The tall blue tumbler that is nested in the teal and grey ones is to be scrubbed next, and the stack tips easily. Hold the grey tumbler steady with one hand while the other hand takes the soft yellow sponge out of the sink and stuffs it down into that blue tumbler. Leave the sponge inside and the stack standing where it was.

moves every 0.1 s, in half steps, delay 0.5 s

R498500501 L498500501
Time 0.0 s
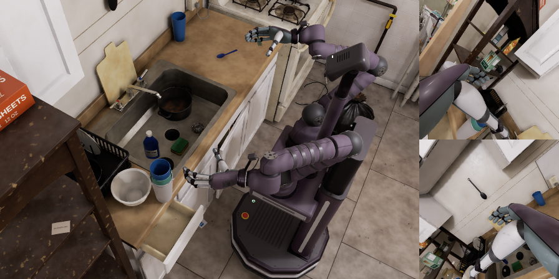C554 R556770576420520444442497581114t515476637i521609641m504609641r487610636l472611618e697806587 L498788442435519574575503566114t515524637i521391641m504391641r487390636l472389618e633787461

hold
Ri501500500r500488501l500497502
Ri502500500m501500500r501451491l498472508
Ri502500500m502500500r502429464l501433494
Ri502500500m502500500r504440438l505424460
Rr503471451l507454439
Rl504488453
Rr500499492l502501483
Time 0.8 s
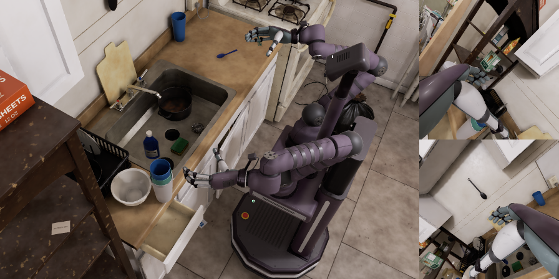C554 R556770576420520444442497581114t515476637i522609641m504609641r487602637l472609619e697806587 L498788442435519574575503566114t515524637i521391641m504391641r487390636l472389618e633787461

Rt500501500i500499500m500499500r500501493l501501494
R485508495507498496500t500510502i500490500m500490500 L496504500
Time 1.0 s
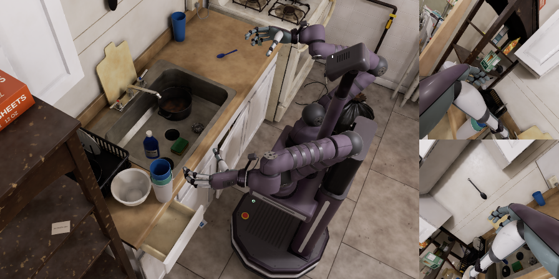C554 R556770576420520444442497581114t515475637i523609641m505609641r489547614l471559622e697806587 L498788442435519574575503566114t515524637i521391641m504391641r487390636l472389618e633787461

R466520490518494491500t500508503i500495501m500495500 L491510501499502498500
R445534482530490487500t500508502i500496500m500496500 L487518501498504497500
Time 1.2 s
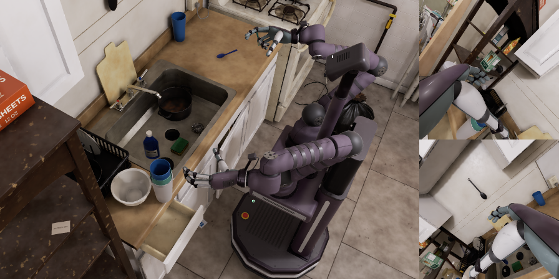C554 R556770576420520444442497581114t515475637i524609641m506609641r491532578l477529574e697806586 L498788442435519574575503566114t515524637i521391641m504391641r487390636l472389618e633787461

R431544478537488485500t500503502i500499500m500498500 L483522503496504498500
R425550475540486485500t500512503i499492500m500492500r500500497l500501498 L481524504496504498500
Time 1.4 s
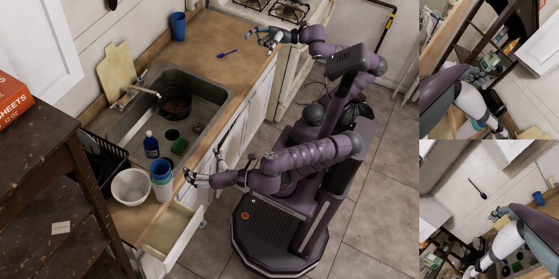C554 R556770576420520444442497581114t515475637i524609641m506609641r491531574l478530566e697806586 L498788442435519574575503566114t515524637i521391641m504391641r487390636l472389618e633787461

R423552476542484484500t500500499i500497500m500496500r499500500l500500501 L481526504496504498500
R423554476541484483500t500506501i500498500m500497500r500500499l500501500 L480528502495506496500
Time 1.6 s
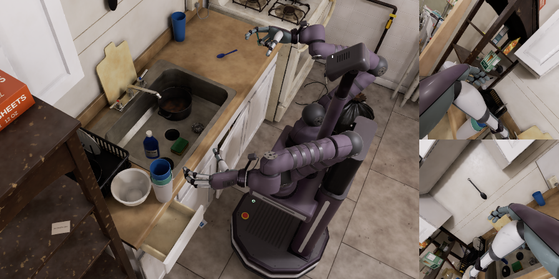C554 R555770576420522444441496581109t515480638i524603641m506604641r492532570l478531563e696805587 L498788442435519574575503566114t515524637i521391641m504391641r487390636l472389618e632787461

R421554477541482483500t500513500i500494500m500494499r500501497l500501497 L480530502495506496500
R423556476540482485500t500496499i500501500m500501500r500500501l500500501 L479530503495506496500
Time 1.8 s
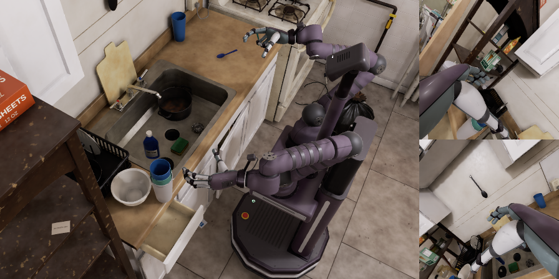C554 R551774574423530443439491579103t515485641i524603641m506603641r492532570l478531562e692801589 L497790442436520574576503565114t515524637i521391641m504391641r487390636l472389618e632787459

R424556478540480485500l500499501 L479532503495506496500
R427558479541480487500 L479532503495506496500
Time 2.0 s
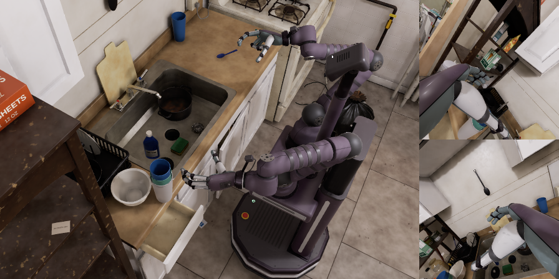C554 R545778572427540445435485575093t515490642i523598641m506598641r492532568l478532561e687797590 L495792443437521575577503564114t515524637i521391641m504391641r487390636l472389618e631786458

R428558480539478488500i500501499 L480530502496506498500
R429560479539478488500 L481530504496504498500
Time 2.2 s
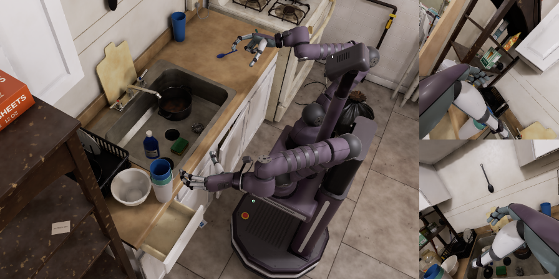C554 R539783571432550447431480569092t515490641i524598641m506597641r491532569l478532562e680793591 L494794443439523576578503562114t515524637i521391641m504391641r487390636l472389618e629786456

R430560481539476488500 L480530505496504498500
R433562482539476491500 L480530505495504496500
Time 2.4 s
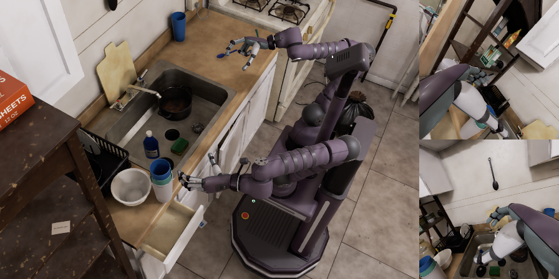C554 R532789569438559449426475562087t515493642i524596641m506596640r491533568l478532561e674789591 L492797443440525576579503561114t515524637i521391641m504391641r487390636l472389618e628786454

R434562484539474491500 L480530505495506496500
R438564486537474492500 L481530504495506496500
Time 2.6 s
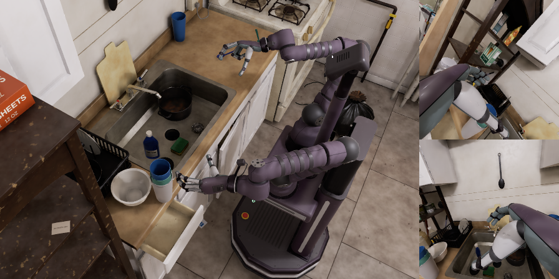C554 R527794567443568453421472555097t515486640i524599641m506598641r491532570l478531562e667786591 L491800444442526577580503559114t515524637i521391641m504391641r487390636l472389618e626785452

R441564487538472493500 L481530504495506496500
R443566487536472495500 L481530504495506496500
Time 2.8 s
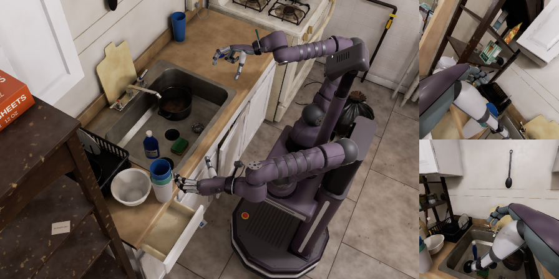C554 R521799566449575458417469546098t515486640i524598640m506598641r491532570l478531562e661783590 L489802444443527578581503558114t515524637i521391641m504391641r487390636l472389618e625785450

R446566488536470495500 L481530504495506496500
R449568489536468497500 L481530504
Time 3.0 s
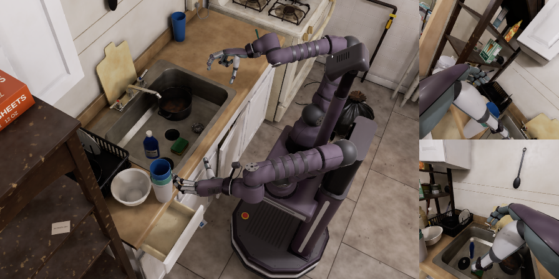C554 R515805564454581463413467536098t515485640i524599640m506598641r491532570l478531562e654780589 L487805444444529578582503557114t515524637i521391641m504391641r487390636l472389618e623785449

R452570489534468498500 L481530504496504498500
R454572493533466501500 L483530506495504499500
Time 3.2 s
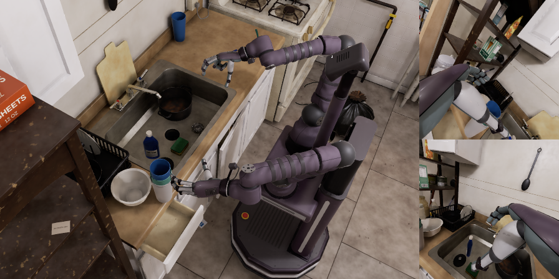C554 R510811563459586469409466525098t515485640i524599640m506598641r491532570l478531562e648778586 L486808445446531579583503556114t515524637i521391641m504391641r487390636l472389618e621784447

R456572493533466501500 L483530506493506497500
R458572497533464501500 L483530506
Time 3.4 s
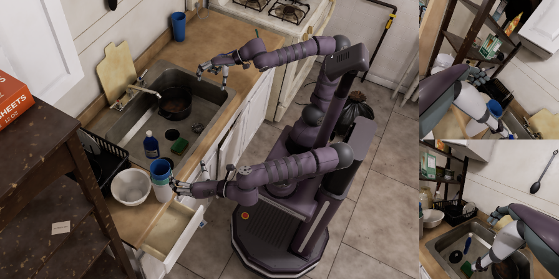C554 R506816562463589475407466514098t515485640i524599640m506598641r491532570l478531562e641776584 L484811445448532579584502554114t515524637i521391641m504391641r487390636l472389618e619784445

R460572496531464500500 L483530506495506496500
R464572498529462501500 L483530506
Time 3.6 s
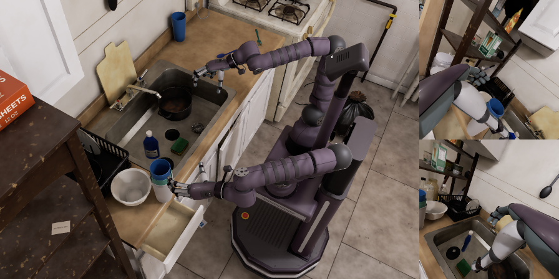C554 R502822562466592481406466502098t515485640i524599640m506598641r491532570l478531562e635775581 L483813445449534579585502553114t515524637i521391641m504391641r487390636l472389618e617784444

R465572500527462502500 L483530506495504496500
R466574502525460503500 L483528506495504496500
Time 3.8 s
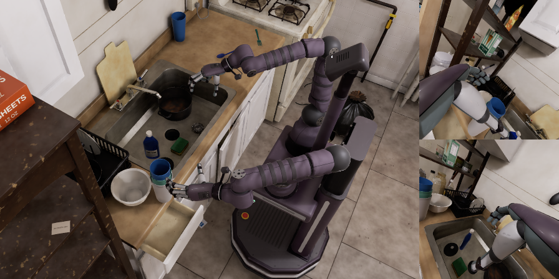C554 R498828561468594487406466489098t515485640i524599640m506598641r491532570l478531562e629775579 L481816446451535580585503552114t515524637i521391641m504391641r487390636l472389618e615784442

R469574502525460503500 L484530505493506497500
R470574504524458504500 L484530505
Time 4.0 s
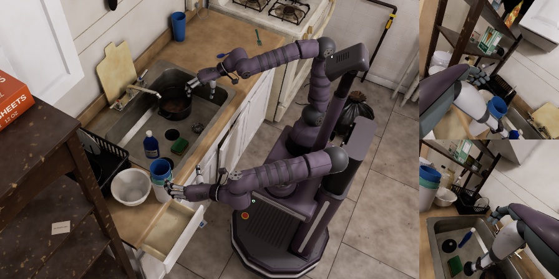C554 R494834561469595492408468477098t515485640i524599640m506598641r491532570l478531562e624775578 L480819446452537580586503551114t515524637i521391641m504391641r487390636l472389618e613783441

R473572505522458505500 L485530507495504499500
R472572508519456505500e438536540 L485530507496504498500
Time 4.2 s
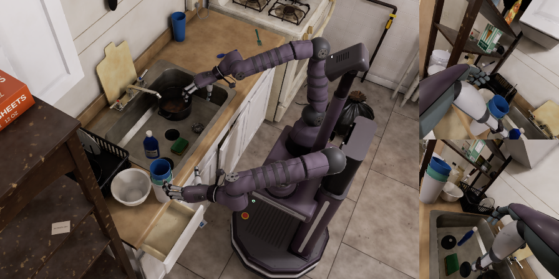C554 R491841561470595497411471464098t515485640i524599640m506598641r491532570l478531562e618776579 L478821446454538580587502549114t515524637i521391641m504391641r487390636l472389618e611783440

R475572508519456505500e437540543 L485530507495504496500
R474574511517456506500e439546546 L483530506495506496500
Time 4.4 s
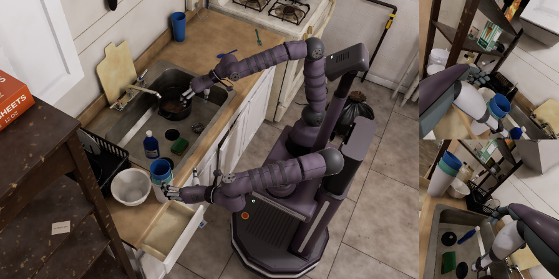C554 R488847561469595501416473452098t515485640i524599640m506598641r491532570l478531562e612778581 L477824447455540580588502548114t515524637i521391641m504391641r487390636l472389618e608783439

R476574510515456505500 L483528506493504497500
R478574513513454506500 L483528506493504497500
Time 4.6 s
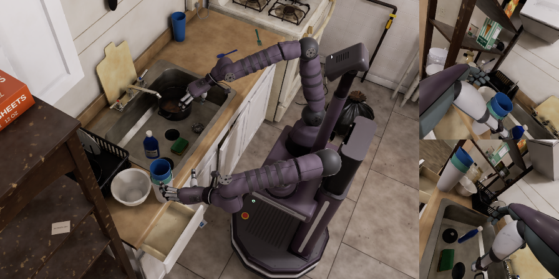C554 R485853562468595504423476441098t515485640i524599640m506598641r491532570l478531562e607780585 L475827447457541580588502547114t515524637i521391641m504391641r487390636l472389618e606783437

R479572512513454506500 L485528507495504499500
R480572514511454507500 L485530507496504498500
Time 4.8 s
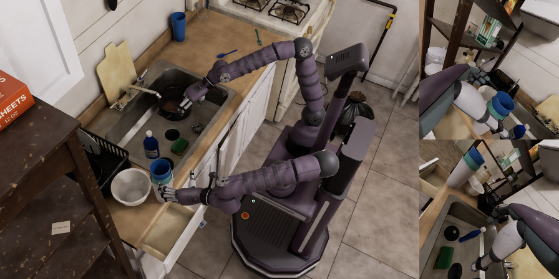C554 R483859562466594505431479431098t515485640i524599640m506598641r491532570l478531562e602783588 L474830447458542580589502546114t515524637i521391641m504391641r487390636l472389618e603783436

R480572514509454507500 L485530507495504499500
R481572516507454508500 L485530507493504497500
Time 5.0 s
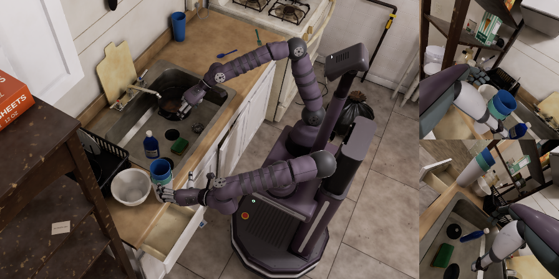C554 R480866563464593506441482421098t515485640i524599640m506598641r491532570l478531562e597788592 L472832448460544580590501544114t515524637i521391641m504391641r487390636l472389618e601782436

R484572516507454508500 L485530507493504497500
R486574515505454509500 L486528508495504496500
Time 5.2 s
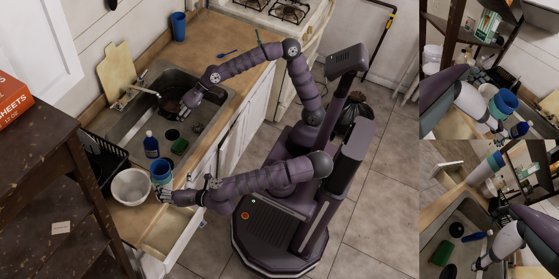C554 R478872564462592504452485414098t515485640i524599640m506598641r491532570l478531562e592792596 L471835448461546580590501543114t515524637i521391641m504391641r487390636l472389618e598782435

R488574514505454509500 L488528507495504496500
R489574516503454510500 L488528507493504497500
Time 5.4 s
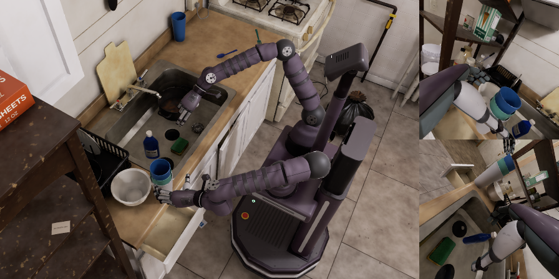C554 R476878565460592503464487407098t515485640i524599640m506598641r491532570l478531562e588798600 L469838449462547580591501542114t515524637i521391641m504391641r487390636l472389618e595782434

R490574515503454510500 L486528508495504499500
R490574515502454511500 L487526505495504499500
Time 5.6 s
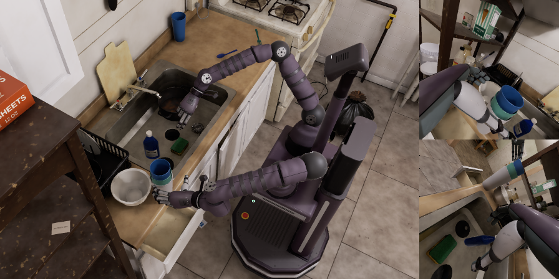C554 R474884566458591499477489403098t515485640i524599640m506598641r491532570l478531562e583804604 L468841449464549579591501541114t515524637i521391641m504391641r487390636l472389618e593782434

R492574514501454513500 L488524507496504498500
R495574515501454513500 L490522506496504498500
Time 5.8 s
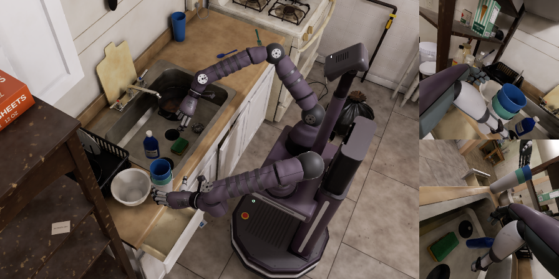C554 R473890567457590495491490401098t515485640i524599640m506598641r491532570l478531562e579811608 L466843450465550579592501540114t515524637i521391641m504391641r487390636l472389618e590782434

R497574514499454514500 L491522508496502498500
R500572512499456514500 L492520507496502498500
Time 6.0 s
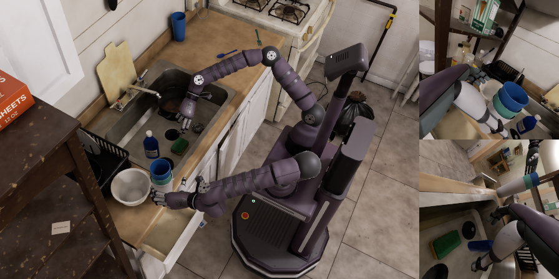C554 R471896568455589490504491401098t515485640i524599640m506598641r491532570l478531562e576818610 L465846450467552579592501539114t515524637i521391641m504391641r487390636l472389618e587782434

R502572511500456516500 L492518507496502498500
R503564510499460514500 L495516508496504498500
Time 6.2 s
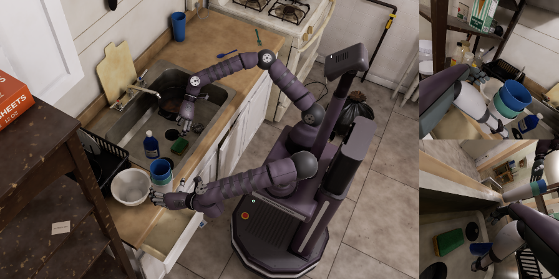C554 R470903569454588484518492402098t515485640i524599640m506598641r491532570l478531562e572826611 L464848451468553578593501537114t515524637i521391641m504391641r487390636l472389618e584781435

R503558510498466513500 L495514508
R504540507499476510500 L496510505497502499500
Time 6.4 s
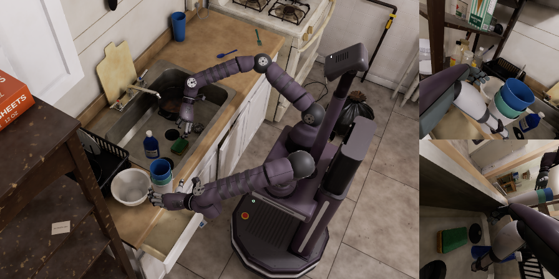C554 R470909569453586478531493405098t515485640i524599640m506598641r491532570l478531562e569833612 L463851451469554578593500536114t515524637i521391641m504391641r487390636l472389618e582781435

R504522502
hold
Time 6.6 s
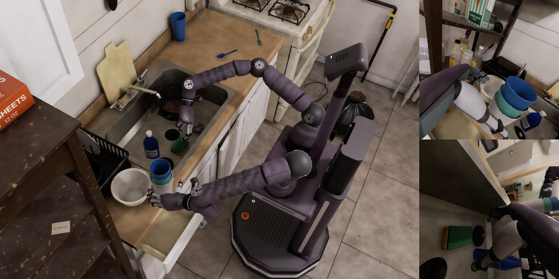C554 R469915570453584472544494410098t515485640i524599640m506598641r491532570l478531562e566840612 L462853452470555578593500536114t515524637i521391641m504391641r487390636l472389618e580781435

R503500501
hold
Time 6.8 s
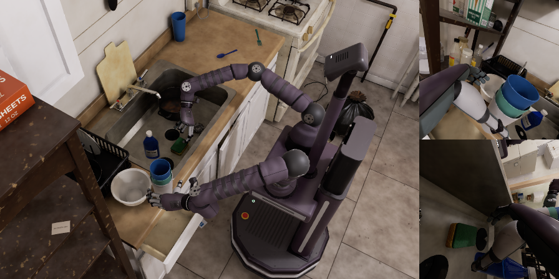C554 R469920571453582466554496416098t515485640i524599640m506598641r491532570l478531562e564845611 L461854452471557577594500535114t515524637i521391641m504391641r487390636l472389618e578781436

hold
L504498502
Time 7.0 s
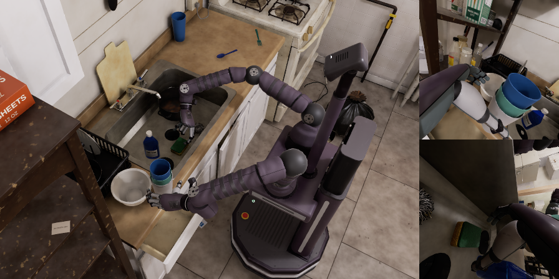C554 R469924571453580463560498420098t515485640i524599640m506598641r491532570l478531562e563848610 L461855453472557577594500534114t515524637i521391641m504391641r487390636l472389618e577781436

hold
R503496501
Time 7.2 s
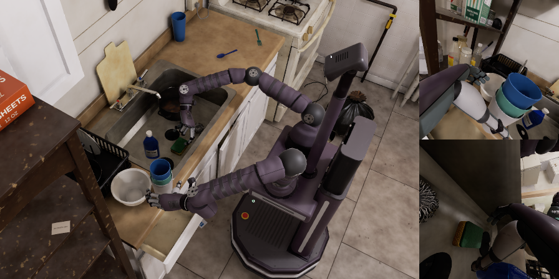C554 R470924571453580462561498421098t515485640i524599640m506598641r491532570l478531562e563848610 L460855453472557577594500534114t515524637i521391641m504391641r487390636l472389618e577781436

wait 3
R504524500498498501500 L494520529
R506550499498496501500 L484540559
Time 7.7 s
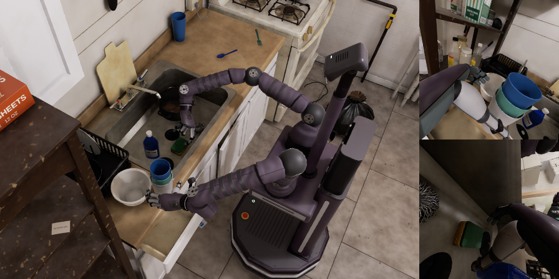C554 R470925571453580462561498421098t515485640i524599640m506598641r491532570l478531562e563848610 L461855453472557577594500534114t515524637i521391641m504391641r487390636l472389618e577781436

R506566499 L479552578
R504564500500498500500 L477550574
R503550501 L482542560
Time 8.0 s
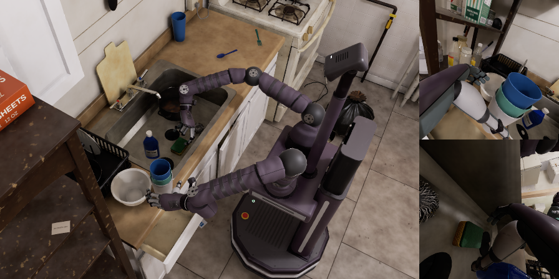C554 R470924571453580462561498421098t515485640i524599640m506598641r491532570l478531562e563848610 L461855453472557577594500534114t515524637i521391641m504391641r487390636l472389618e577781436

R503538501 L486532546
R503524501 L492518530
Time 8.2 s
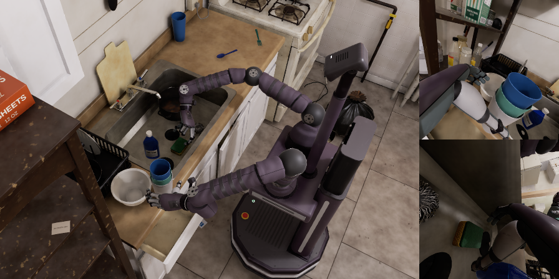C554 R470926571453580462561498421098t515485640i524599640m506598641r491532570l478531562e562850610 L460857455472557577594500534114t515524637i521391641m504391640r487390636l472389618e575781437

hold
L503500505
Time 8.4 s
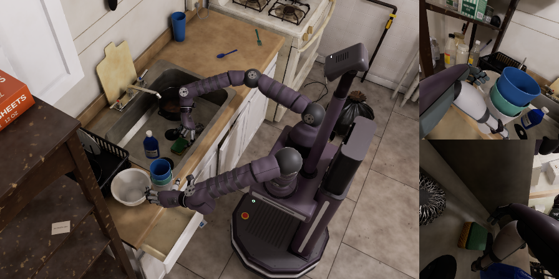C554 R470932571454580461562498422098t515485640i524599640m506598641r491532570l478531562e562854609 L458862462472557577594500534114t515524637i521391641m504391640r487390636l472389618e570781439

hold
hold
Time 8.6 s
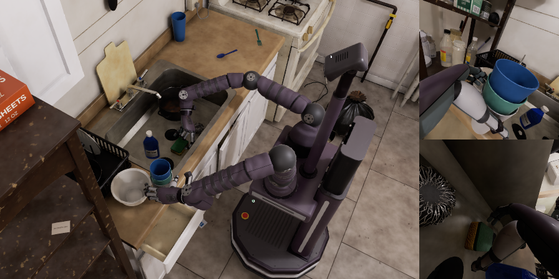C554 R470936571454580461562498422098t515485640i524599640m506598641r491532570l478531562e561856609 L456865467472557577594500534114t515524637i521391641m504391640r487390636l472389618e566780442

hold
hold
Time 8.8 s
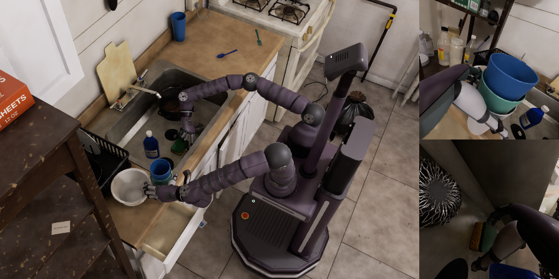C554 R470938571454580461562498422098t515485640i524599640m506598641r491532570l478531562e561857609 L455867469472557577594500534114t515525637i521391641m504391640r487390636l472389618e564780443

hold
L504496502
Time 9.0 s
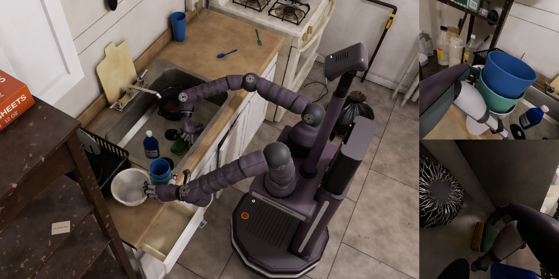C554 R470939571454580461562498422098t515485640i524599640m506598641r491532570l478531562e561857609 L455867469472557577594500534114t515525637i521391641m504391640r487390636l472389618e564780443

hold
hold
L504496502
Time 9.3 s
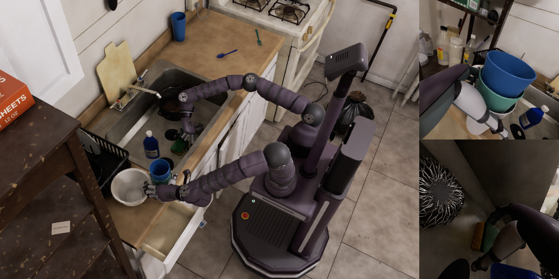C554 R470939571454580461562498422098t515485640i524599640m506598641r491532570l478531562e561857609 L455867469472557577594500534114t515525637i521391641m504391640r487390636l472389618e564780443

hold
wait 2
Rt500510499i500487500m500488500 Lt500490502i500512500m500512500r500512500l501509503
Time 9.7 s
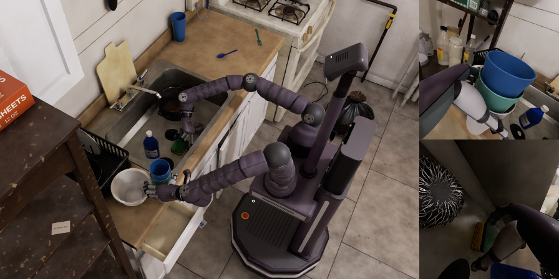C554 R470939571454580461562498422098t515485640i524599640m506598641r491532570l478531562e561857609 L455867469472557577594500534114t515525637i521391641m504391640r487390636l472389618e565780443

Lt500489502l501510503
Rt500510499i500487500m500488500 Lt500489502i500511500m500512500r500512500l500512501
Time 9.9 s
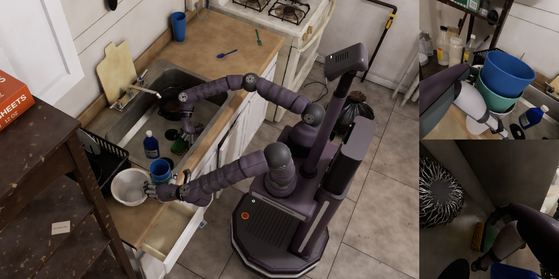C554 R470939571454580461562498422098t515485640i524599640m506598641r491532570l478531562e561857609 L455867469472557577594500534114t515525637i521391641m504391640r487390636l472389618e565780443

Rt500511500i500488500m500488500 Lt500486500i500512500m500512500r500512500l500511500
Rt500512500i500488500m500488500 Lt500487500i500512500m500512500r500512500l500511499
Rt500511500i500488500m500488500 Lt500499500i500499500m500499500r500505500l500504500
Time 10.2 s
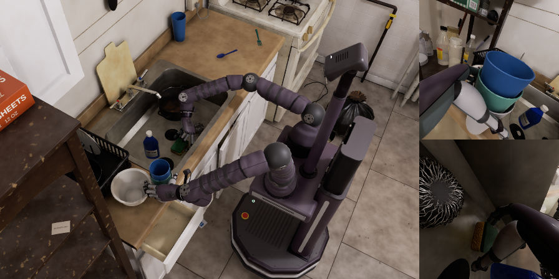C554 R470939571454580461562498422097t515486640i524598640m506598641r491532570l478531562e561857609 L455867470472557577594500534114t515524637i521391641m504391641r487390636l472389618e565780443

Rt500510500i500495500m500488499 Lt500498501i500499500m500499500
Rt499497500i500495500m500494499 Lt500493502i500502500m500501500
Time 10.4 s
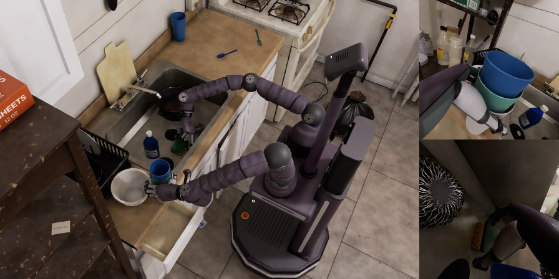C554 R470939571454580461562498422077t515495639i524587640m506588641r491532570l478531562e561857609 L455867470472557577594500534098t515515639i521402641m504402640r487401636l473398621e565780443

Ri500495500m500494499 Lt500488502i500505500r500502500
Rt500503500i500497500m500497499
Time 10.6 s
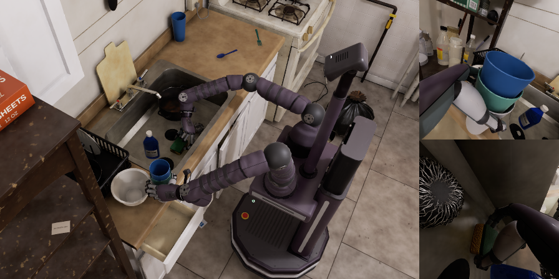C554 R470939571454580461562498422066t515500640i524580640m506582641r491532570l478531562e561857609 L455867470472557577594500534085t515508640i521408641m504408641r488408636l473406621e565780443

Rt500512500i499496499m500495498r500500497l500501498 Lt499488501i500507500m500505500l500502500
Rt500517499i499495498m500493497r500500496l500500497 Lm500505499
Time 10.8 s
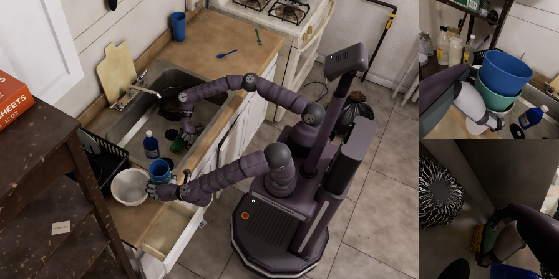C554 R470939571454580461562498422057t516504639i524574641m506577641r491532570l478531562e561857609 L455867469472557577594500534086t515508640i521408641m504407641r487409636l473409621e565780443

Rt500516499i499493498m500491498l500500497
Ri500493498r500501496l500500497
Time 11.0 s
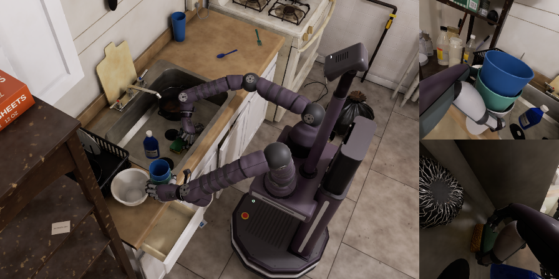C554 R470939571454580461562498422057t515501640i524573641m506574641r491532570l478531562e561857609 L455867469472557577594500534084t516507640i521408641m504407641r487409636l473408621e565780443

Rt500512499i500493499m500493499l500501497
Ri500493499m500493498r500501497l500501497
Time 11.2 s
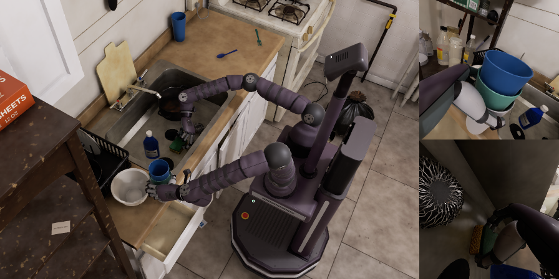C554 R470939571454580461562498422055t515502640i524571641m506573641r491532570l478531562e561857609 L455867469472557577594500534084t516506641i521408641m504407641r487409636l473408621e565780443

Rt501512499i499493499m500492498r500501497l500501497
Rt501512499i499493499m500492498r500501497l500501497
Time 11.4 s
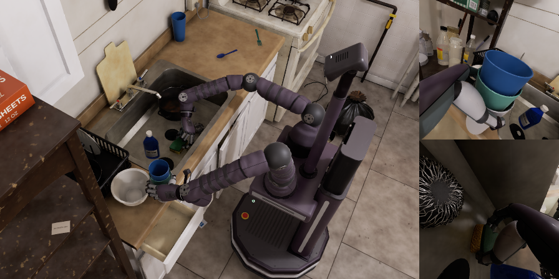C554 R470939571454580461562498422048t515508640i523570640m506572640r491532567l478532560e561857609 L455867469472557577594500534083t516506641i521409641m504407641r487409636l473410621e565780443

R502496499i499493499m500492498r500501497l500501497
R500486493500506496500m500493499r500501497
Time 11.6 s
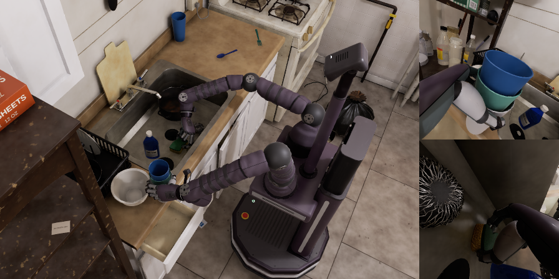C554 R470939571454580461562498422043t515510640i523568640m506569640r491533565l478532558e561857609 L455867469472557577594500534083t516506641i521409641m504407640r487409636l473410621e565780443

R496472486497512490500t500508499i500495499l499501498
R493454476494520483500t500506499i500496499m500495499r500502498l499501499
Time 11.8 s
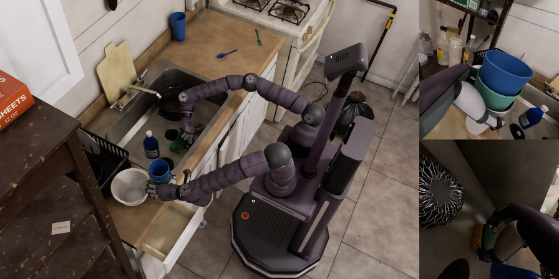C554 R470939571454580461562498422040t515512639i524566640m506568640r491534562l478533556e561857609 L455867469472557577594500534083t516506641i521409641m504407640r487409636l473410621e565780443

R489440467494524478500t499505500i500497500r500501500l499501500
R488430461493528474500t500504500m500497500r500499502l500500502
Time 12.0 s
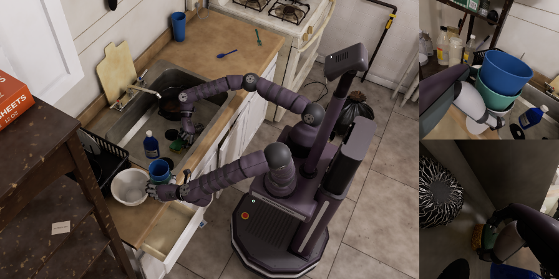C554 R470939571454580461562498422037t515513639i523564640m506566640r491535560l478534554e561857609 L455867469472557577594500534083t516506641i521409641m504407640r487409636l473410621e565780443

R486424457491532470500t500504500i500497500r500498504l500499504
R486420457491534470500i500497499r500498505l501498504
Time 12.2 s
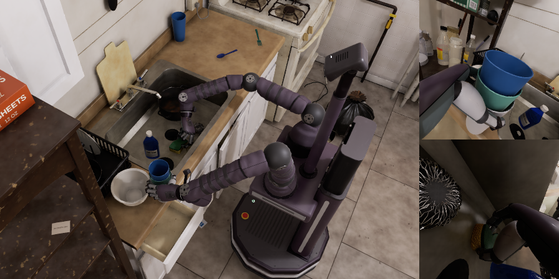C554 R470937570455581462560496420036t516513639i523564640m506565640r491535559l478534553e561856608 L455867470472557577594500534083t516506641i521409641m504407640r487409636l473410621e565780443

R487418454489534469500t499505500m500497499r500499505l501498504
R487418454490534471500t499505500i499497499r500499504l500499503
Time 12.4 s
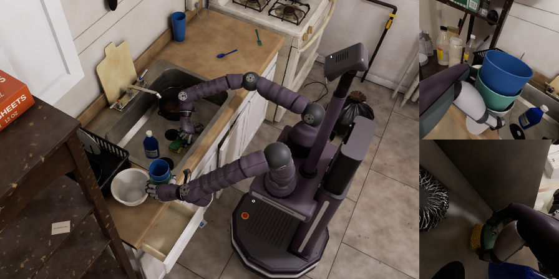C554 R469933567457583464554491416038t516511639i524564641m506565640r491536558l477535552e560854608 L455867470472557577594500534083t516506641i521409641m504407640r487409636l473410621e565780443

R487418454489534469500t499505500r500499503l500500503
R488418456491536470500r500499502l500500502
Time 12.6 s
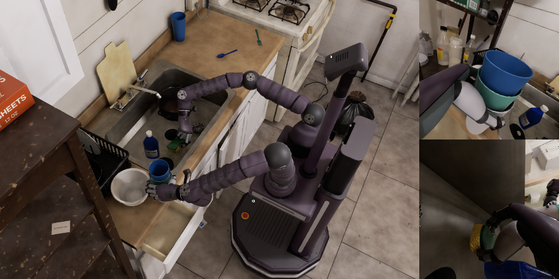C554 R468927564461585466546486412041t516510640i524565641m506566641r491535560l477534554e560850606 L455867469472557577594500534083t516506641i521409641m504407640r487409636l473410621e565780443

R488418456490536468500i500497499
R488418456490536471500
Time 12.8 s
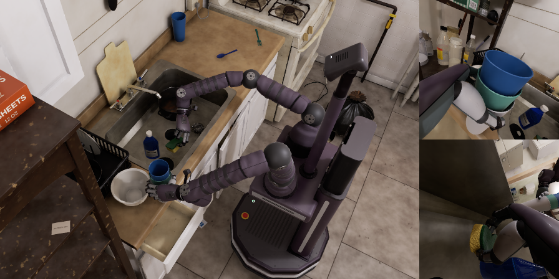C554 R467921560465588467535480409042t516509640i524565641m506566642r491534563l478533557e560846605 L455867469472557577594500534083t516506641i521409641m504407640r487409636l473410621e565780443

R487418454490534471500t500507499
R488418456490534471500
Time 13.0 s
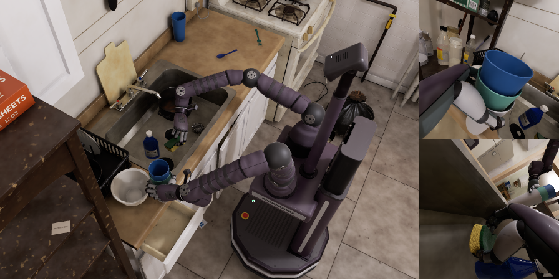C554 R466914557470590468524474406043t515508640i524565641m506567642r491533566l478533559e559843603 L455867469472557577594500534083t515506641i521409641m504407640r487409636l473410621e565780443

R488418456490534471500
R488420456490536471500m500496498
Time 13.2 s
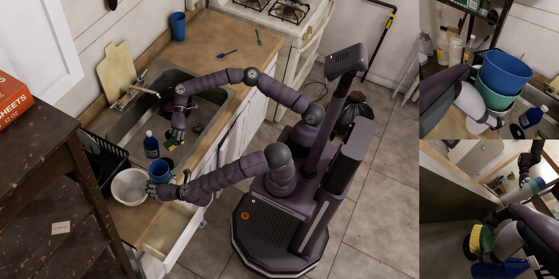C554 R465908553475591468511470405043t515507640i524565641m506567642r491533567l478532560e559839601 L455867469472557577594500534083t515506641i521409641m504407640r487409636l473410621e565780443

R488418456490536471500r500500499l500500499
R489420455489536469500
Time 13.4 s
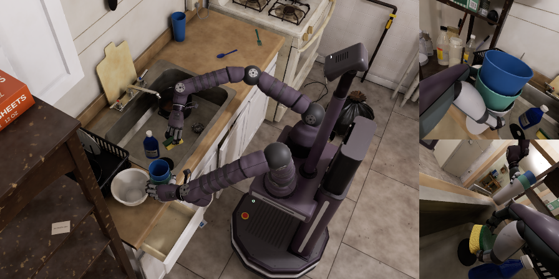C554 R463901549479592468499467406043t515507640i524565641m506567642r491533567l478532560e559835599 L455867469472557577594500534083t515506641i521409641m504407640r487409636l473410621e565780443

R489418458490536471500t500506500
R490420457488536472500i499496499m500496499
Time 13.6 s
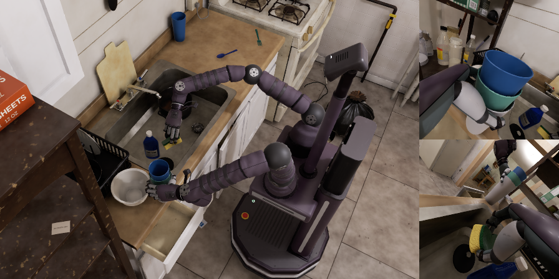C554 R462894545484593467487465407042t515509640i524566641m506567642r491533567l478532560e559831597 L455867469472557577594500534083t515506641i521409641m504407640r487409636l473410621e565780443

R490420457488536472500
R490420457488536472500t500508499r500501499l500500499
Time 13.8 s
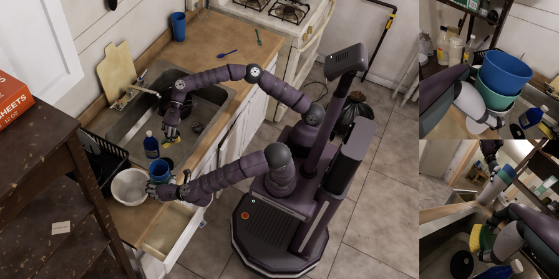C554 R461888541489593466474464410042t515509640i524566641m506567641r491533567l478532560e560828594 L455867469472557577594500534083t515506641i521409641m504407640r487409636l473410621e565780443

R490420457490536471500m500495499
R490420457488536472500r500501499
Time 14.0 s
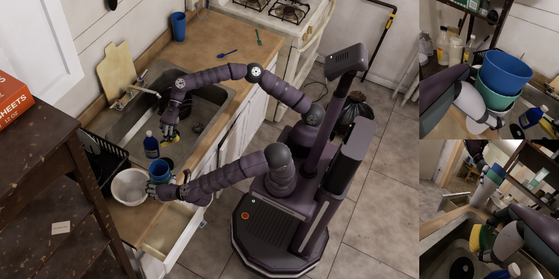C554 R460881538493593464462464415042t515509640i524566641m506566641r491533566l478532559e560824591 L455867469472557577594500534083t515506641i521409641m504407640r487409636l473410621e565780443

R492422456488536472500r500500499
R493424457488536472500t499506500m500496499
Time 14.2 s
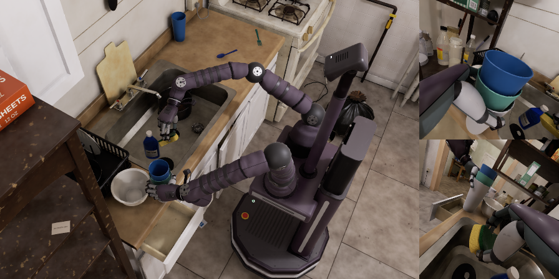C554 R460875534497592461451465420043t515508640i524566641m507567641r491533566l478532559e561820589 L455867469472557577594500534083t515506641i521409641m504407640r487409636l473410621e565780443

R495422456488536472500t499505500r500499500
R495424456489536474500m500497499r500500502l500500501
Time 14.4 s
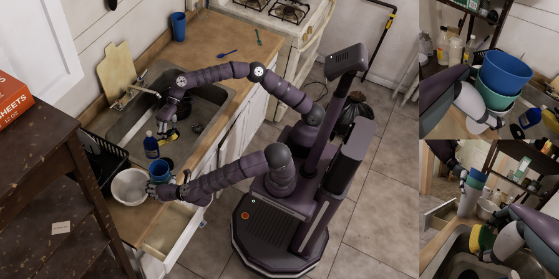C554 R459868530501591458440467427042t516509640i524566641m507566641r491533565l478532558e561817585 L455867469472557577594500534083t515506641i521409641m504407640r487409636l473410621e565780443

R497424455487538475500t500505499i500497499
R497426455487538475500r500500502l500500502 Lt499490501i499506500m500504500r501503500
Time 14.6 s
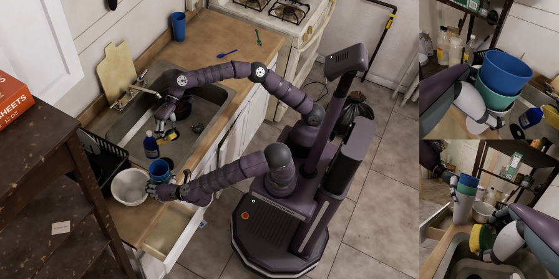C554 R458862526504589455430470435041t516510640i524565641m507566642r491534565l478532558e562814582 L455867469472557577594500534083t515506641i521409641m504407640r487409636l473410621e565780443

R498428454487538475500
R498428454486538476500r500499501
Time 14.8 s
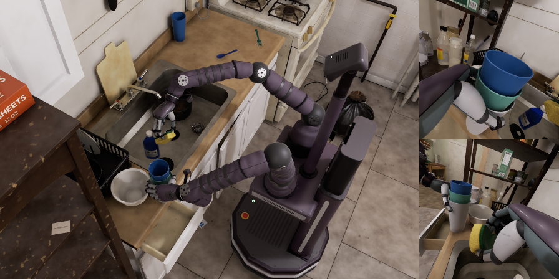C554 R457856522506587452421474444042t515509640i524565641m507566642r491533564l478532558e563811578 L455867469472557577594500534083t515506641i521409641m504407640r487409636l473410621e565780443

R500432453486538476500t499504500
R503432454486538476500
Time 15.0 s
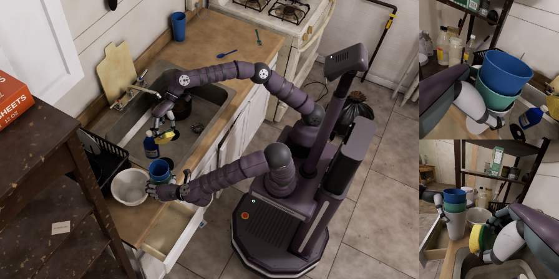C554 R457849518507585448414479453042t515508640i524565641m507566642r491533566l478532559e564808574 L455867469472557577594500534083t515506641i521409641m504407640r487409636l473410621e565780443

R503434454486538476500r500500501l500500501
R503438451484538477500t500506499
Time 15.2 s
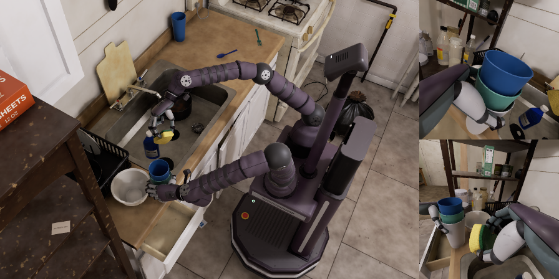C554 R456843515508582444408484464042t516509640i524566641m507567642r491533567l478532560e566805570 L455867469472557577594500534083t515506640i521409641m504407641r488409636l473410621e565780443

R502444450484540477500t500507499r500501500l500500499
R503448447485540479500i499496499m499496498r500500499
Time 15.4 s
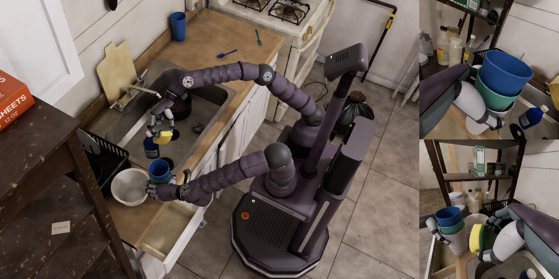C554 R456838510507579440404489475042t516509640i524566641m507567642r491533567l478532560e567803566 L455867469472557577594500534083t515506640i521409641m504407641r488409636l473410621e565780443

R504450444485540479500r500500498
R504456441485538479500
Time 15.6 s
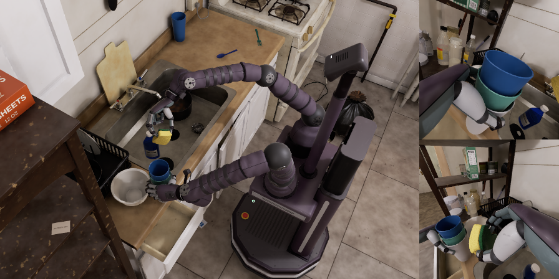C554 R456832506506576436401495486043t515508640i524566641m507567642r491532567l478532560e568801562 L455867469472557577594500534083t515506640i521409641m504407641r488409636l473410621e565780443

R502464438485538479500i500496499m500496499
R502474433483540480500
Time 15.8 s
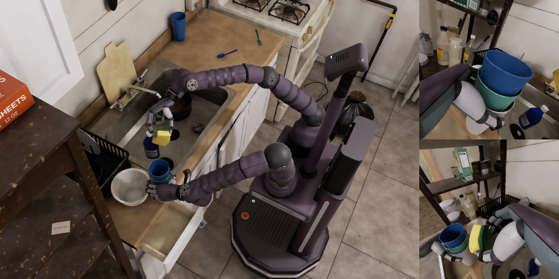C554 R455827502503573432400502497042t516509640i524566641m507567642r491533568l478532561e570799558 L455867469472557577594500534083t515506640i521409641m504407641r488409636l473410621e565780443

R502482429483540480500
R501490425483540480500
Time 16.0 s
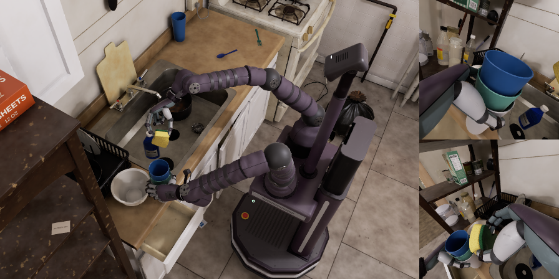C554 R455823497500570428401508508042t516509640i524566641m506566641r491533567l478532559e571798553 L455867469472557577594500534083t515506640i521409641m504407641r488409636l473410621e565780443

R503496424484538481500
R503504428485536483500t499505500
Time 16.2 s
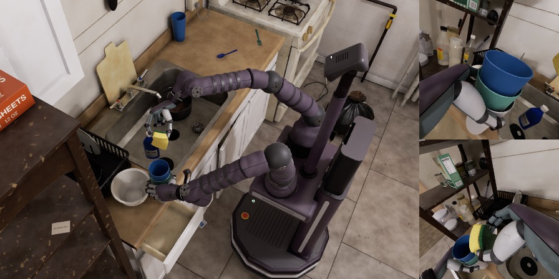C554 R455820492496567426403515519041t516509640i524566641m506566641r491533566l478532559e572798548 L455867469472557577594500534083t515506640i521409641m504407641r488409636l473410621e565780443

R505506439487530487500r500500501
R504504460490520492500
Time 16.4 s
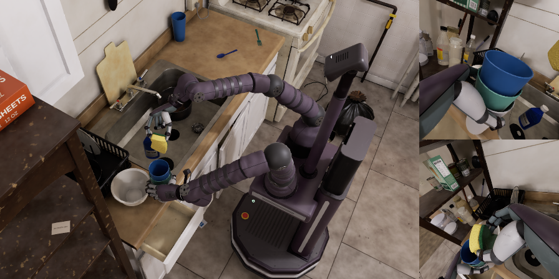C554 R454818486491564423407522529041t516509640i524566641m506566641r491533566l478532559e573798543 L455867469472557577594500534083t515506640i521409641m504407641r488409636l473410621e565780443

hold
Rt500507499
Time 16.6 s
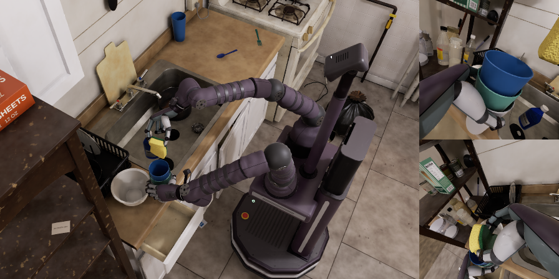C554 R454817479486561422412529538041t516509640i524566641m506566641r491533566l478532559e573800537 L455867469472557577594500534083t515506640i521409641m504407641r488409636l473410621e565780443

Rr500500499
Rt500508499r500501498l500500499
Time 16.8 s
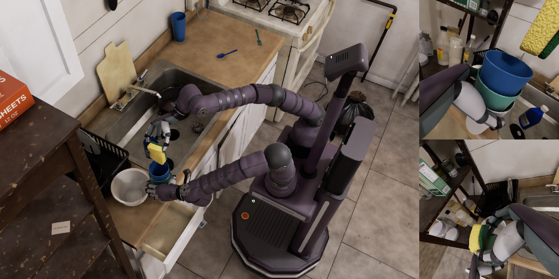C554 R454818474481558421417534545042t515508640i524566641m506566641r491533566l478532559e573801532 L455867469472557577594500534083t515506640i521409641m504407641r488409636l473410621e565780443

hold
Rt500506500
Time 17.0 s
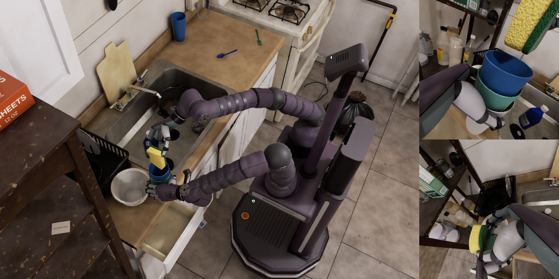C554 R454818471479557421420537547043t515508640i524566641m506566641r491533567l478532559e573802530 L455867469472557577594500534083t515506640i521409641m504407641r488409636l473410621e565780443

Rt500505500
Rr500499501l500500501
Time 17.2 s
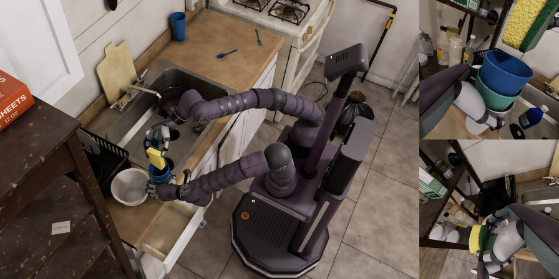C554 R453818471479557420420537547042t515509640i524566641m506566641r491533567l478532559e573802530 L455867470472557577594500534083t515506640i521409641m504407641r488409636l473410621e565780443

Rt500505500r500499502
Rt500506499
Rt500507499r500501500
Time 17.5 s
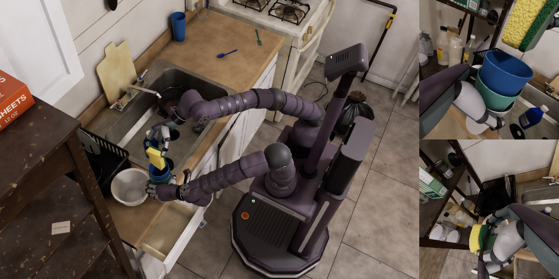C554 R454818471479557420420537547041t515510640i524566641m506566641r491534565l478532558e573802530 L455867469472557577594500534083t515506640i521409641m504407641r488409636l473410621e565780443

Rt500508499l500500499
Rr500500499
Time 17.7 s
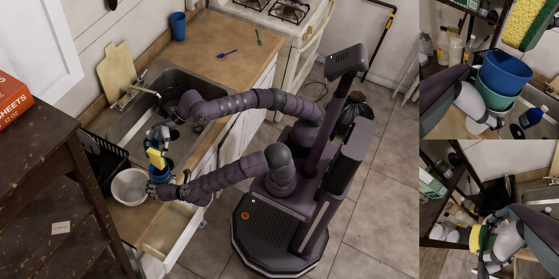C554 R454818471479557420420537547043t515508640i524566641m506566641r491533565l478532559e573802530 L455867469472557577594500534083t515506640i521409641m504407641r488409636l473410621e565780443

Rt499506500
R505498501501502502500t499505500
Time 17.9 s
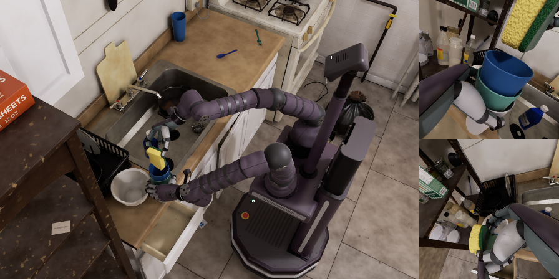C554 R454818471479557420420537547043t516508640i524566641m506566641r491533567l478532559e573802530 L455867469472557577594500534083t515506640i521409641m504407641r488409636l473410621e565780443

R508500498503500505500l500500501
R511502496506500510500r500500501
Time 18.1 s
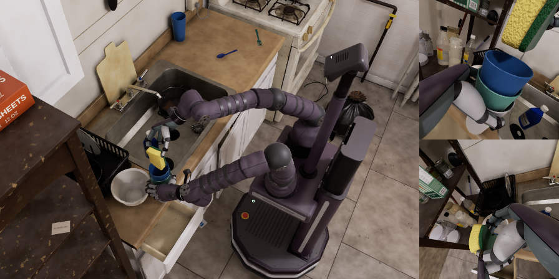C554 R454818471479557420420537547041t516509640i524566641m506566641r491534566l478532559e573802530 L455867469472557577594500534083t515506640i521409641m504407641r488409636l473410621e565780443

R514504492511500514500
R515510491515500521500t500507499
R518518487518500526500t500508499r500500499l500500499
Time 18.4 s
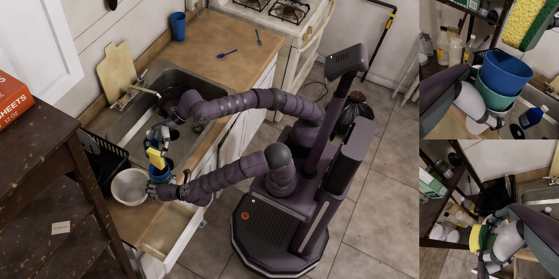C554 R454818471479557420420537547042t516509640i524566641m506566641r491533566l478532558e574802530 L455867469472557577594500534083t515506640i521409641m504407641r488409636l473410621e565780443

R515534491517500525500
R510552497
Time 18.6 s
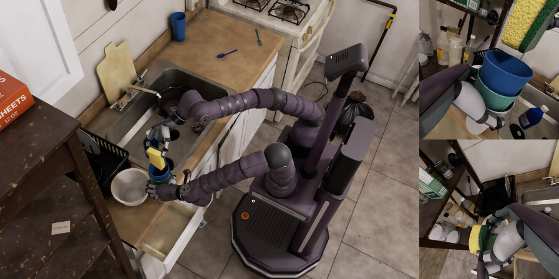C554 R454818471478557421419535548043t515508640i524566641m506566641r491533566l478532559e575801530 L455867469472557577594500534083t515506640i521409641m504407641r488409636l473410621e565780443

R504562502t500506500
R499562505t500505500
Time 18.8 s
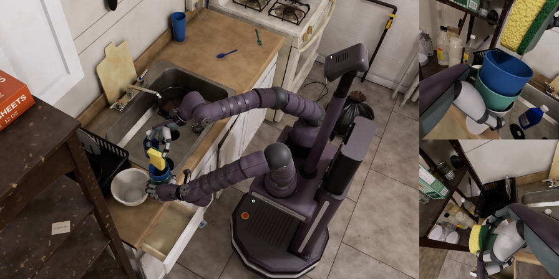C554 R454819470476559423418530549043t515508640i524566641m506566641r491533566l478532559e578798528 L455867469472557577594500534083t515506640i521409641m504407641r488409636l473410621e565780443

R500546504r500500501l500500501
R500526504
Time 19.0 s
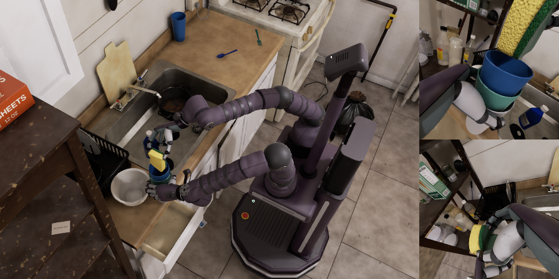C554 R455821469471561426416521550042t515509640i524566641m506566641r491533566l478532559e583795526 L455867469472557577594500534083t515506640i521409641m504407641r488409636l473410621e565780443

Lt500490501i500505500r499502500
R503502501t500507499
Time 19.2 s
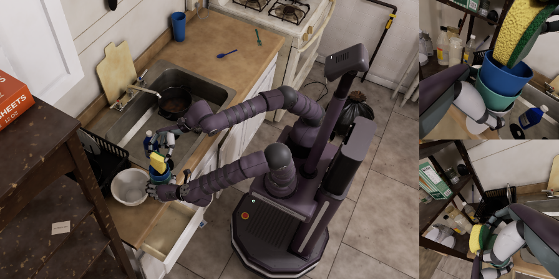C554 R456826469468562428415516551041t516510640i524566641m506566641r491533565l478532558e585795525 L455867469472557577594500534083t515506640i521409641m504407641r488409636l473410621e565780443

Rr500500499l500500499
hold
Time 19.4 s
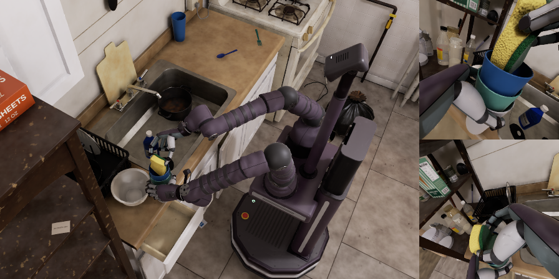C554 R455831469468562428415515551042t516508640i524566641m506566641r491533565l478532558e585795525 L455867469472557577594500534083t515506640i521409641m504407641r488409636l473410621e565780443

hold
Rt499505500i499497499m500497499
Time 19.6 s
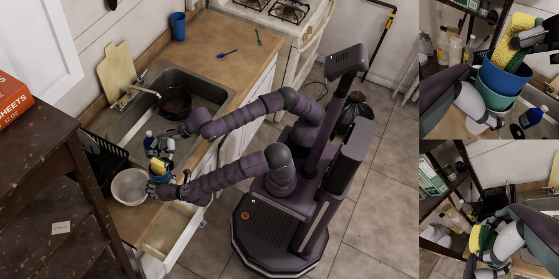C554 R455833470468562428415515551043t516508640i524566641m506566641r491533566l478532559e585795524 L455867469472557577594500534083t515506640i521409641m504407641r488409636l473410621e565780443

Rt499498501i500506501m500506500r500500501l500500501
Rt499487501i500520501m500519500r500499504l500499503
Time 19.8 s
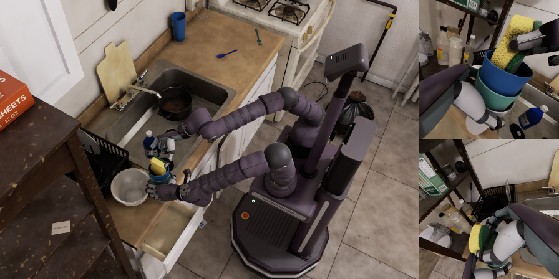C554 R455833470468562428415515551042t516509640i524566641m506566641r491533566l478532559e585795524 L455867469472557577594500534083t515506640i521409641m504407641r487409636l473410621e565780443

Rt500486500i500522500m500524499r500499505l500499504
Rt500486499i499521498m500521498
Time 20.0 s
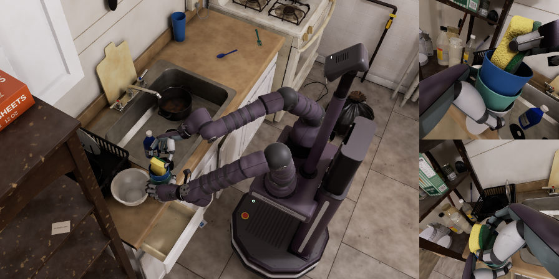C554 R455833470468562428415515551041t516510640i524566641m506566641r491533565l478532558e585795524 L455867469472557577594500534083t515506640i521409641m504407641r487409636l473410621e565780443

Ri500511499m500511499
Rt500496499i500505499m500503499
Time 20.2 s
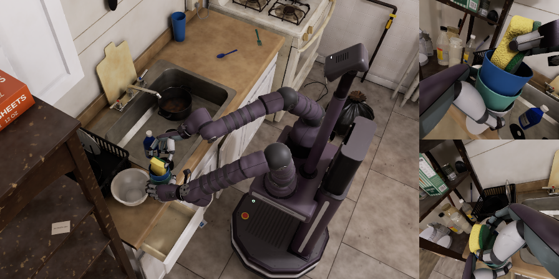C554 R455833469468562428415515551045t516508640i524567641m506568642r491533565l478532558e585795524 L455867469472557577594500534083t515506640i521409641m504407641r487409636l473410621e565780443

Rm500499500
Rt500501500
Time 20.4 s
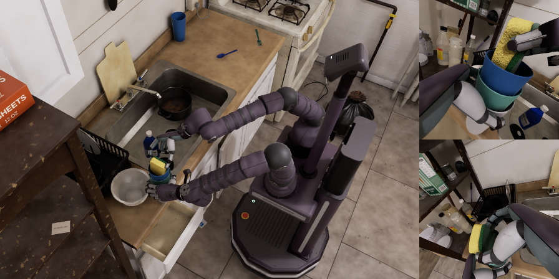C554 R455833469468562428415515551070t515498641i524583642m506584642r491532569l478531561e585795524 L455867469472557577594500534083t515506640i521409641m504407641r487409636l473410621e565780443

hold
hold
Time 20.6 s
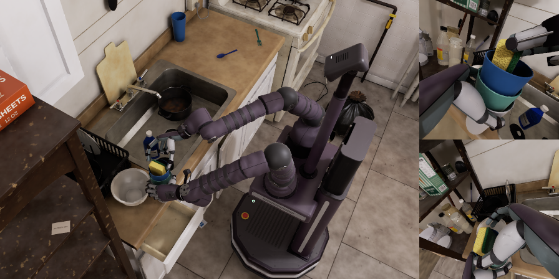C554 R455833470468562428415515551088t515491640i524593641m506594640r491532570l478531562e585795524 L455867469472557577594500534083t515506640i521409641m504407641r487409636l473410621e565780443

hold
hold
hold
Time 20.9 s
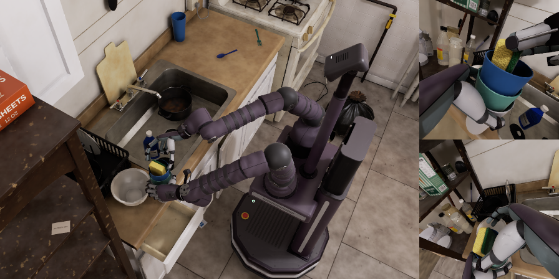C554 R455833469468562428415515551088t515491640i524594640m506593640r491532570l478531562e585795524 L455867469472557577594500534083t515506640i521409641m504407641r487409636l473410621e565780443

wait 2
R505496504501498502500
R509490515508494505500
R514482527514490508500
R515472537522486510500
R517466536527482514500
R516464530531478516500
R517464520534476517500
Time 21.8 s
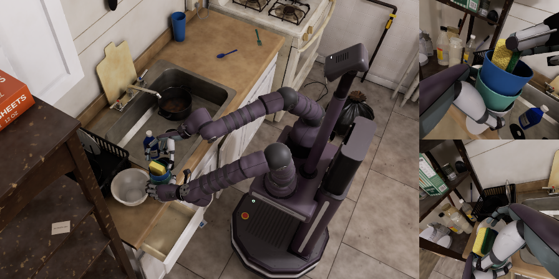C554 R455833470468562428415515550088t515491640i524594640m506593640r491532570l478531562e585795525 L455867469472557577594500534083t515506640i521409641m504407641r487409636l473410621e565780443

R517466509534476517500
R519468500534476517500
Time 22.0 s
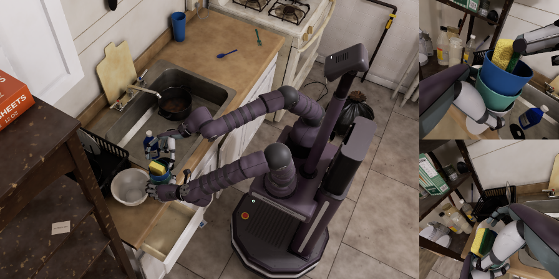C554 R456832472469564430413511548088t515491640i524594640m506593640r491532570l478531562e586793527 L455867469472557577594500534083t515506640i521409641m504407641r487409636l473410621e565780443

R521474492534474517500
R523476488534474517500
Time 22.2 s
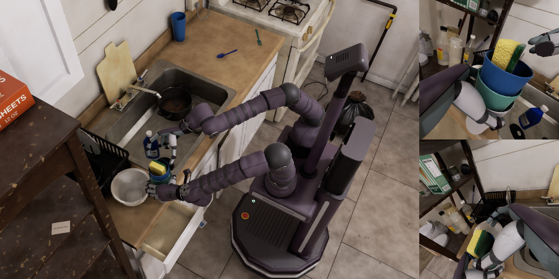C554 R457830475470569434410503544088t515491640i524594640m506593640r491532570l478531562e587791529 L455867470472557577594500534083t515506640i521409641m504407641r487409636l473410621e565780443

R525480483534474517500
R527484479533474515500
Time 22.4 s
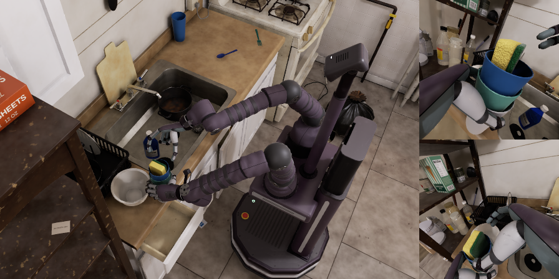C554 R458827477471574439408495538088t515491640i524594640m506593640r491532570l478531562e588790531 L455867469472557577594500534083t515506640i521409641m504407641r487409636l473410621e565780443

R528490476534472514500 Lt499490500r501503500
R528496474534472514500
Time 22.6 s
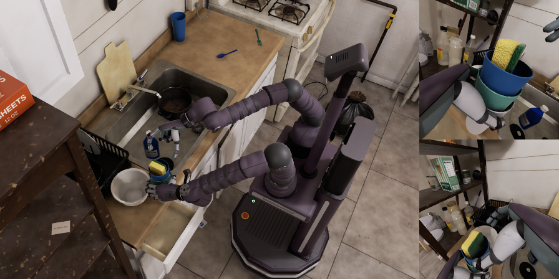C554 R460825477471578444406487530088t515491640i524594640m506593640r491532570l478531562e589789531 L455867469472557577594500534083t515506640i521409641m504407641r487409636l473410621e565780443

R528502474534472514500
R527506472533474513500
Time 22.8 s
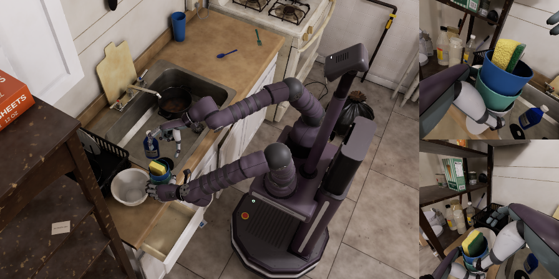C554 R461823477472582450404480521088t515491640i524594640m506593640r491532570l478531562e590788532 L455867469472557577594500534083t515506640i521409641m504407641r487409636l473410621e565780443

R527512475531476509500
R522520478526478508500
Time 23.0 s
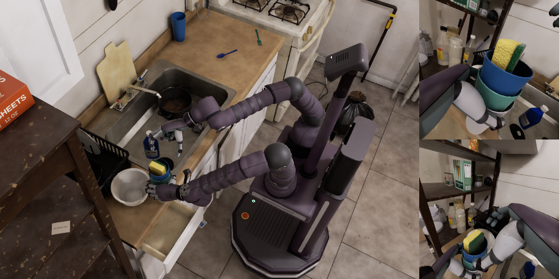C554 R463822475471585456404474512088t515491640i524594640m506593640r491532570l478531562e591788532 L455867469472557577594500534083t515506640i521409641m504407641r487409636l473410621e565780443

R517534485516486504500
R510546494
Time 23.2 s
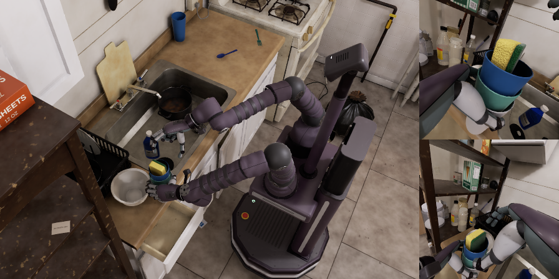C554 R465823473471588462405470501088t515491640i524594640m506593640r491532570l478531562e592787532 L455867469472557577594500534083t515506640i521409641m504407641r487409636l473410621e565780443

R506564499503498501500
R503578501
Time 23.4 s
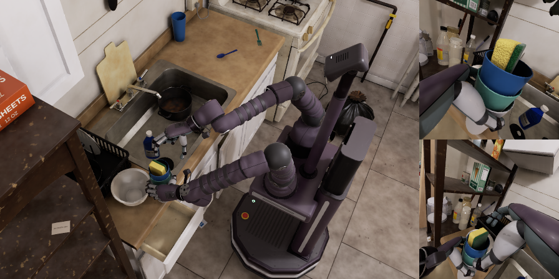C554 R467823471471590469406466491088t515491640i524594640m506593640r491532570l478531562e592787531 L455867469472557577594500534083t515506640i521409641m504407641r487409636l473410621e565780443

R503588501
R504590502
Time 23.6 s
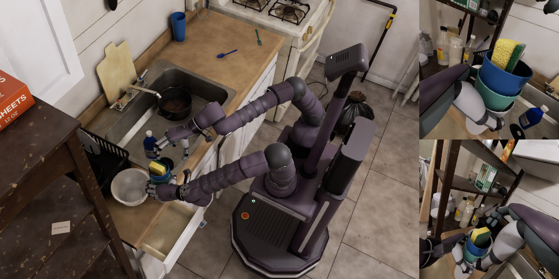C554 R469825469471592474408466482088t515491640i524594640m506593640r491532570l478531562e592787531 L455867469472557577594500534083t515506640i521409641m504407641r487409636l473410621e565780443

R504582502 Lt501490501
R504568502i500499500 Lt501488501i500508500m500506500l500501500
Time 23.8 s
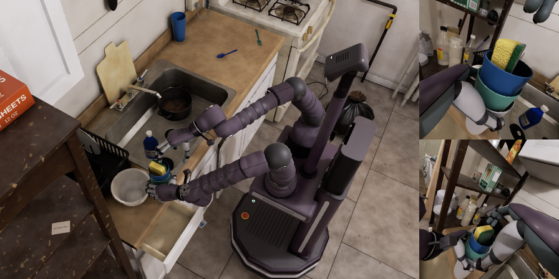C554 R469829469471592476408466480088t515491640i524594640m506593640r491532570l478531562e593787530 L455867469472557577594500534083t515506640i521409641m504407641r487409636l473410621e565780443

R503552501
R503542501
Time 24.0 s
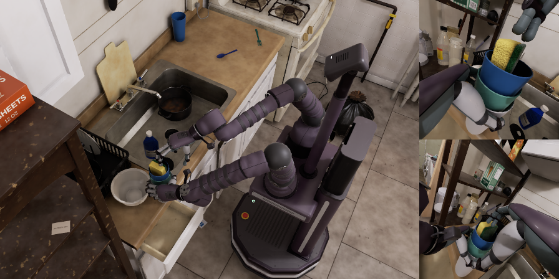C554 R469836469471592476408466480088t515491640i524594640m506593640r491532570l478531562e593788528 L455867469472557577594500534083t515506640i521409641m504407641r487409636l473410621e565780443

R503526501
R502508503
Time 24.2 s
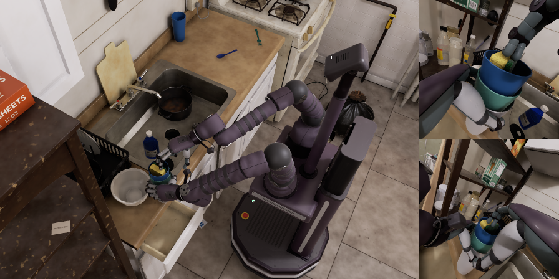C554 R470844469471592476408466480088t515491640i524594640m506593640r491532570l478531562e594789525 L455867469472557577594500534083t515506640i521409641m504407641r487409636l473410621e565780443

R503482501m500501501
R503456501
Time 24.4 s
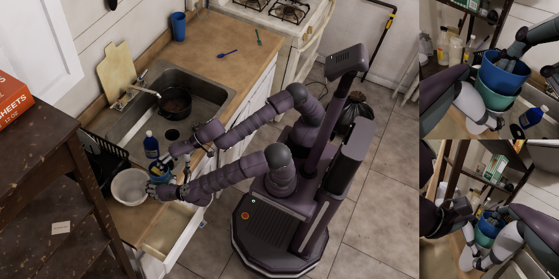C554 R469849469470592475408465480088t515491640i524594640m506593640r491532570l478531562e594790523 L455867469472557577594500534082t515506640i521409641m504408641r487409636l473410621e565780443

R503430501
R501412502
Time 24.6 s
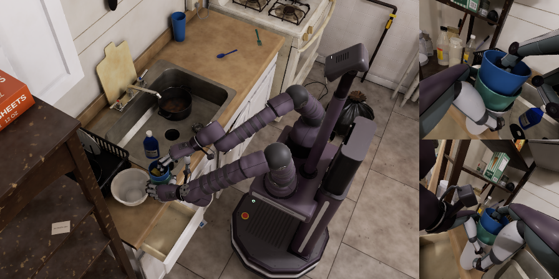C554 R470852469470592475409465480088t515491640i524594640m506593640r491532570l478531562e594790522 L455867469472557577594500534082t515506640i521410641m504408641r487409636l473411621e565780443

R503400501
R504406502
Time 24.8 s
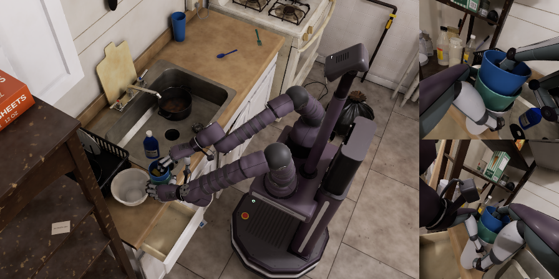C554 R470852469470592475408465480088t515491640i524594640m506593640r491532570l478531562e594790522 L455867469472557577594500534082t515506640i521410641m504408641r487409636l473411621e565780443

R505434501
R504466502
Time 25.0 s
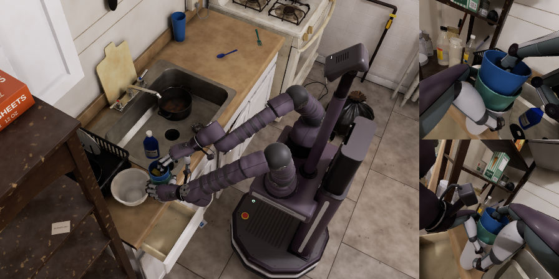C554 R470849469471592476408465480088t515491640i524593640m506594641r491532570l478531562e594789524 L455867469472557577594500534082t515506640i521410641m504408641r487409636l473411621e565780443

hold
hold
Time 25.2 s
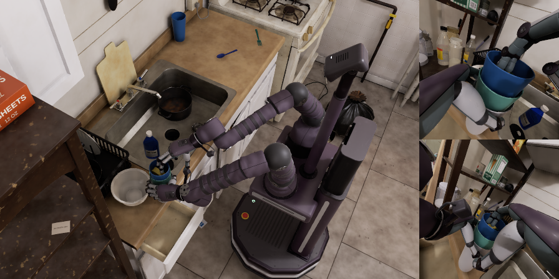C554 R469842469471592476408466480088t515491640i524593640m507594641r491532570l478531562e593788527 L455867469472557577594500534082t515506640i521410641m504408641r487409636l473411621e565780443

hold
R516476507 Lt501489501i499506500r500502500l500501500
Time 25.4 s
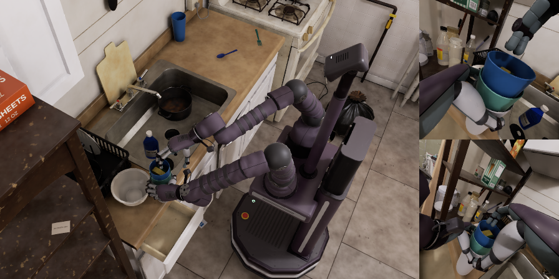C554 R469834469471592476408466480088t515491640i524593640m507594641r491532570l478531562e593787529 L455867469472557577594500534082t515506640i521410641m504408641r487409636l473411621e565780443

R531452516 Lt501495501i500503500m500502500r500501500
R553436526 Lt500501500i500499500m500499500r500499500l500499500
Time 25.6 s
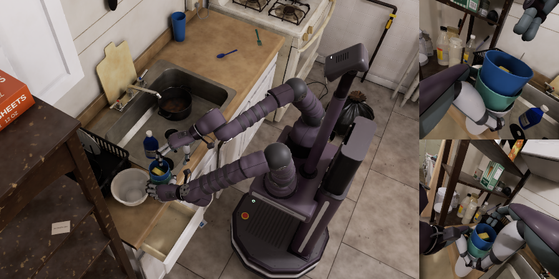C554 R470832469471593476408466480088t515491640i524593640m507594641r491532570l478531562e593787530 L455867469472557577594500534082t515506640i521410641m504408641r487409636l473411621e565780443

R569436538 Lt500503500i500497500m500497500r500497500l500496500
R581444542 Lt500504500i500495500m500495500r500495500l500494500
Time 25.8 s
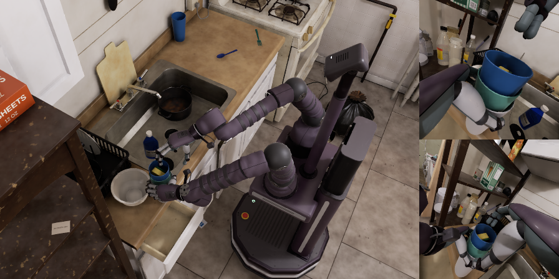C554 R469832469471593476408466480088t515491640i524593640m507594641r491532570l478531562e593787530 L455867469472557577594500534082t515506640i521410641m504408641r487409636l473411621e565780443

R585454545 Lt500512500i500487500m500487500r500487500l500485500
R579468542 Lt500513499i500486500m500488500r500486500l500483498
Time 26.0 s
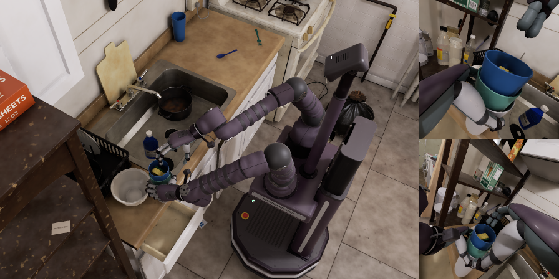C554 R471829470471592475408466480088t515491640i524593640m507594641r491532570l478531562e595786531 L455867469472557577594500534083t515506640i521410641m504408641r487409636l473411621e565780443

R567480537 L505496497l500489498
R545488524 L510484482t500504498
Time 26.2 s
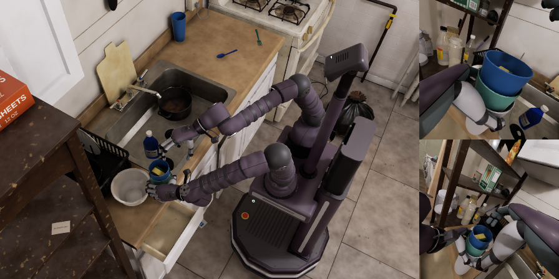C554 R476824473471592475408465480088t515491640i524593640m507594641r491532570l478531562e599783534 L455867470472557577594500534086t515508640i521408641m504407641r487408636l473410621e565780443

R524494513 L515470463t500501500l500499500
L522454443
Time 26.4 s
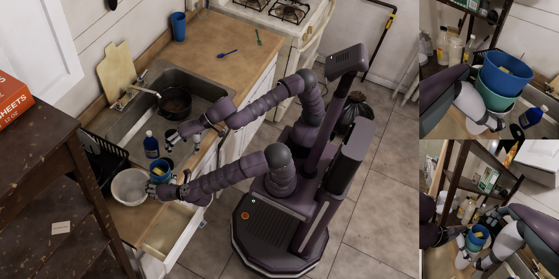C554 R483819476470592475408465480088t515491640i524593640m507594641r491532570l478531562e606779538 L455867470472557577594500534096t515513640i521403641m504401641r487403636l473402621e565780443

L528446430m500500499
L533438422
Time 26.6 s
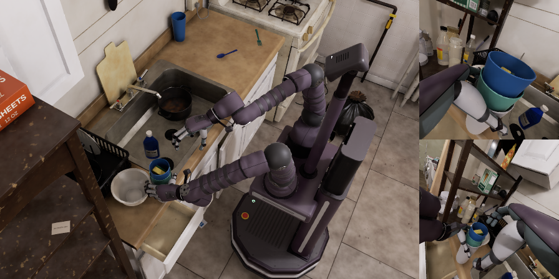C554 R489817479470592475408465480088t515491640i524593640m507594641r491532570l478531562e612777542 L455867469472557577594500534113t515522638i521393641m504394641r487393636l472391619e565780443

L535436418
L533438422
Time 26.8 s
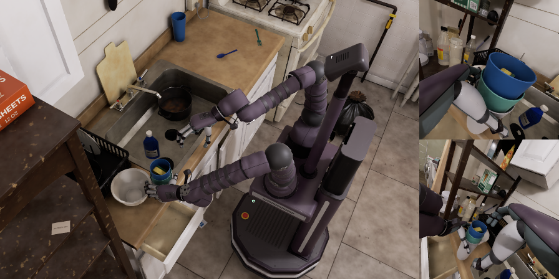C554 R491817481470592475408465480088t515491640i524593640m507594641r491532570l478531562e614776544 L456865467472557577594500534114t515523638i521393641m504393641r487392636l472391619e567781441

L529446431
L520464455
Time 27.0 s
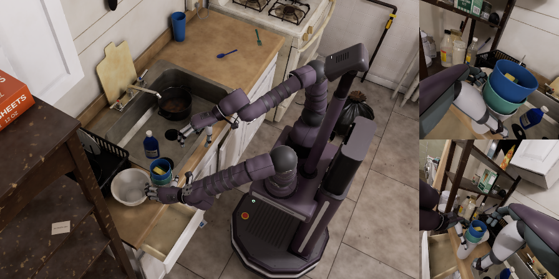C554 R491817481471592476408466480088t515491640i524593640m507594641r491532570l478531562e614776544 L458861461472557577594500534114t515523638i521393641m504393641r487392636l472392620e572781438

L512480477
hold
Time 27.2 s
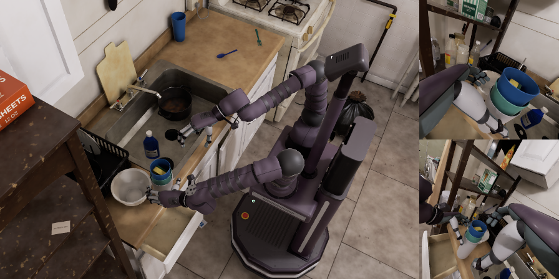C554 R491817481471592476408466480088t515491640i524593640m507594641r491532570l478531562e614776544 L461856455472557577594500534114t515523638i521393641m504393640r487392636l472392620e578781436

hold
hold
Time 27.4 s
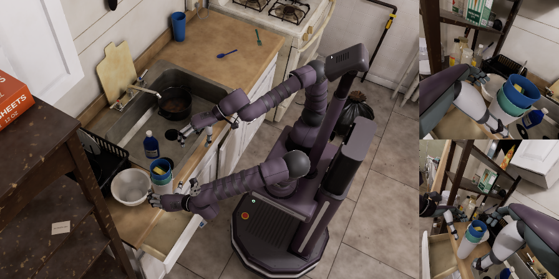C554 R492817481471592476408466480088t515491640i524593640m507594641r491532570l478531562e614776544 L463851448472557577594500534114t515523638i521393641m504393640r487392636l472392620e581781435

hold
hold
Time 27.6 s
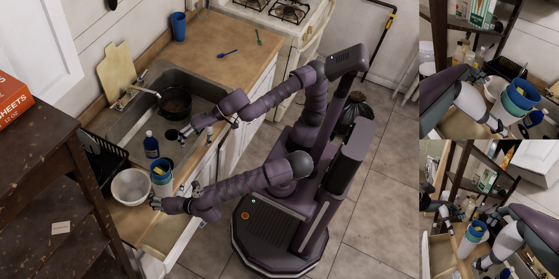C554 R492817481471592476408466480088t515491640i524593640m507594641r491532570l478531562e614776544 L464849445472557577594500534114t515523638i521393641m504393640r487392636l472392620e583781435

hold
hold
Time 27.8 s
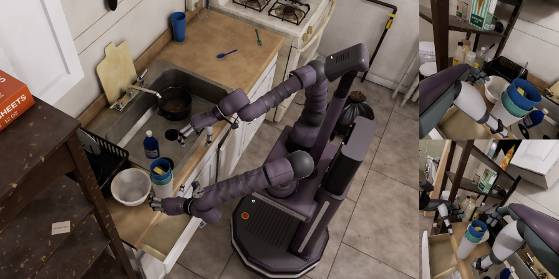C554 R491817481471592476408466480088t515491640i524593640m507594641r491532570l478531562e614776544 L464849445472557577594500534114t515523638i521393641m504393640r487392636l472392620e583781435

hold
hold
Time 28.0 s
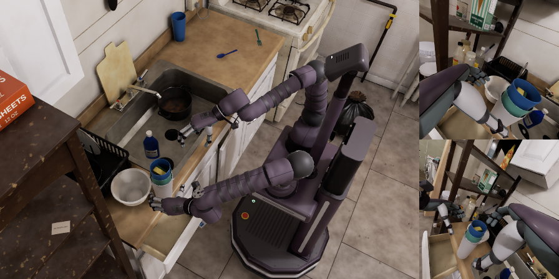C554 R491817481471592476408466480088t515491640i524593640m507594641r491532570l478531562e614776544 L464849445472557577594500534114t515523638i521393641m504393640r487392636l472392620e583781435

hold
hold
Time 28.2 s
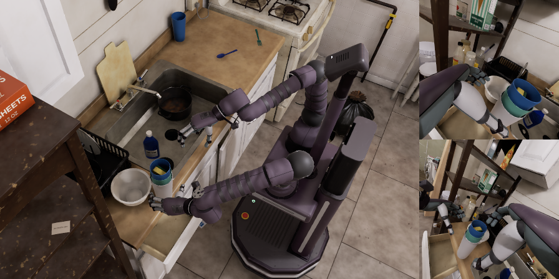C554 R491817481471592476408466480088t515491640i524593640m507594641r491532570l478531562e614776544 L464849445472557577594500534114t515523638i521393641m504393640r487392636l472392620e583781435

hold
hold
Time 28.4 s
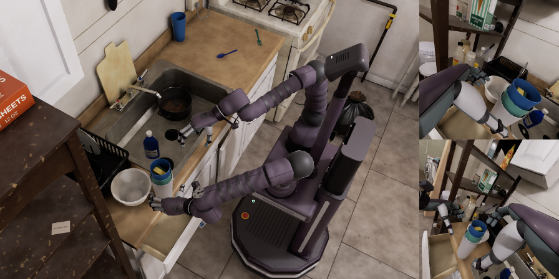C554 R491817481471592476408466480088t515491640i524593640m507594641r491532570l478531562e614776544 L464849445472557577594500534114t515523638i521393641m504393640r487392636l472392620e583781435

done
